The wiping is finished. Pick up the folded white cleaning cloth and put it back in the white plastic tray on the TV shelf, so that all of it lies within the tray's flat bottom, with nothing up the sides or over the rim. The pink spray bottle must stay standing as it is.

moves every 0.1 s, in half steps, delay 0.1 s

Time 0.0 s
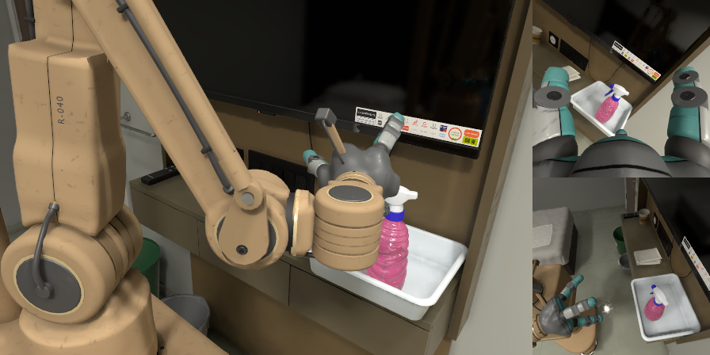C525 R536561393530507595595501470133t500420620i570540620m430540620e455483350

hold
R500504500e500506500
R500518500e500518500
R500534500e504532498
R500546500e510542498
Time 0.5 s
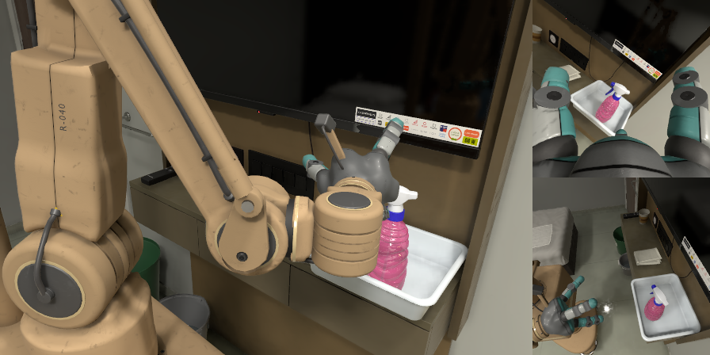C525 R536566393530507595595501470133t500420620i570540620m430540620e456487350

R500550500e513546499
R500548500e506544499
R500542500e502540499
R500536500e496538502
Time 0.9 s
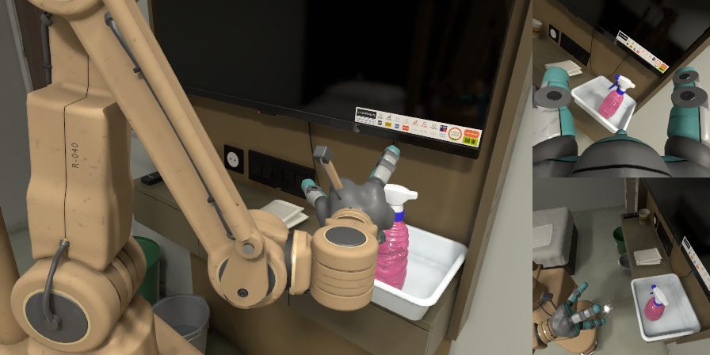C525 R536576393530507595595501470133t500420620i570540620m430540620e458496350

R500528500e484538503
R497516499e477526503
R497504499e487510501
hold
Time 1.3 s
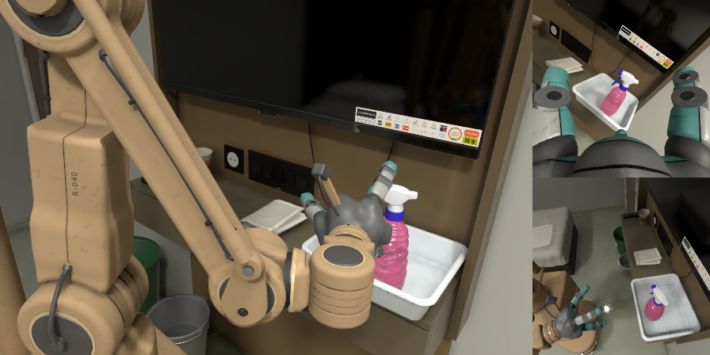C525 R536579393530507595595501470133t500420620i570540620m430540620e455502350

hold
hold
R496502511499504498500t500501500i499500500m501500500
R493506525497508499500t500502500i499499500m501499500
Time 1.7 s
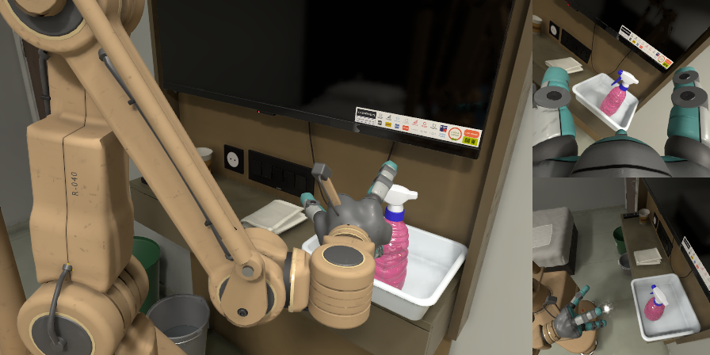C525 R536580394532507594595500468133t500420620i569540620m431540620e455502351

R485512546493514499500t500502501i498499501m502499501
R477518564489520496500t500505502i494496503m506496503
R470522582489526494500t500501500i499500500m501500500
R468526592487530495500t500503499i497498499m503498499
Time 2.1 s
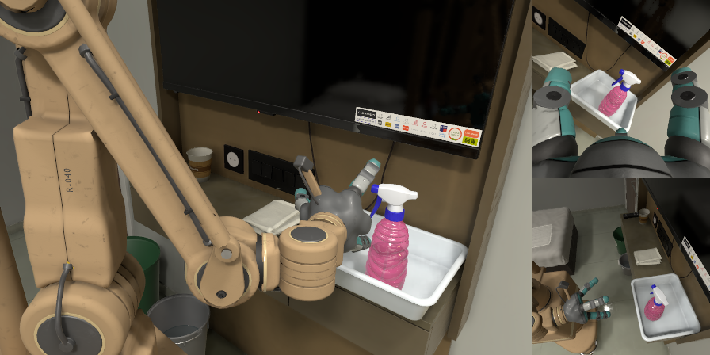C525 R531584410547513587588495453131t500424621i566538621m434538621e447501352

R467528595484530498500
R466528589484528498500t500504499i497499499m503499499
R474518566490522498500t500504500i498499499m502499499
R484510544495514498500t500505500i497498500m503498500
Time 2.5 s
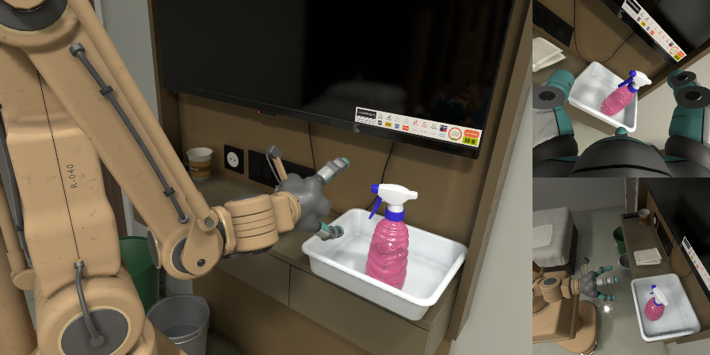C525 R525589425562519576579489439124t500427620i563536620m437536620e444501352

R489508531496510500500t500505500i497498500m503498500
R489508531494508501500t500504500i497498500m503498500
R488508533494508501500t500501500i498499500m502499500
R488508533496508500500i501500500m499500500
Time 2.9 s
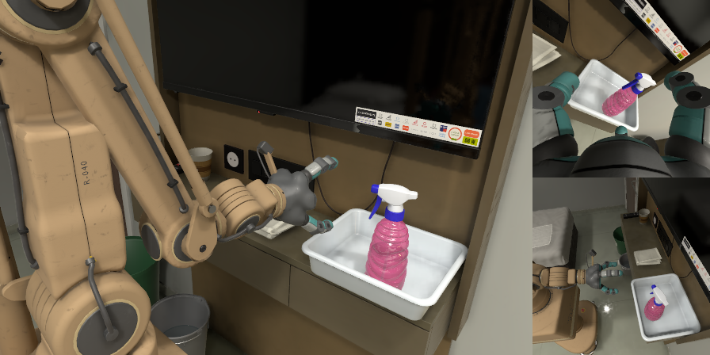C525 R523591432567522571574486434116t500432620i560534620m440534620e445501354

R488510533496510500500t500503500i498499500m502499500
R486512539494512501500t500504500i497498500m503498500
R487510540494512501500
R488510542496512500500t500501500
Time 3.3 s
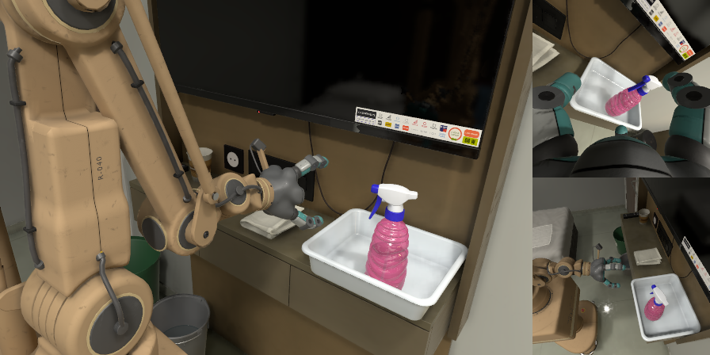C525 R519594441573525563568483429111t500435620i557533620m443533620e449502360

R485514546494516501500t500507500i491495501m509495501
R478520566489520500500t500503500i498499500m502499500
R472526586486526502500t500504500i497498500m503498500
R470530598486528504500t500502500i498499500m502499500
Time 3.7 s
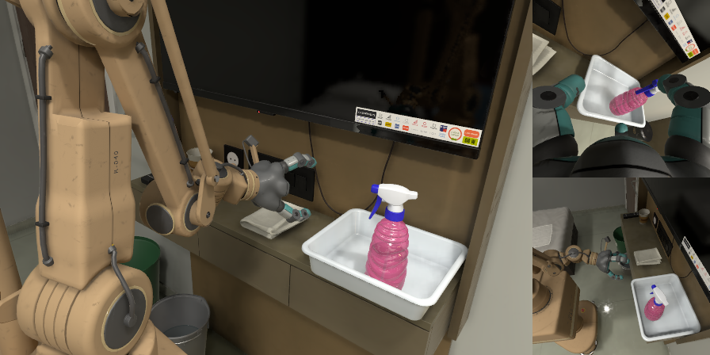C525 R515598454581530550557478421102t500439620i554531620m446531620e451504374

R468532599487528506500t500506500i492495500m508495500
R469532594487528506500t500502499i499500499m501500499
R469532594485528506500t500501500
R469534594486526508500i501500499m499500499
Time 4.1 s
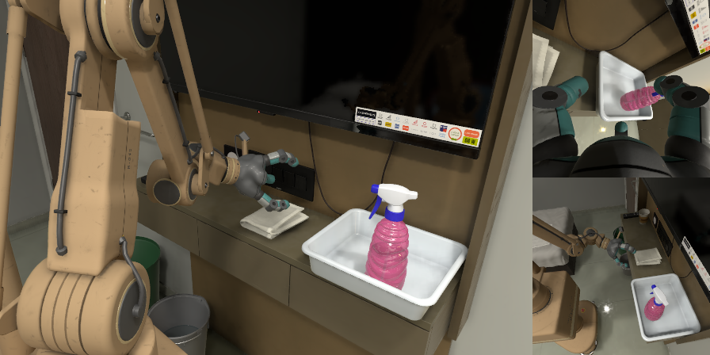C525 R508605476589537529540471413095t500442619i550529620m450529620e450512394

R469534594489526509500t500501500
R470532593489526509500t500504500i495497500m505497500
R469534594489526509500t500501500i498499500m502499500
R470536593491526508500t500502500i496498500m504498500
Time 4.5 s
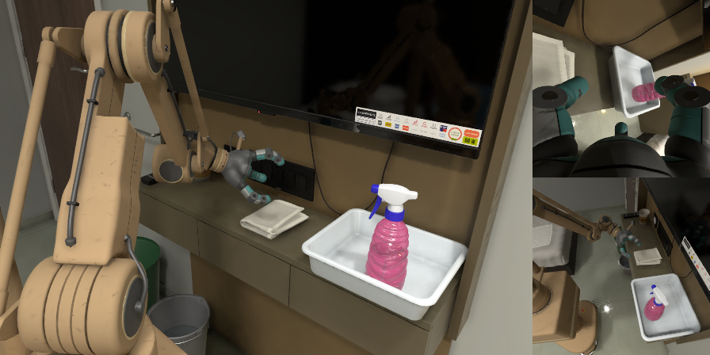C525 R500614499589545504522464409091t500444620i548528619m452528619e447525413

R470536593491526510500t500499500i501500500m499500500
R470536593492524512500
R472534592492524512500
R475532583493522509500
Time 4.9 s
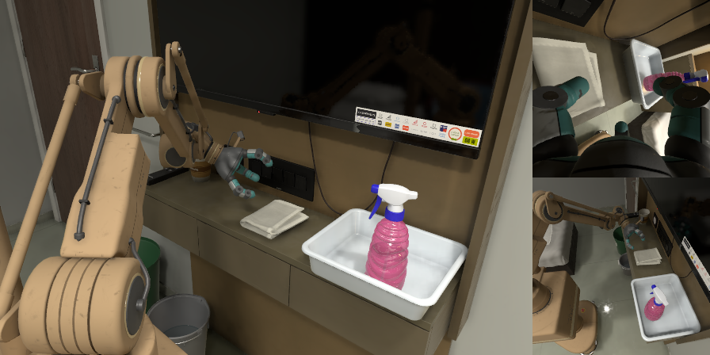C525 R494621517585551486509460409092t500443620i549528619m451528619e446545430

R477528569495518509500
R486518548498512505500
R492510527499506503500
R496504511501502502500
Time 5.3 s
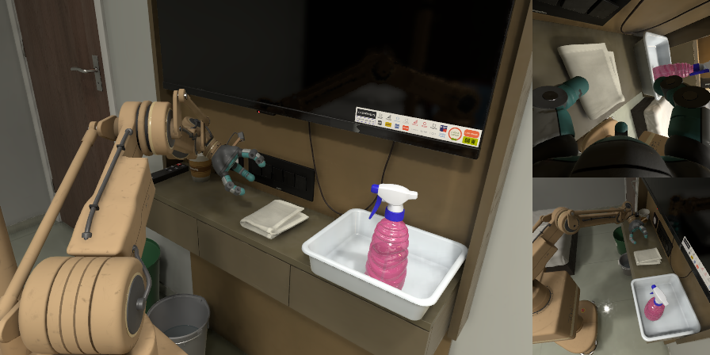C525 R491625528581554476501458409092t500443620i549528619m451528619e445563438

hold
hold
hold
R509506496
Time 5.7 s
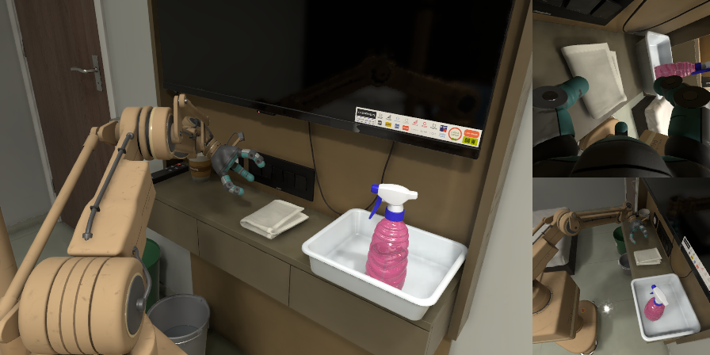C525 R491626528580554476502458409092t500443620i549528619m451528619e445564439

R518516492
R536528487501500502500
R549540483502500504500
R557548480502500504500
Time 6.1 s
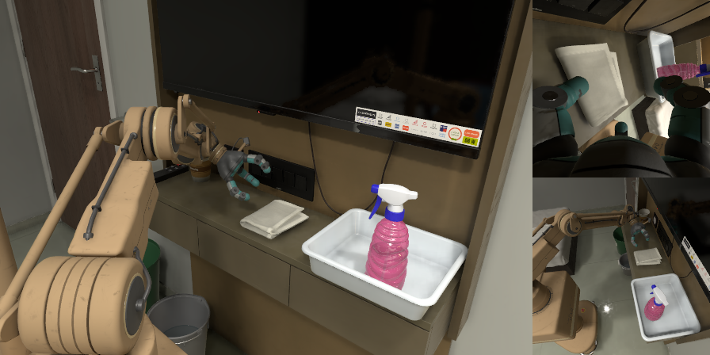C525 R499633525580556477502459409092t500443620i549528619m451528619e448564439

R559550479500500504500t500501500i499499500m501499500
R557550480500500504500
R553550482502500504500t500502500i498499500m502499500
R539548485
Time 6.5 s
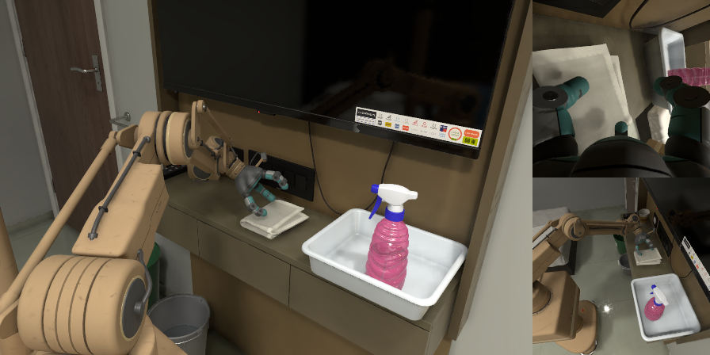C525 R510643522578558477503459409090t500444620i548528619m452528619e455567439

R527542491501498502500t500505500i493496500m507496500
R515532494t500503500i497499500m503499500
R509522496t500504500i495497500m505497500
R506518498t500512498i485492497m514492497
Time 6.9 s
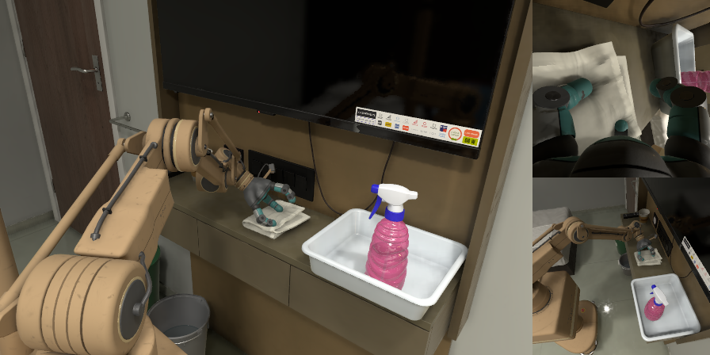C525 R513649520578558478504460409081t500449619i544526619m456525619e457570439

R503518501t500519495i477487492m522487492
Rt500521494i474485489m525486490
R500512500t500516495i481489491
R500508500t500508499i492495498m508495498
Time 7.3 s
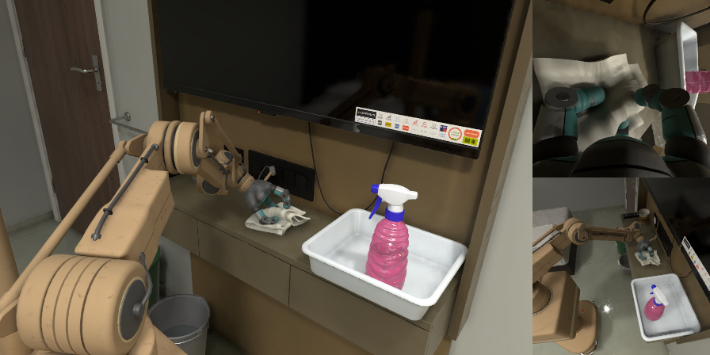C525 R514651520578559478504459409029t500471614i519511611m480512611e457571440

R498506501t500501502i501500503m500500503
Rt500498503i505503505m497502505
R498506501t500498503i504503504m496502504
Rt500498503i504502504m496503504
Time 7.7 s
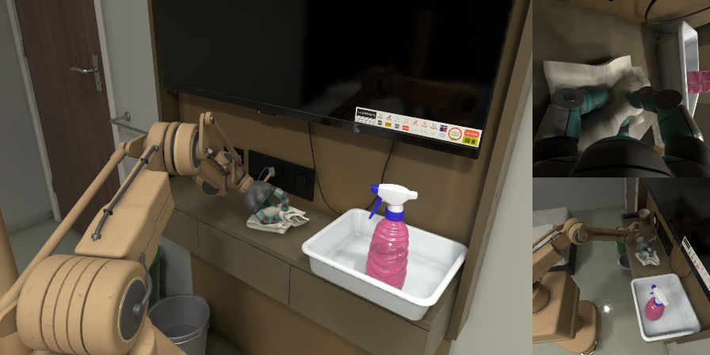C525 R513652521578559478504459409032t500472616i523513616m480512614e457572440

R498508501t500499502i501501502m497502503
Rt500503500i495497498m502499500
R498510501t500506498i491495495m505497498
R496510502t500510495i486492490m511494493
R496510502t500511494i486492490m512493492
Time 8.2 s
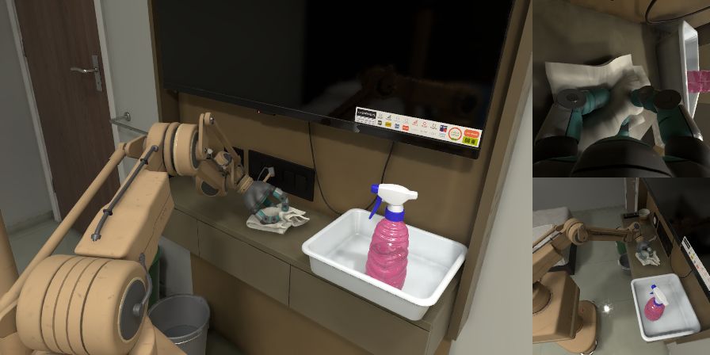C525 R513652521578559478504459409023t500475616i518510614m482510614e457572440

R496512502t500511494i488493491m512493491
R496512502i491495494
R497512503t500510495i491495494m512493491
hold
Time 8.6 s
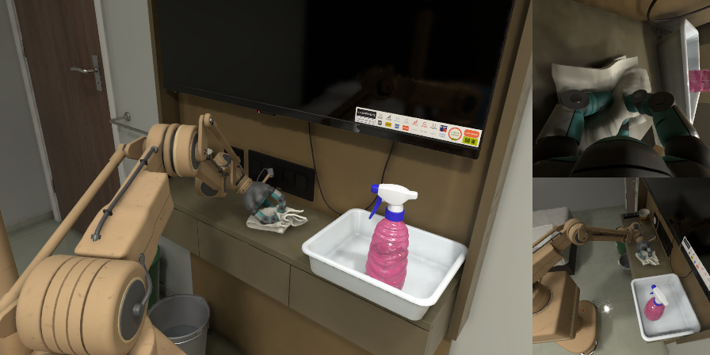C525 R512653521578559478504459409017t500478615i514508612m484509613e456573440

Ri491495493
Rt500511494i490494492m513493490
hold
R499506503
R499494503t500511493i490494491m514492489
R500472500t500512493
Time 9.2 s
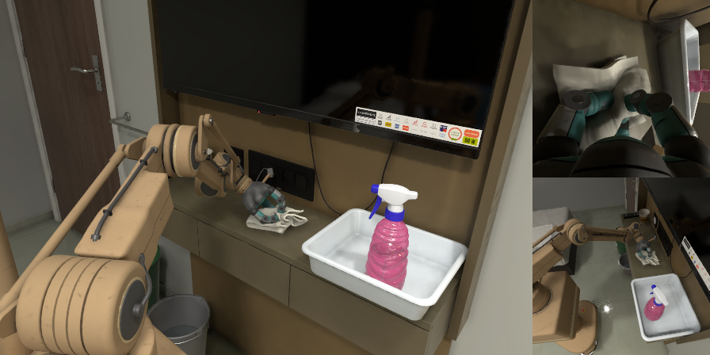C525 R512652521578559478504459409016t500478616i513507613m484509615e456572440

R503444497m514492488
R509422492t500512492i489494490
R517408484t500513492m515491487
R528406475500502500500
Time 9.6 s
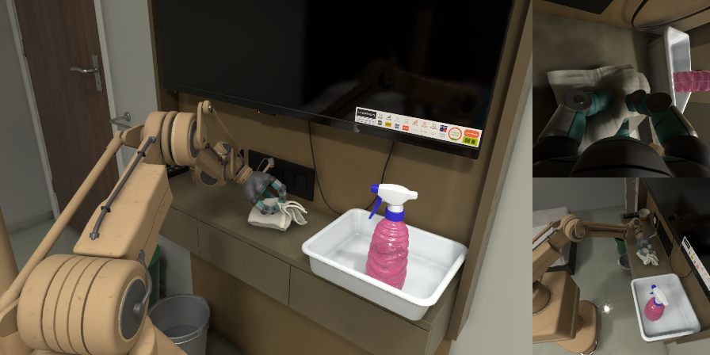C525 R514639520578559478504459409016t500479616i513507613m484509615e457560436

R539410464
R552424454i488493490
R566448441499502498500t500513491
R574472433i488493489
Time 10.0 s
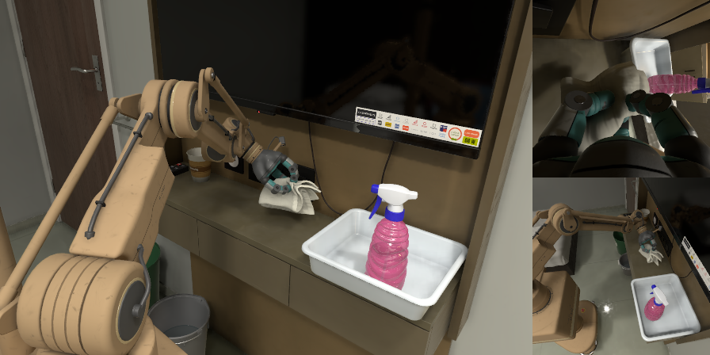C525 R526621509577559476503459409015t500479617i512507614m484509615e461545428

R578488429501502497500m516491486
R580496428
R580498428499502498500
R580498428
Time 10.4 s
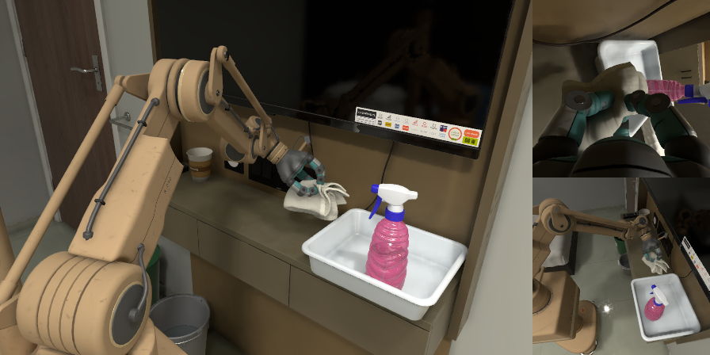C525 R541619496578558476502460409015t500479617i512507614m484509616e469538421

R580496428
R577496432500502500500
R571498437
R559498449
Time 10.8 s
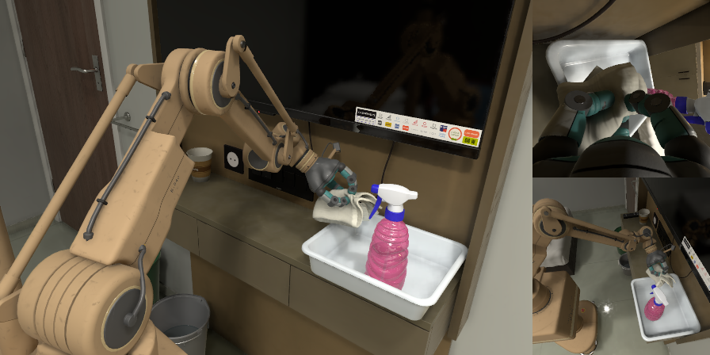C525 R558619481577558474500459409015t500479617i512507614m484509616e476534414

R539498464499500498500
R522498480
hold
R501500497
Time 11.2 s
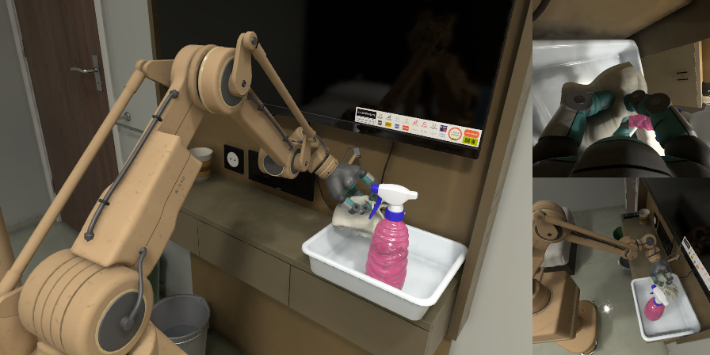C525 R566619474578557474500459409015t500479617i512507614m484509616e479533412

hold
hold
hold
hold
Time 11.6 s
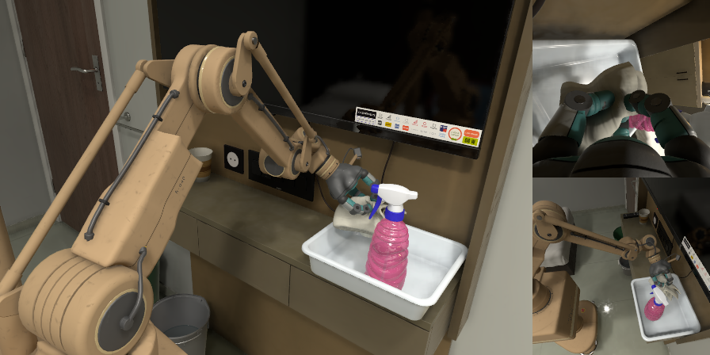C525 R566619474578557474500459409015t500479617i512507614m484509616e479533412

hold
R500506496
R503516492
R504534485
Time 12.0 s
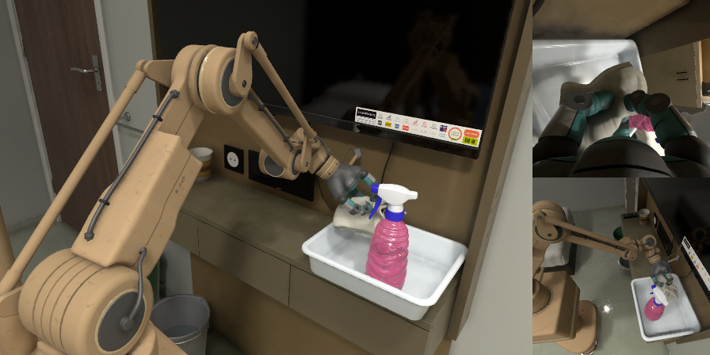C525 R566620474578557474500459409015t500479617i512507614m484509616e479533412

R506548478t500513492i489494490m515491487
R505558476501500502500
R504562479t500511493i491495492m513492489
R504556485502502506500t500507496i495497496m509495494
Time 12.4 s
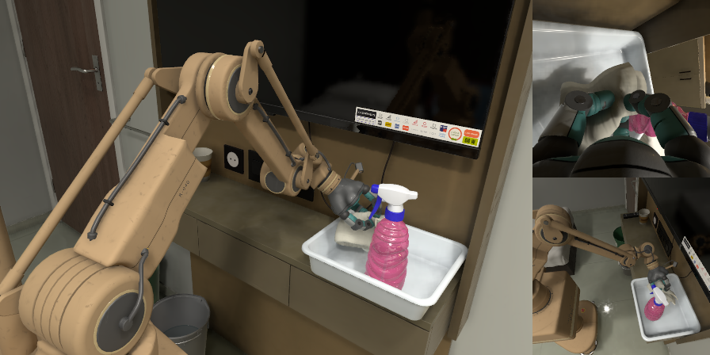C525 R568631469578558474500459409015t500479617i512507614m484509616e483538414

R502548490503502507500t500506497i497498498m507496496
R499536494502500506500t500498499i504502501m500500499
R499522498502500504500t500485502i518510505m486508503
Rt500476502i523513505m477513503
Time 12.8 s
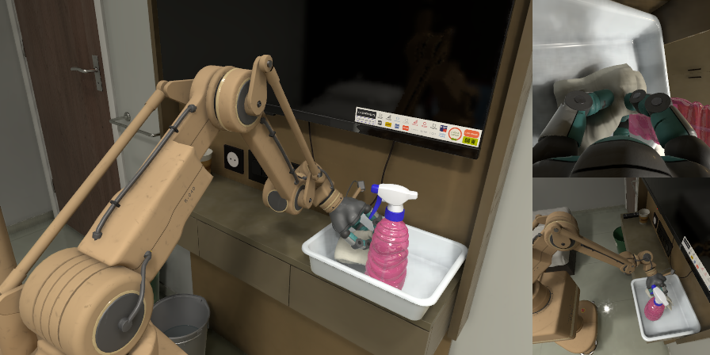C525 R568641467575561475501460408021t500476618i515509615m482510617e485542416

Rt500478501i526515503m476514502
Rt500484499i518510501
R499496498t500493499m491505499
Rt500498500m497502500
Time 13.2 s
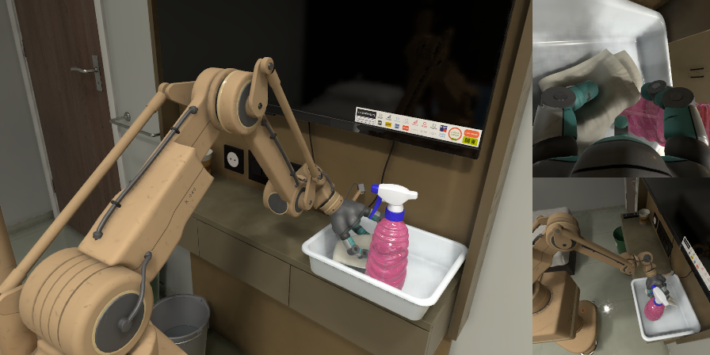C525 R568641467575561475501461408072t500452619i539522620m460523620e485542416

R500496500i502501500
R500496500
R500496500
hold
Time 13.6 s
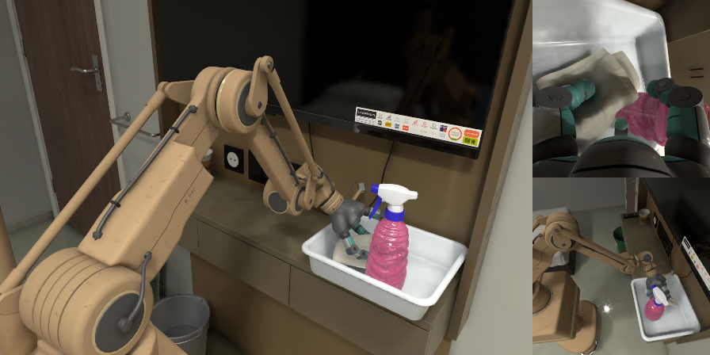C525 R568640467575562475501461408076t500452620i541524619m458524620e485542416

hold
hold
R499486503t500499500i501501500m499500500
R498470505i502501500m499501500
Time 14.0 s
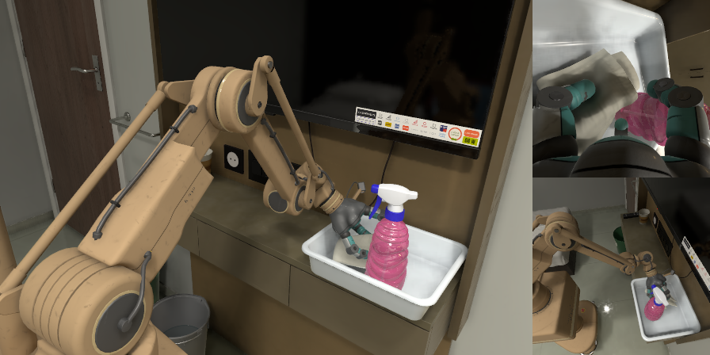C525 R568639468575561475501461408076t500452620i542524619m458524620e485541415

R489446509t500497500i503502500m497502500
R480428515t500499500i501501500m499501500
R469422518499500498500t500496500i503502500m497502500
R461426517498500496500t500499500i501501500m499501500
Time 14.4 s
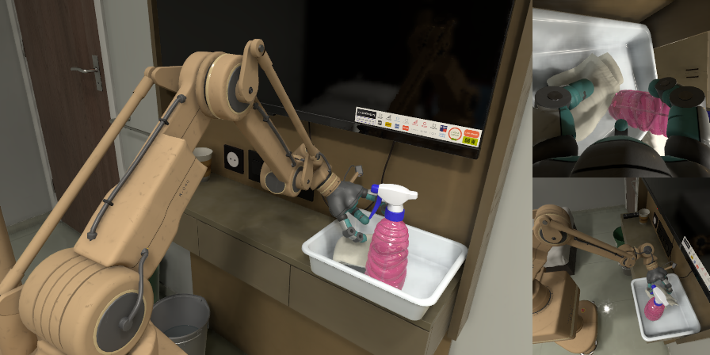C525 R564625471575561475501460408080t500449620i544525619m456525620e479533412

R467444514t500497500i503502500m497502500
R479466507i502501500m498501500
R493486503
R498496501
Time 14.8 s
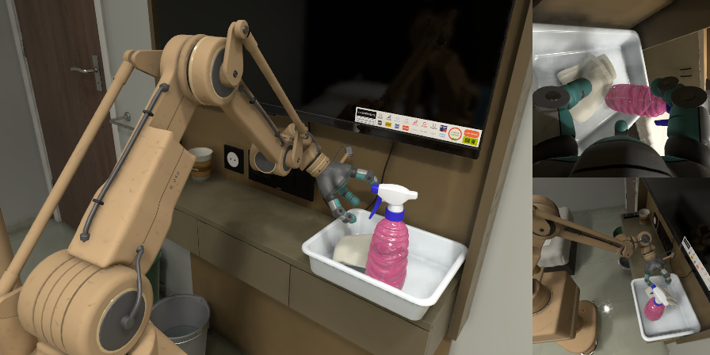C525 R559617473575560474501460408085t500447620i546526619m454526620e475529409

hold
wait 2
R506510498501500502500
R512522497502502506500t500498500i502501500m498501500
R522540495505506511500
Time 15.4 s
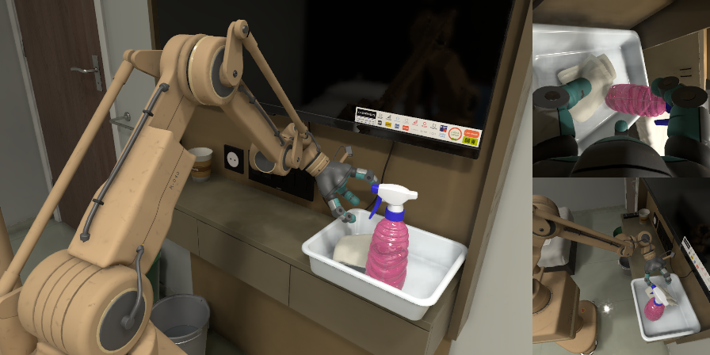C525 R560619473574562474501461408086t500446620i546527619m454527620e476530410

R531556491506508515500
R537566491507508517500t500498500i502501500m498501500
R535568491508508518500t500501500i500500501m500500499
R527560493506506513500t500501500i499500500m501500500
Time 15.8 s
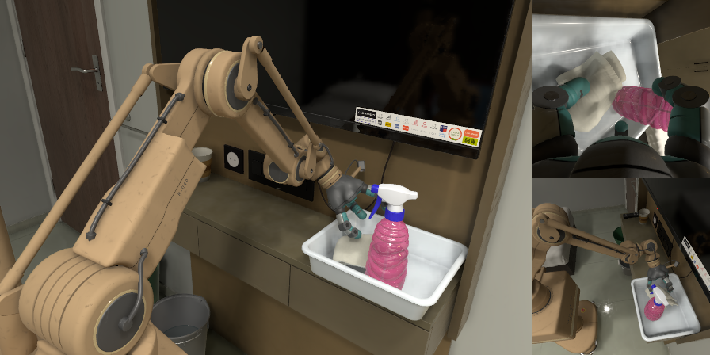C525 R566631471566570473500465406090t500445620i548528619m452528620e484538413

R519550494503504507500i498499500
R511536495t500501500m502499500
R507524495501500502500t500505499i493496499m507496499
R501514497t500503500i498499500m502499500
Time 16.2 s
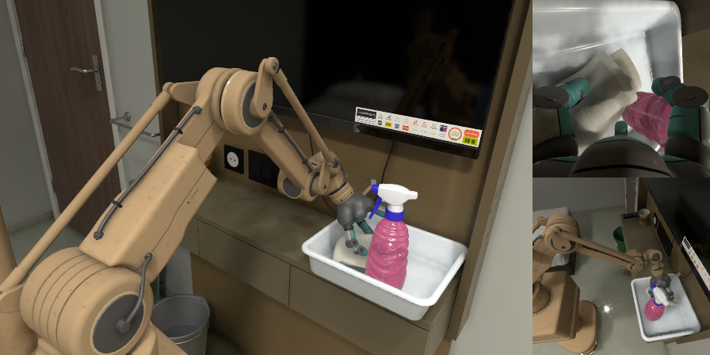C525 R570642470562574473499466406085t500447620i546526620m454526619e488543415

R498506501t500505500i496498500m504498500
R496502502t500505500i496498500m504498500
Rt500505500
R498500501t500505500i496498500m504498500
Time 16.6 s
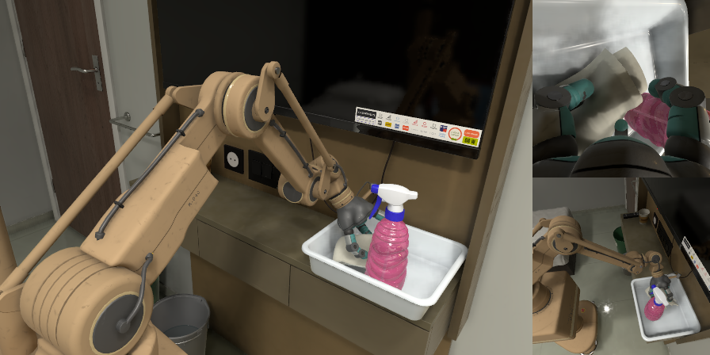C525 R570643470561574473500467406076t500452619i542524619m458524619e488544415

R496502502t500505500i496498500m504498500
Rt500505500i496498500m504498500
R496502500t500505500i496498500m504498500
Rt500505500i496498500m504498500
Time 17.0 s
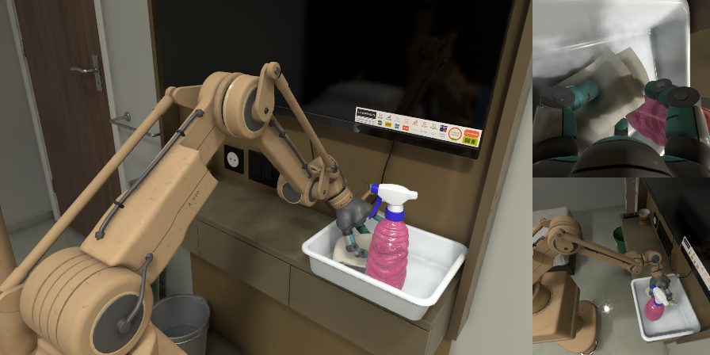C525 R569644470561574473500467406065t500458619i537522619m463522619e488544415

R498502501t500505500i495497500m505497500
R498502501t500505500
R496502502t500505500i495497500m505497500
Rt500505500
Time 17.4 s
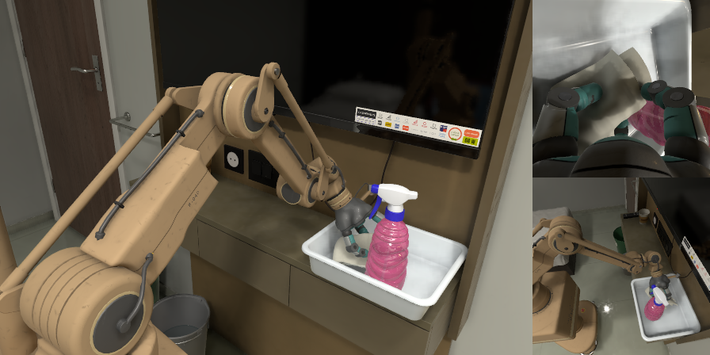C525 R569644470561574473500467406056t500463619i534519619m466519619e488544416

R496502502t500505500i496498500m504498500
R496504502t500505500i496498500m504498500
R494504502t500505500i496498500m504498500
Rt500505500i496498500m504498500
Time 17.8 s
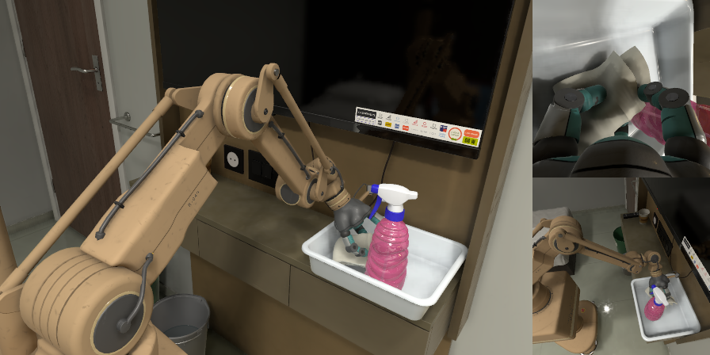C525 R568645471561574473500467406046t500468620i530517620m470517620e487545416

Rt500505500i496497500m504497500
Rt500505500i495497500m505497500
Rt500505500i495497500m505497500
Rt500506500i495497500m506497500
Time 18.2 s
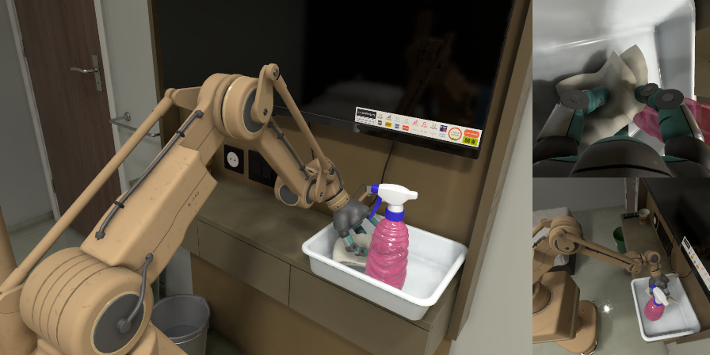C525 R568645471561574473500467406036t500474620i525515620m474515620e487545416

Rt500506499i495497499m506496499
R499494498t500507499i494497499m507496499
R497484499t500507499i494496500m507496499
R497470499t500502499i493496502m503498499
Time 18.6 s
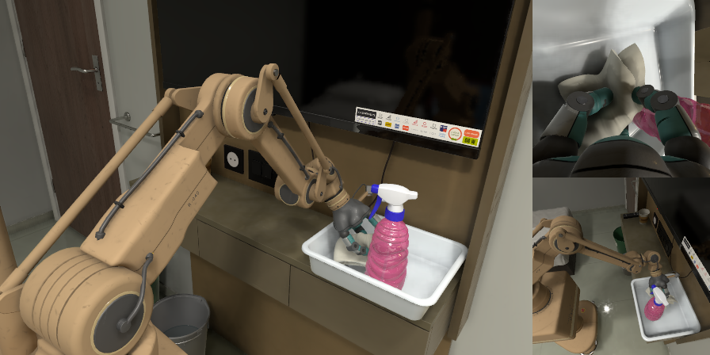C525 R568644471561574473500467406029t500478621i522513621m477514622e487544416

R496458500500498500500i492495501m502499498
R491454495500496500500i491495499
R485456485500492500500i492495498
R477468477500490500500
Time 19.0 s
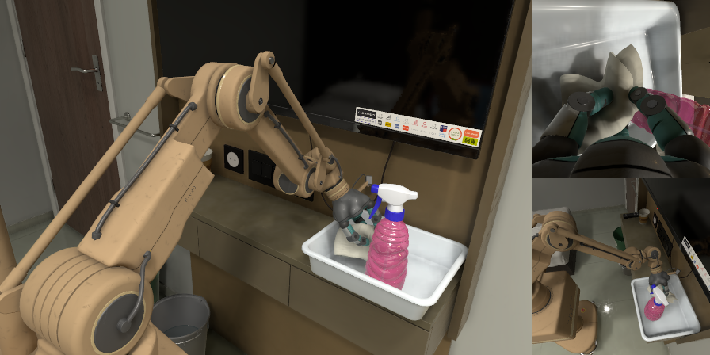C525 R566636470562574475502467406027t500477621i518510624m476514621e484536412

R471482469500488500500
R472492471500488500500i495497498
R479496476500492500500
R487498486500496500500t500508495i491495495m510494494
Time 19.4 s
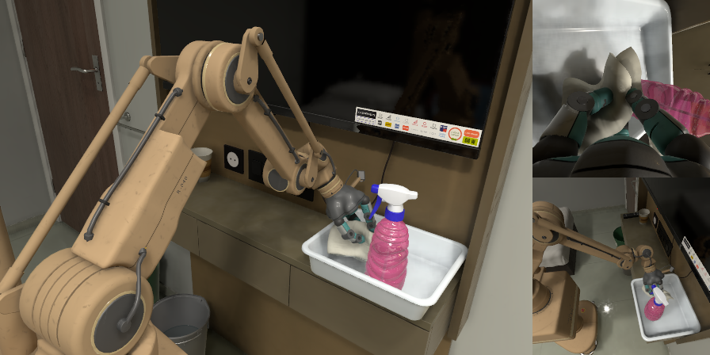C525 R561632464564574480510467406026t500476621i515509623m476514621e480529407

R495500493t500515491i482490487m519489487
Rt500521485i474485476m525485478
Rt500520486i475486477
Rt500520486i477487477m522487480
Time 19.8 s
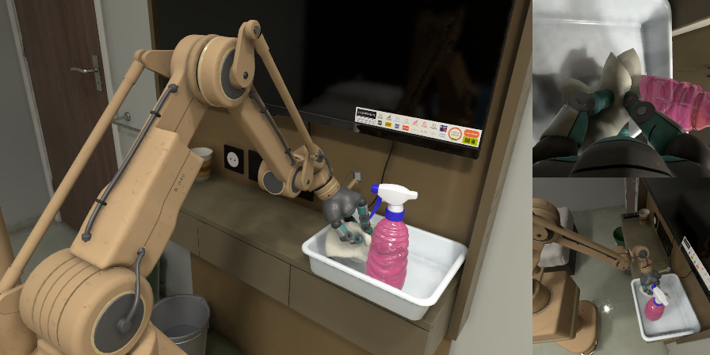C525 R560632463564574481511467406015t500480619i510506620m481511619e480529406

hold
R500496500i477487477
R496490500500502500500m522487480
R490484498500506500500
R483474496500512500500
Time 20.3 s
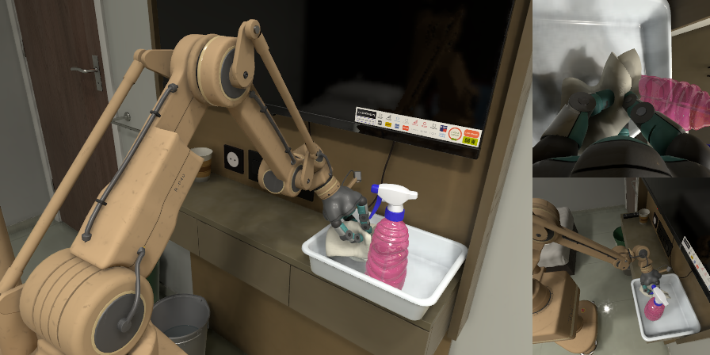C525 R559630463564574479509466406015t500480619i510506620m481511619e479528406

R477472492500516500500t500520486
R471482484500516500500
R472494480500516500500
R480498483500512500500
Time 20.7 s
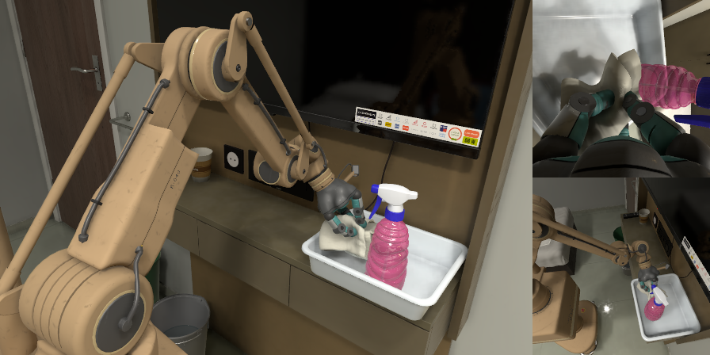C525 R554627461561574473500466406015t500480619i510506620m481511619e476525405

R486500488500508500500
R493500494
R499500498500504500500
hold
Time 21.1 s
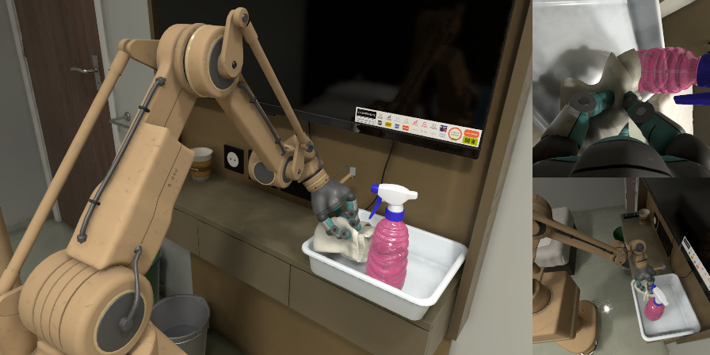C525 R551627458560574470495467406015t500480619i510506620m481511619e476525404

hold
R499498498
Ri476486476
R502508499
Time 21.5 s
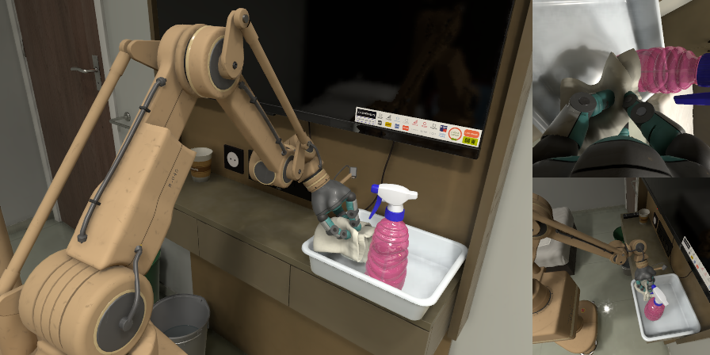C525 R552627458560574470494466406015t500480619i510506620m481511619e476525404

R504518498
R510530498
R512538497
R519538503
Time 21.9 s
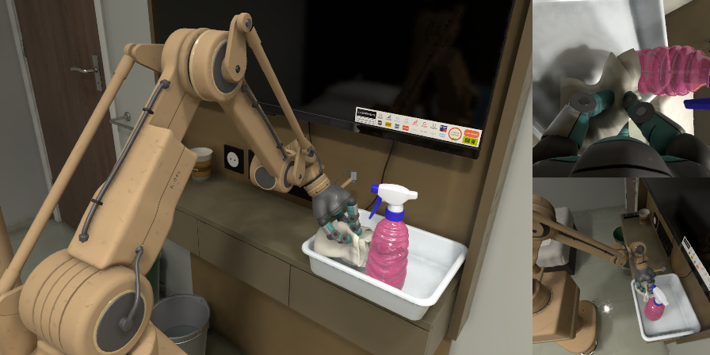C525 R553632458560574470494466406015t500480619i510506620m481511619e478529407

R524532511500500500500
R529524518500498500500
R530520520
R528520519502498499500
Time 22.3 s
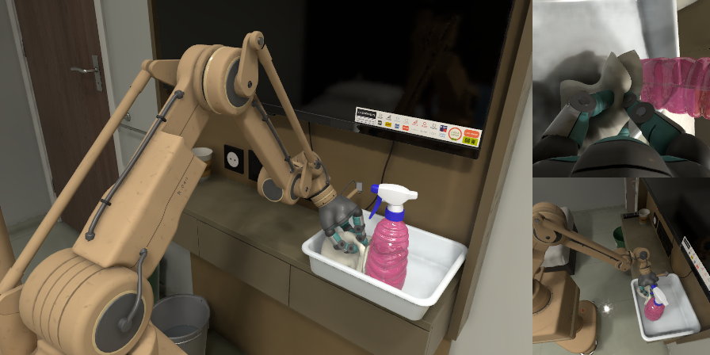C525 R559638461560574470495466406015t500480619i510506620m481511619e483535411

R524524516
R518528512
R513530510501498502500
R510528509
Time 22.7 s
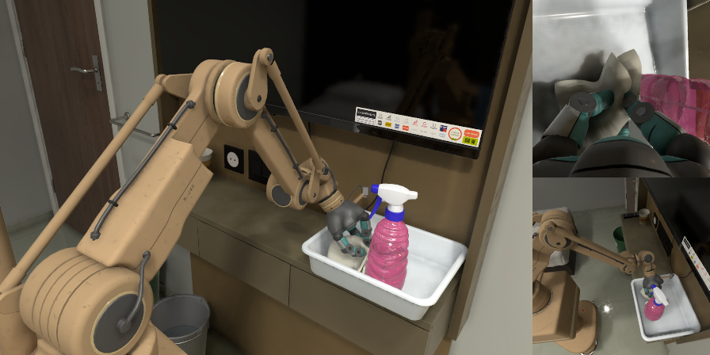C525 R563644464561574471496466406015t500480619i510506620m481511619e486541414

R507522506
R504514505
R503506501
hold
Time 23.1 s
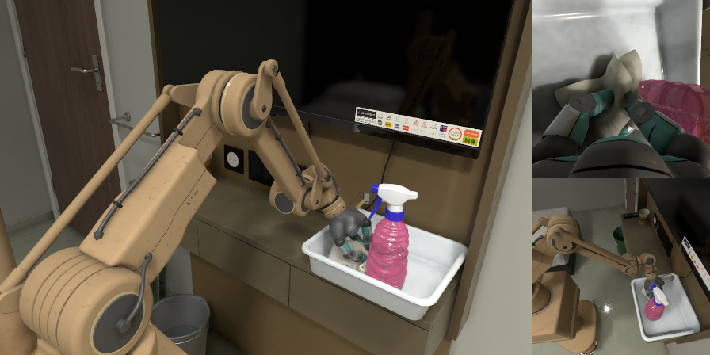C525 R565648466560575472497466406015t500480619i510506620m481511619e487543416

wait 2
R500504500i477486477
R500504500499498498500t500517489i481489482m519489484
R501502502t500506496i495497494m509495494
R503500501502500499500t500501500i504502500m503498500
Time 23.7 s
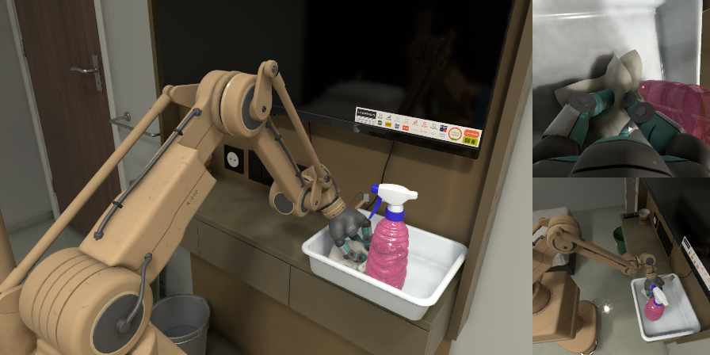C525 R564648466561574472498466406017t500479620i512507621m481511619e487543416

R504500500t500496500i511506499m498501500
R506500498t500498500i511506499m500500501
R504500498t500496499i512507497m497502500
R504498498500500500500t500499499i508505497m499501500
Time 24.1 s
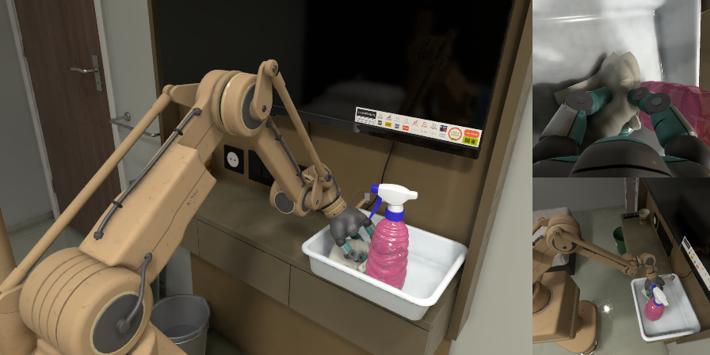C525 R565647465561574472498467406030t500474620i522513619m479512619e487543415

R504498500t500496498i504502499m496503500
R504498500i500500501
R504498498t500494498i502501501m492504500
R504498498t500495499i502501501m492504500
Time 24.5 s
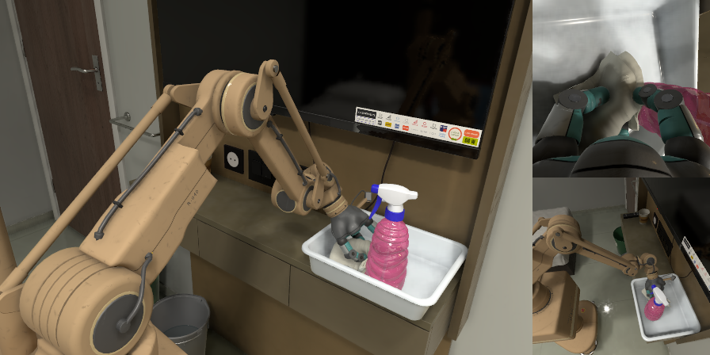C525 R566647465561574472498466406036t500470619i525514619m477513619e487543415

R504498498t500493499i505503500m489506500
R504496498t500494500m490506501
Rt500495501i506503500m488507501
R502498499i505503501m489506501
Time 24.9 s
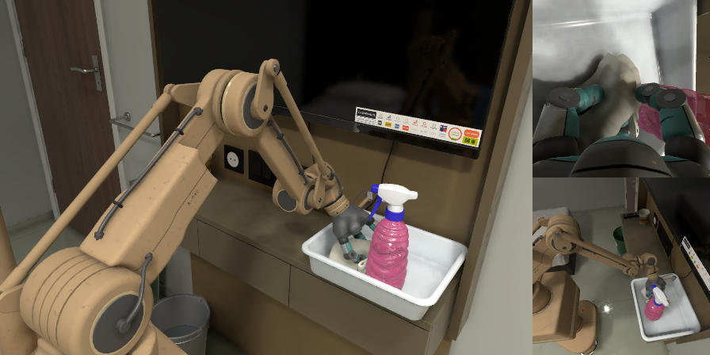C525 R567646465561574472498467406051t500463618i529517619m468519618e487543415

R504498498t500495501i507504500m488507500
R504496498t500497501i505503500m491505500
R504496498t500494501i506504500m490506500
R502496499t500497500i504502500m494504500
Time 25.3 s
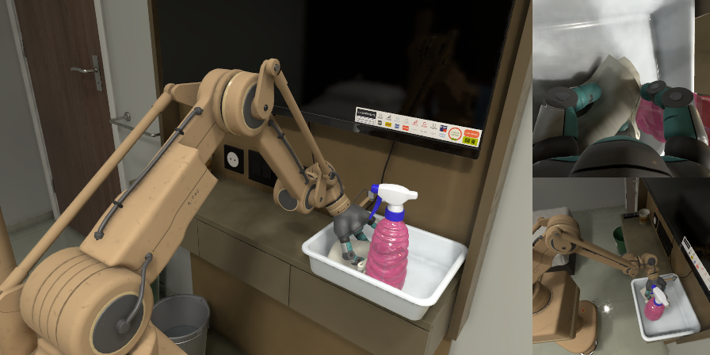C525 R567646465561574472498467406066t500459620i535520619m458524618e488542414

R502488499t500494500i505503500m493504500
R501478502t500497500i503502500m496502501
R499464503t500494500i505503500m495503500
R498450505t500497500i503502500m503498501
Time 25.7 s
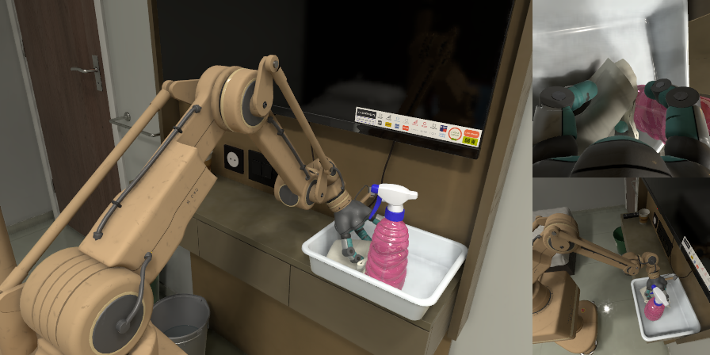C525 R568640466561574472498467406079t500453620i540523620m452528619e487540413

R494440507499500498500t500494500i506503500m502499501
R490438511498498496500t500497500i503502500m504498501
R478436520495492489500t500496500i504502500m501500500
R466436528492488482500t500498500
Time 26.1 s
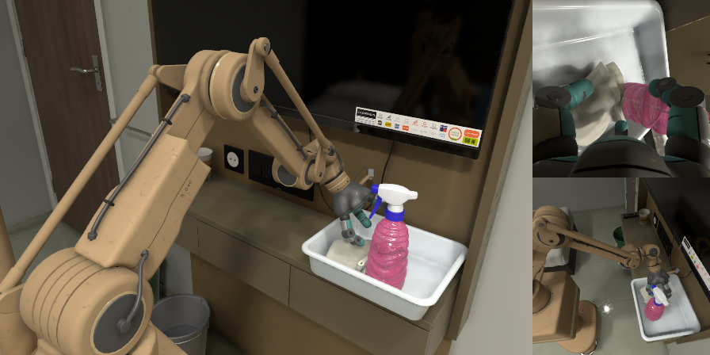C525 R564626469566570473499464407082t500448620i544525620m455526620e482533410

R461442530491490480500t500498500
R466454528492490482500i502501500
R477470518494492487500
R487480510499496492500
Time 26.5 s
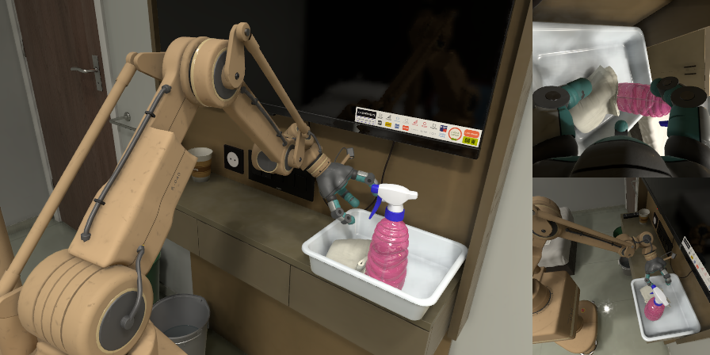C525 R558618474575562474501460408085t500447620i546526620m455526619e475529410

R493490505m499500500
hold
R500500500
hold
R501500497
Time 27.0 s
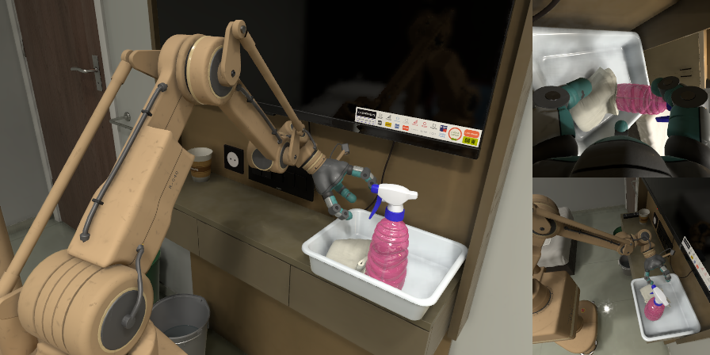C525 R557616475576560475501461408085t500447620i546527620m454526619e474529410

R502508495499502503500
R505516491501502506500
R512532486505506511500
R515546480507510517500i499500500
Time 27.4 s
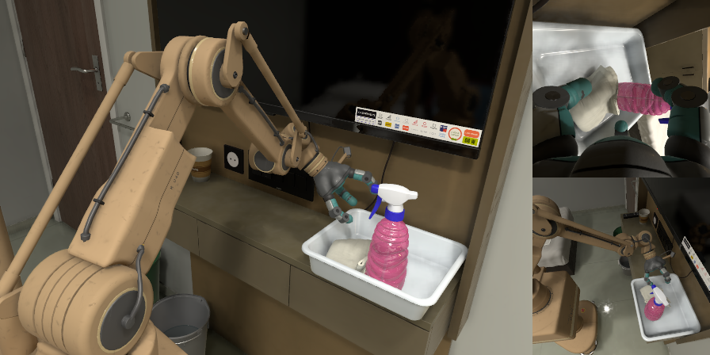C525 R558620473572564474500462408085t500447620i546527620m454526619e476530410

R518558477509510520500
R521562473509510522500
R518560475509510520500t500501500m501500500
R513556479507508517500i499499500m501499500
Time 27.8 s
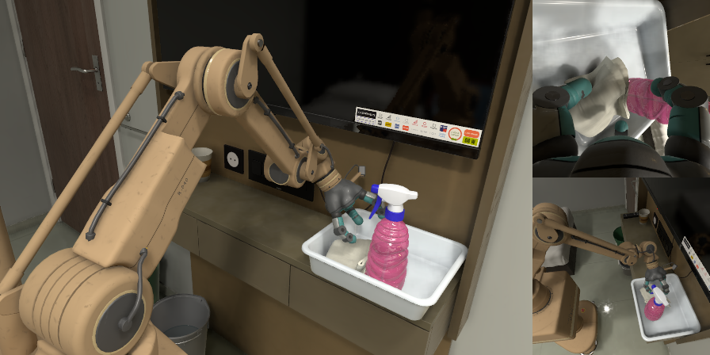C525 R563634468560576473499467406085t500447620i546526620m454526619e483535411

R507548486504506509500t500503500i496498500m504498500
R503542492t500501500i499499500m501499500
R501538497501500502500t500502500i497498500m503498500
R499534498t500501500i499500500m501500500
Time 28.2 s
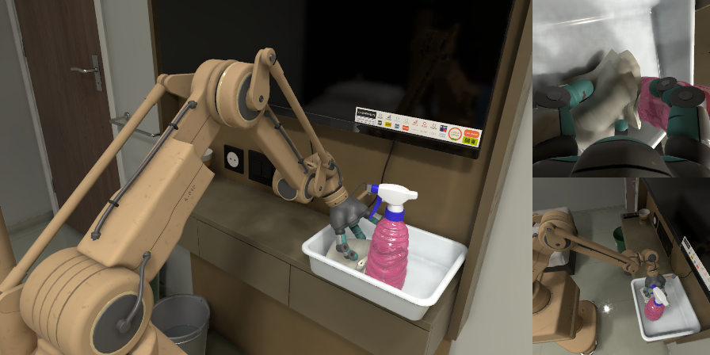C525 R564644466556579473498469405081t500449620i544525620m456525619e486540413

R499528498
R501520497t500498500i502501500m498501500
R504510500t500497500i503502500m495503500
R507504501t500499500i501501500m496502500
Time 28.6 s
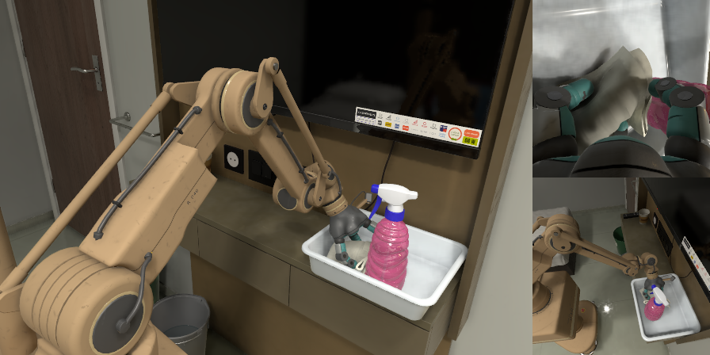C525 R564648466555579473498469405081t500448620i544526620m457525619e487542414

R508500503502502499500t500496500i504502500m493504501
R510500502t500499500i501501500m495503501
R510500502t500496500i504502500m492505501
R510500502t500499500i501501500m494503500
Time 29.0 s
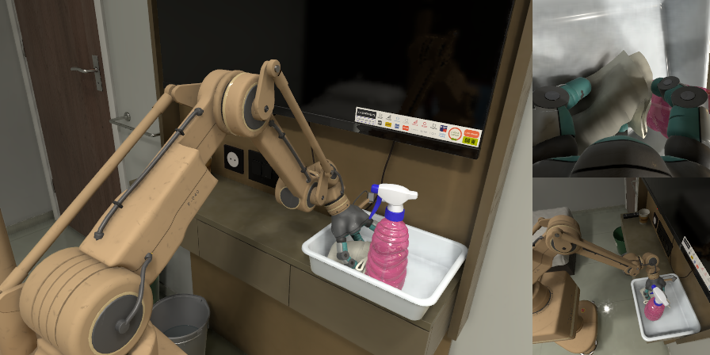C525 R565648466555579472497469405087t500446620i546527620m453527619e488543415

R512500502t500496500i504502500m492505500
R512500502t500498500i502501500m494503500
R510500502t500495500i504503500m492504500
R510500502t500498500i502501500m495503500
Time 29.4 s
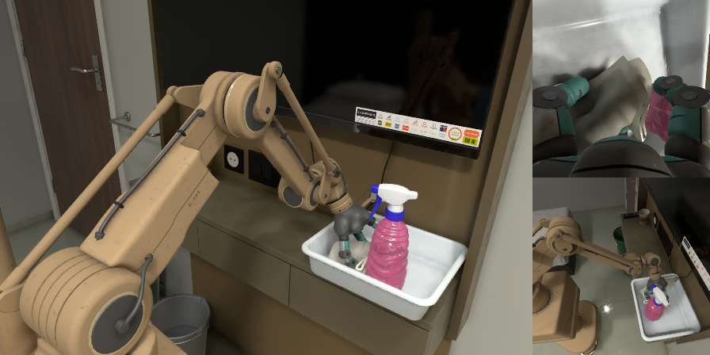C525 R567647467554579472497469405096t500443620i549528620m448530619e489544415

R512500502501500497500t500495500i504502500m493504500
R512500502t500498500i502501500m495503500
R510500502t500495500i505503500m494504500
R510500502501500497500t500498500i503502500m496502500
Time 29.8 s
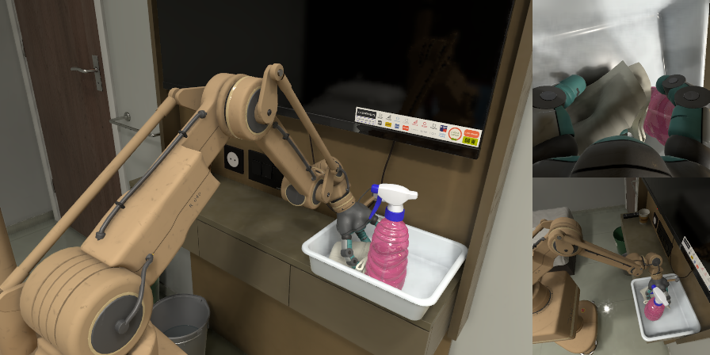C525 R569647468554579472497469405105t500439620i552530620m442533619e489544415

R510500502t500495500i505503500m494503499
R510500502t500493500i507504500m492504499
R506500499t500490500i509505500m490506499
R504500498t500489500i510506500m488507498
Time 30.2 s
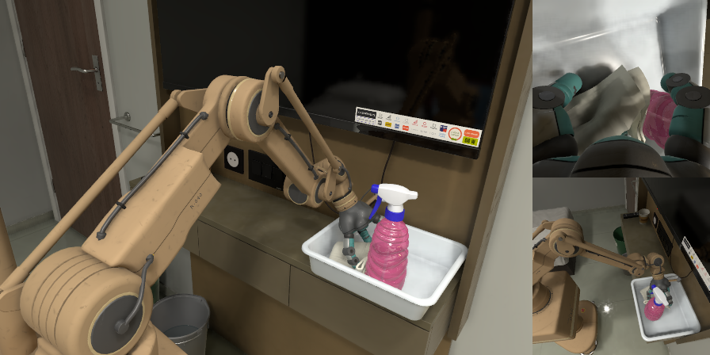C525 R570646468555579472496469405123t500430620i561535620m435538619e490545415

hold
hold
Ri501500500
R500502500502502499500m499500500
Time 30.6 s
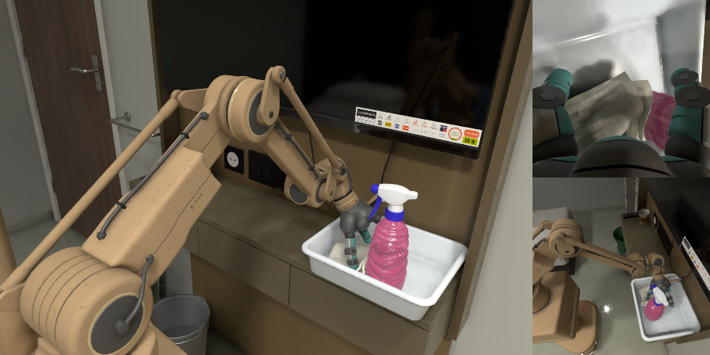C525 R571646468555579472497469405133t500424620i567539620m428542618e490545415

R500494500m504497502
R498482501t500503501i496498502m508495504
R498462501t500502500i499499500m505497502
R496446502t500503500i497498500m506497501
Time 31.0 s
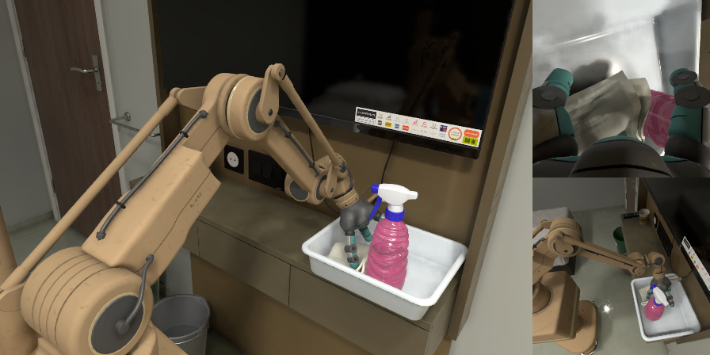C525 R570641469554579472496469405130t500426620i565537621m433539620e489543414

R493436503498498496500t500503500i498499499
R486432508497496493500t500504499i498499499m504498499
R471434514494490485500i498499499m503498499
R459436520491486478500t500504499i496498499m504498499
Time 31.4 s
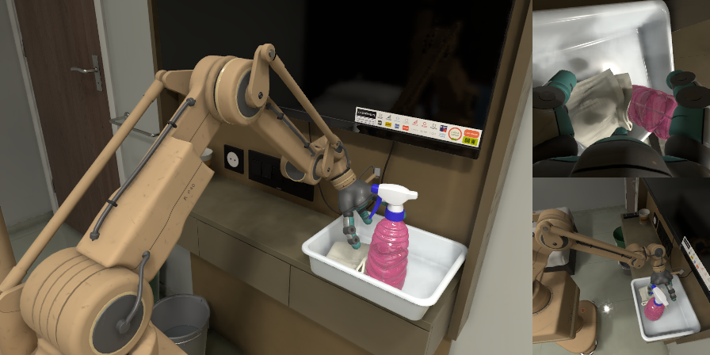C525 R566626471562574472498466406121t500430619i562536620m438536620e483535411

R453442522489486474500t500505500m504498500
R459450522490486476500t500506500i496498500m504497500
R470464517492490482500t500506500i495497500m505497500
R480478509495494489500
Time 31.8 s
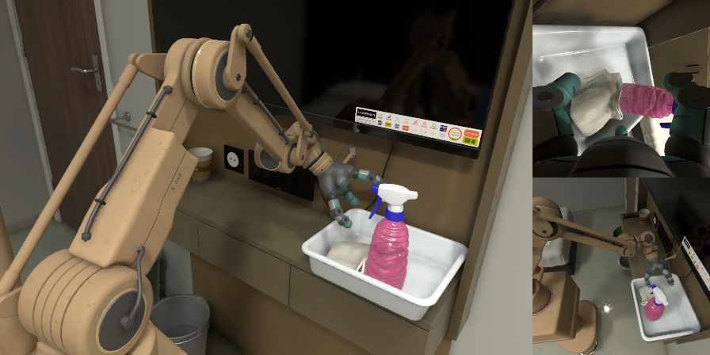C525 R558617475574562474501461408111t500435619i558533619m442533620e475530410

R491488504
R498496501499498498500t500506501i493496501m507496501
Rt500500501i499499500m502499500
Rt500499500
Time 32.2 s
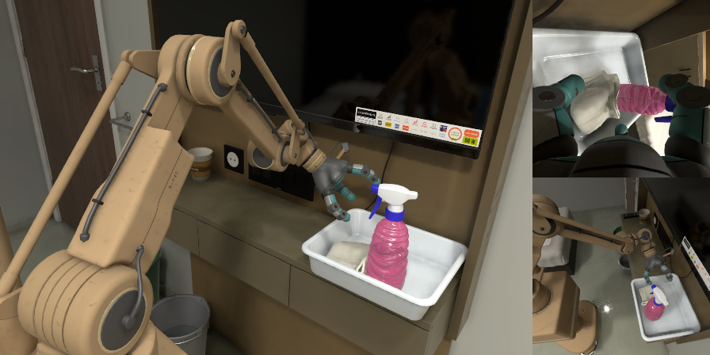C525 R557616476576560475501460408100t500440620i552530620m447531620e474529410

Rt500498500
R500506496501504502500
R504514494501506506500i499500500m501500500
R510528489498510512500i498499500m502499500
R515544480499514518500t500504500i494497500m506497500
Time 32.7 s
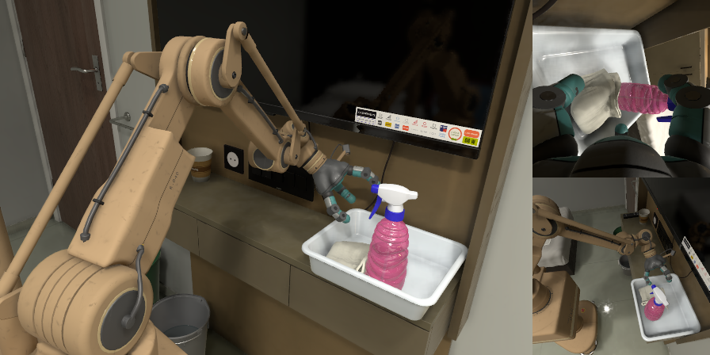C525 R558619474572563471499459409103t500438620i553531620m447531620e476531411

R520556476501518522500t500502500i498499500m502499500
R521560473504520524500t500504500i497499500m503499500
R520562476505520522500t500501500i497499500m503499500
R517560478504518520500t500505500i492495500m508495500
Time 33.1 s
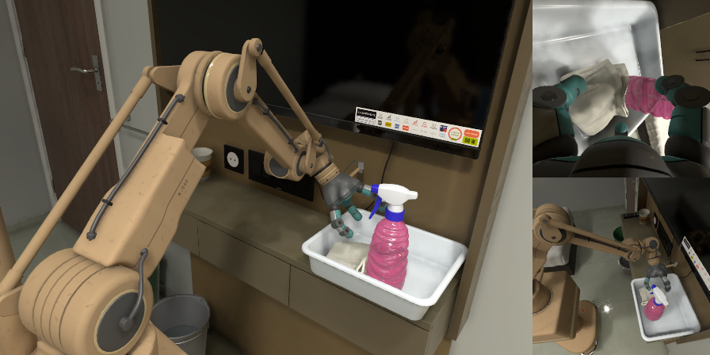C525 R562631469558573464494460408096t500441620i550529620m450529620e483538414

R511554484504512514500t500501500i498499500m502499500
R505546491i499499500m501499500
R500538496501500502500t500502500
R498534496t500501500
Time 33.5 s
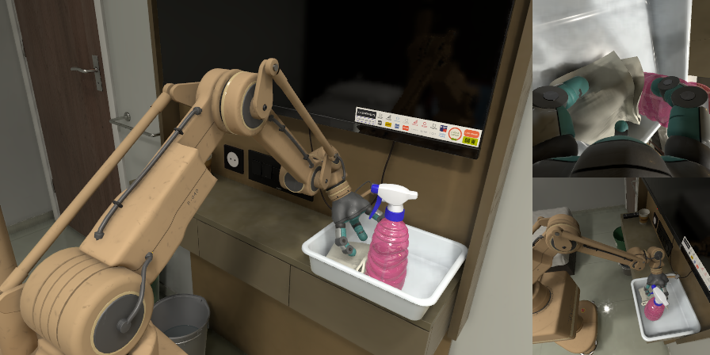C525 R564642467549578462490461408089t500443620i547527620m453527620e488544416

R498530496i499500500m501500500
R499524498t500502500i496498500m504498500
R501514502t500501500i497498500m503498500
R504504505i501500500m499500500
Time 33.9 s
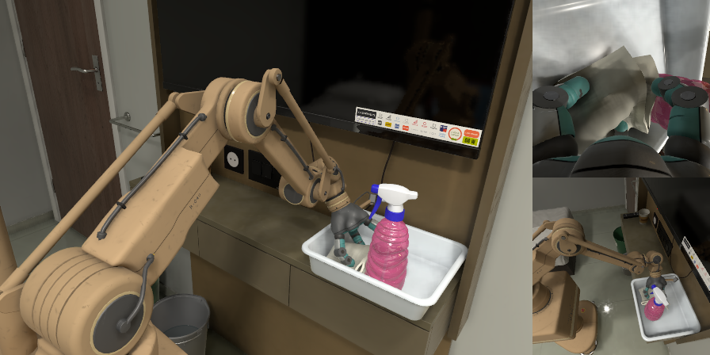C525 R564648466549578462491461408086t500445620i545526620m455526620e489547417

R507500506502498499500t500496500i506504500m494504500
R509500505t500501500i503501500m498501500
R508498503502498499500t500497500i504502500m495503500
R507498506i501501500m497502500
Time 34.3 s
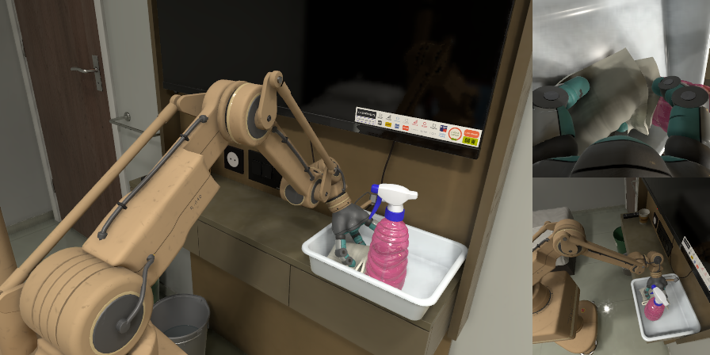C525 R565648467549579463492462408090t500444620i548528620m452528619e489548417

R507498506501498497500t500494499i504503500m494504500
R507498506501496497500t500497499i501501500m497502500
R507498506t500494499i504502500m495503500
R508498503t500498500i502501500
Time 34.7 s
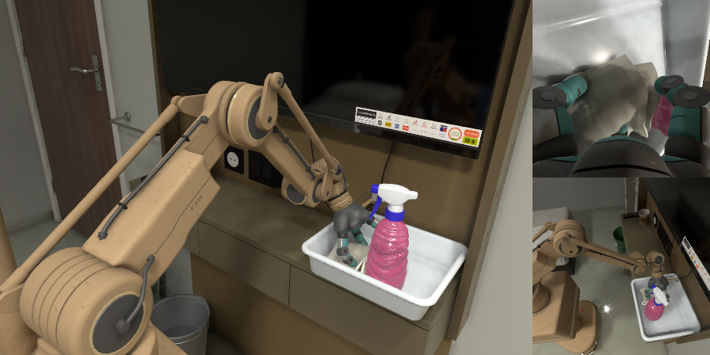C525 R566648469550579464493462408098t500440619i550529620m448530619e489548417

R509498505502498499500t500496501i505503500m494503500
R507498506t500500501i502501500m497502500
R506498504t500497501i504502500m495503500
R506498504502498499500t500498500m497502500
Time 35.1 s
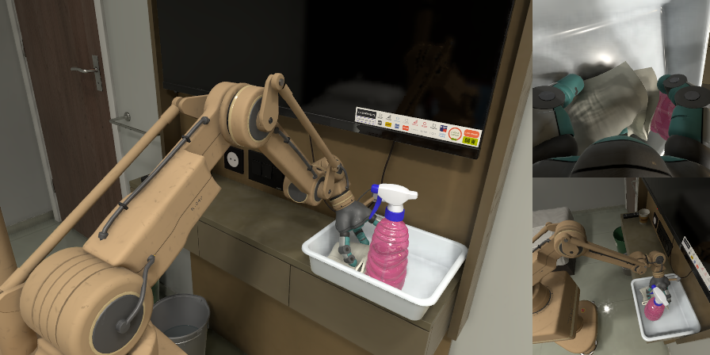C525 R568647470551579465494463407107t500437620i554531620m442533619e490549417

R507498506t500495500i505503500m495503500
R507498506t500492500i507504500m493504499
Rt500490500i509505500m490506499
Ri508504499m491505498
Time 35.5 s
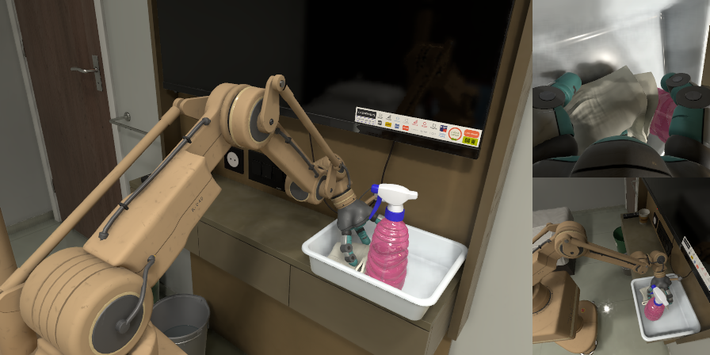C525 R569647471551579466495463407120t500431620i559534620m436537619e490549417

hold
hold
Ri501501500m499501500
Ri499500500
R500494500t500503499i498499500m505497501
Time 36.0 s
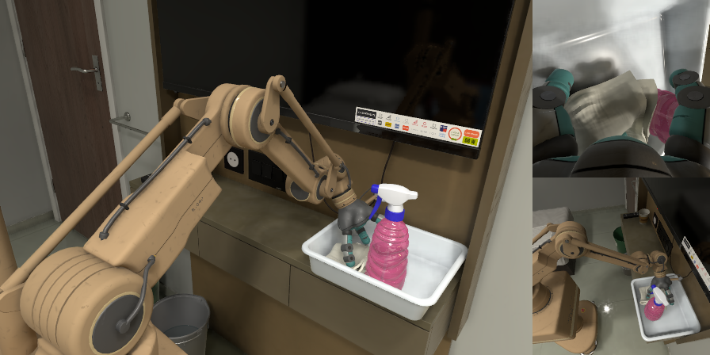C525 R569647471551579466495463407133t500425620i565538619m430541618e490549417

R498484501i497498500m507496501
R496476502t500504500i496497500
R496470502t500504500i496498500m505497500
R494468502t500506500i495497500m505497500
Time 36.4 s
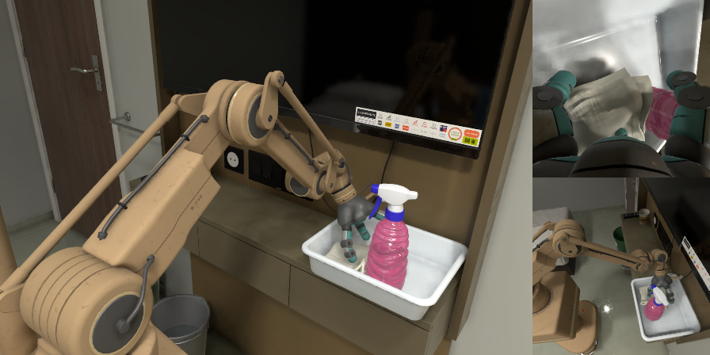C525 R569642471551579466495463407122t500429620i561535620m436537619e489546416

R494468502502498499500m505497500
R491472499t500505500i495497500m505497500
R488476497504496500500t500505500i496497500m505497500
R484484494507496501500t500505500i495497500m505497500
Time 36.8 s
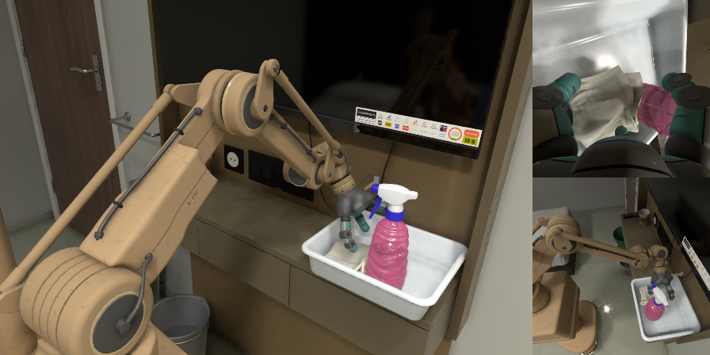C525 R567636472552580469496465406110t500435619i556532619m442533619e487541414

R482492488510496502500t500505500i495497500m505497500
R482498488511494504500t500505500i495497500m505497500
R479502487511494504500t500505500i495497500m505497500
R484508487511496504500t500505500i495497500m505497500
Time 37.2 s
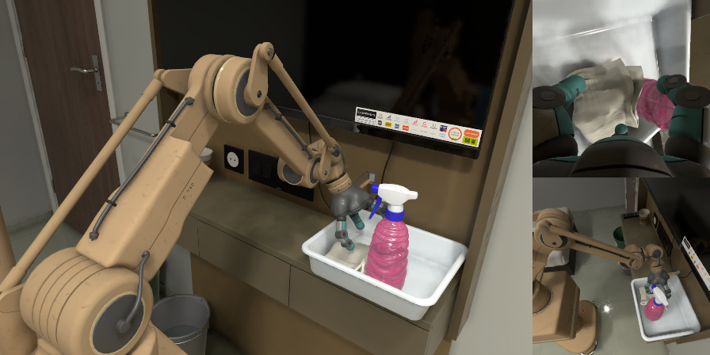C525 R563636469551583477501472404098t500441619i551529619m448530619e484535410

R488516488508496503500t500505500i495497500m505497500
R493522490505498502500t500505500i495497500m505497500
R497524493t500505500i495497500m505497500
R499526494t500505500i496497500m505497500
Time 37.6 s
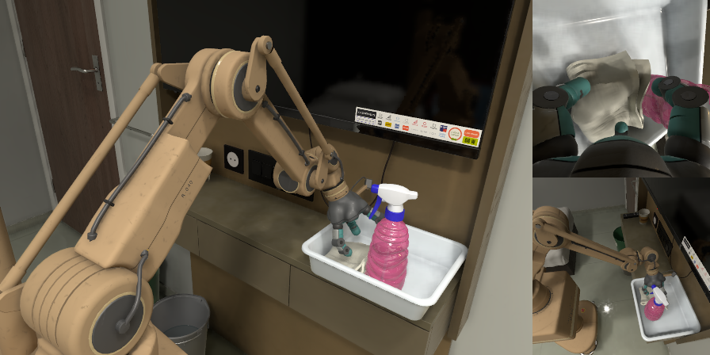C525 R561640467550585481503477403086t500447619i546526619m453527619e485534409

R500530496t500505500i496497500m505497500
R502530495t500505500i496498500m504497500
R502528495t500505500i496498500m504497500
R502526495t500505500i496498500m504498500
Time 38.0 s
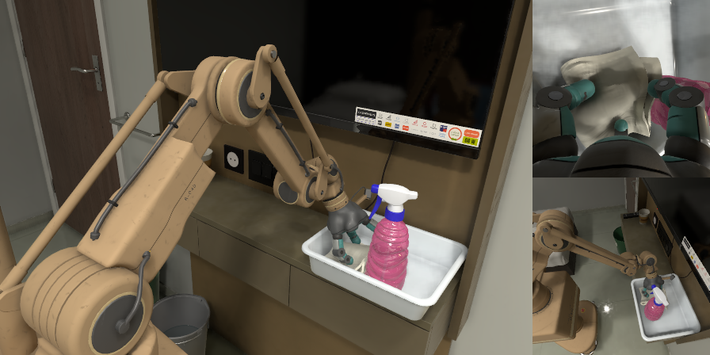C525 R562648466550585481503476403074t500453620i541524619m458524619e487538411

R500524496t500505500i496498500m504498500
R502516499t500505500i496498500m504498500
R508508503t500503500m503498501
R512506508t500507498i491495497m508495498
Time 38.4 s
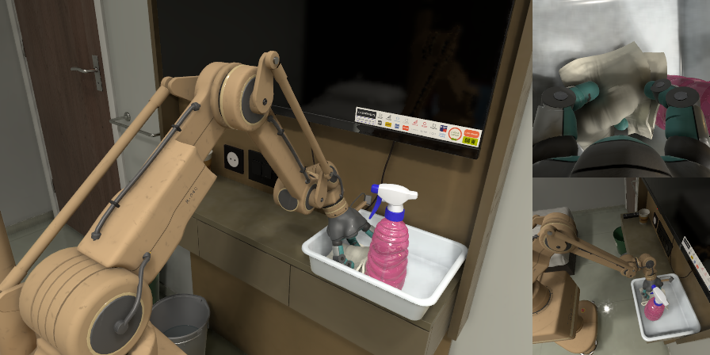C525 R562650466549585481503476403065t500458619i538522619m463522618e488540412

R513506510t500513495i483490493m516491494
R513506510t500512496i485491494m514492495
R512502508t500506499i493496498m507496499
R510500509t500500501i499499501m501499501
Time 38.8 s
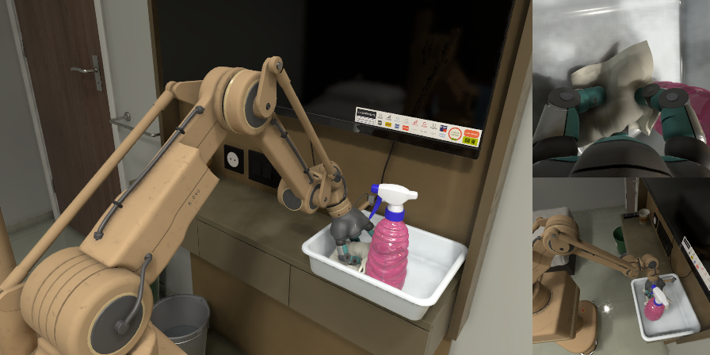C525 R564650468549585481503476403040t500469616i525515615m474515615e489542413

R510500509t500494503i505503503m495503503
Rt500490503i510506503m491505503
R503500503t500490502i510506503m490506503
Rt500492502i509505502m490506503
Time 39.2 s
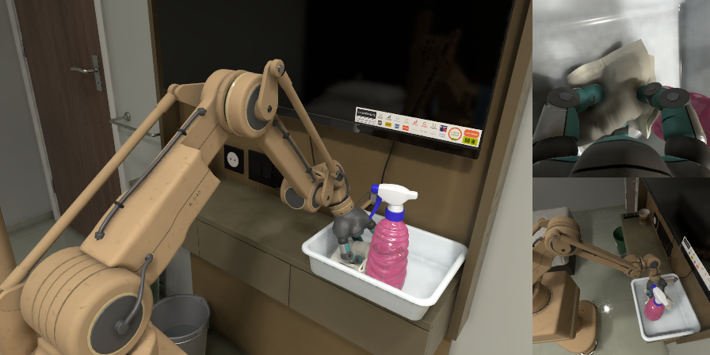C525 R566650469550585481503476403054t500460619i533519619m469518618e489543413

Rt500494501i505503501m490506503
Rt500496500m490506502
Rt500497500m490506502
Rt500497500i502501500m488507502
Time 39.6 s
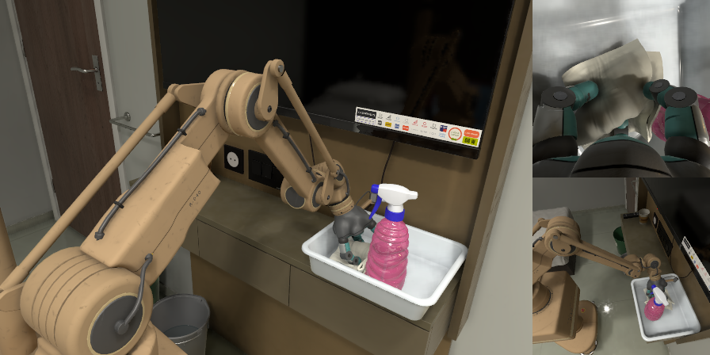C525 R566650469550585481503476403065t500455620i537522620m465520618e489543413

R503502501t500495500i503502500m487508502
R505502502m487508502
R508502503500502500500t500493500i505503500m484509501
R508502503t500496500i502501500
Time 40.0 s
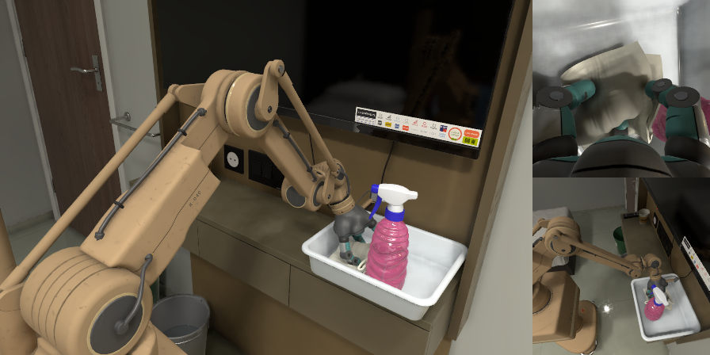C525 R567649469549585480503476403074t500450620i540523620m460523619e490543413

R507502501t500494500i505503500m483510500
R504498500t500498500i503502500
R503488501t500498500i505503500m483510499
R500474500
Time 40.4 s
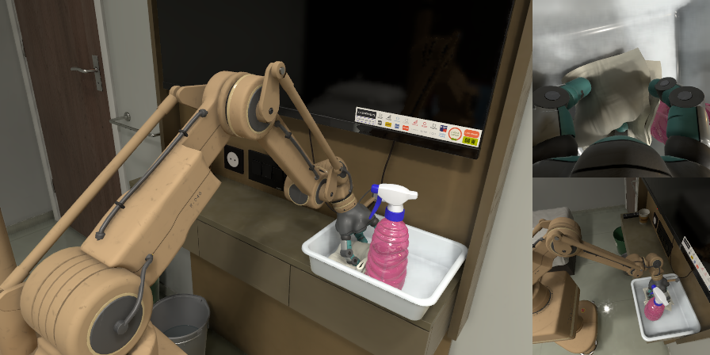C525 R568647470549585480502476403090t500446620i545526620m447530619e490543413

R498452501t500498500i504502500m488507498
R496436502499500498500t500497500i504502500
R489426505497498493500t500496500i505503500m503498501
R482426510494496485500t500496500m507496501
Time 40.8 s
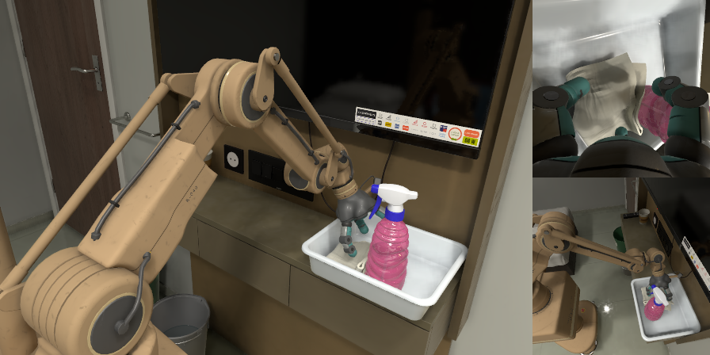C525 R567635470551584479502475403101t500443620i548528620m440535618e486536410

R473432514490492476500t500494500i505503500m506496502
R470440515485490470500t500496500m504498501
R468444516484490468500t500494500i506503500m499501501
R470450517486492471500t500497500i503502500m499500500
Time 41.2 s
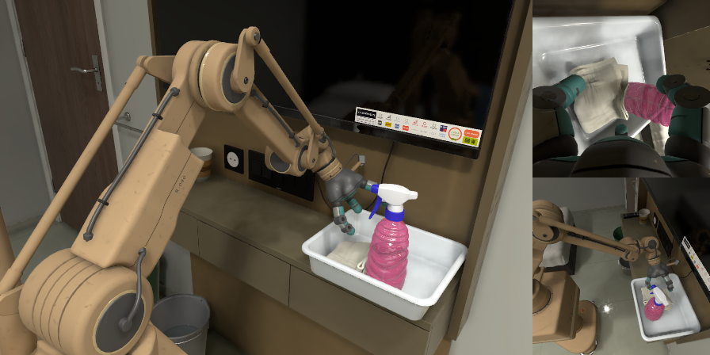C525 R560620474570567476502464407105t500437620i554531620m445532620e478530409

R477462512489494479500t500496500i504502500m497502500
R485478506494496485500
R494490502
hold
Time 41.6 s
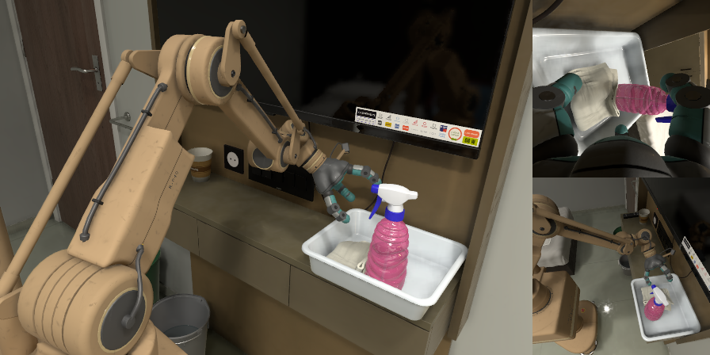C525 R557616475576560475501460408111t500434620i557533620m443533620e474529410

hold
hold
hold
hold
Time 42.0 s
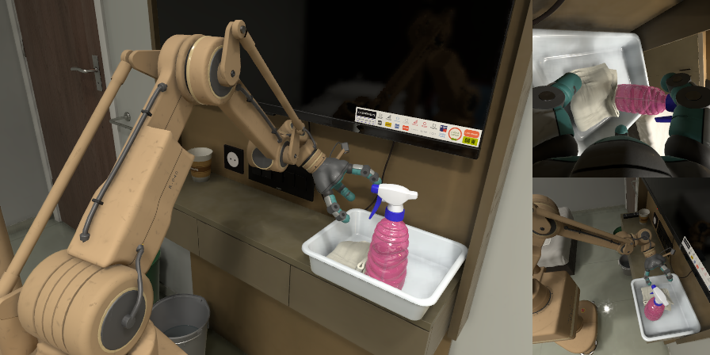C525 R557616475576560475501460408111t500434620i557533620m442533620e474529410

hold
hold
hold
hold
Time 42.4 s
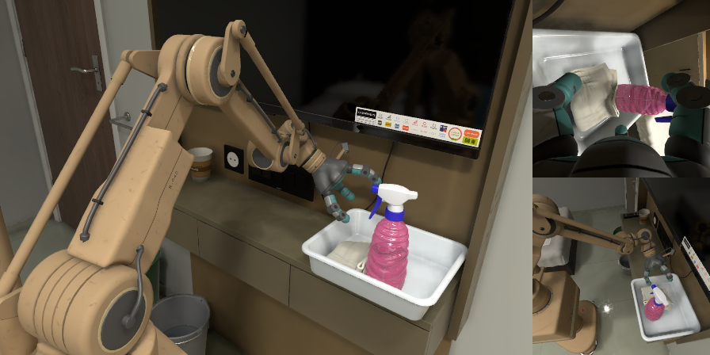C525 R557616475576560475501460408111t500434620i557533620m442533620e474529410

done
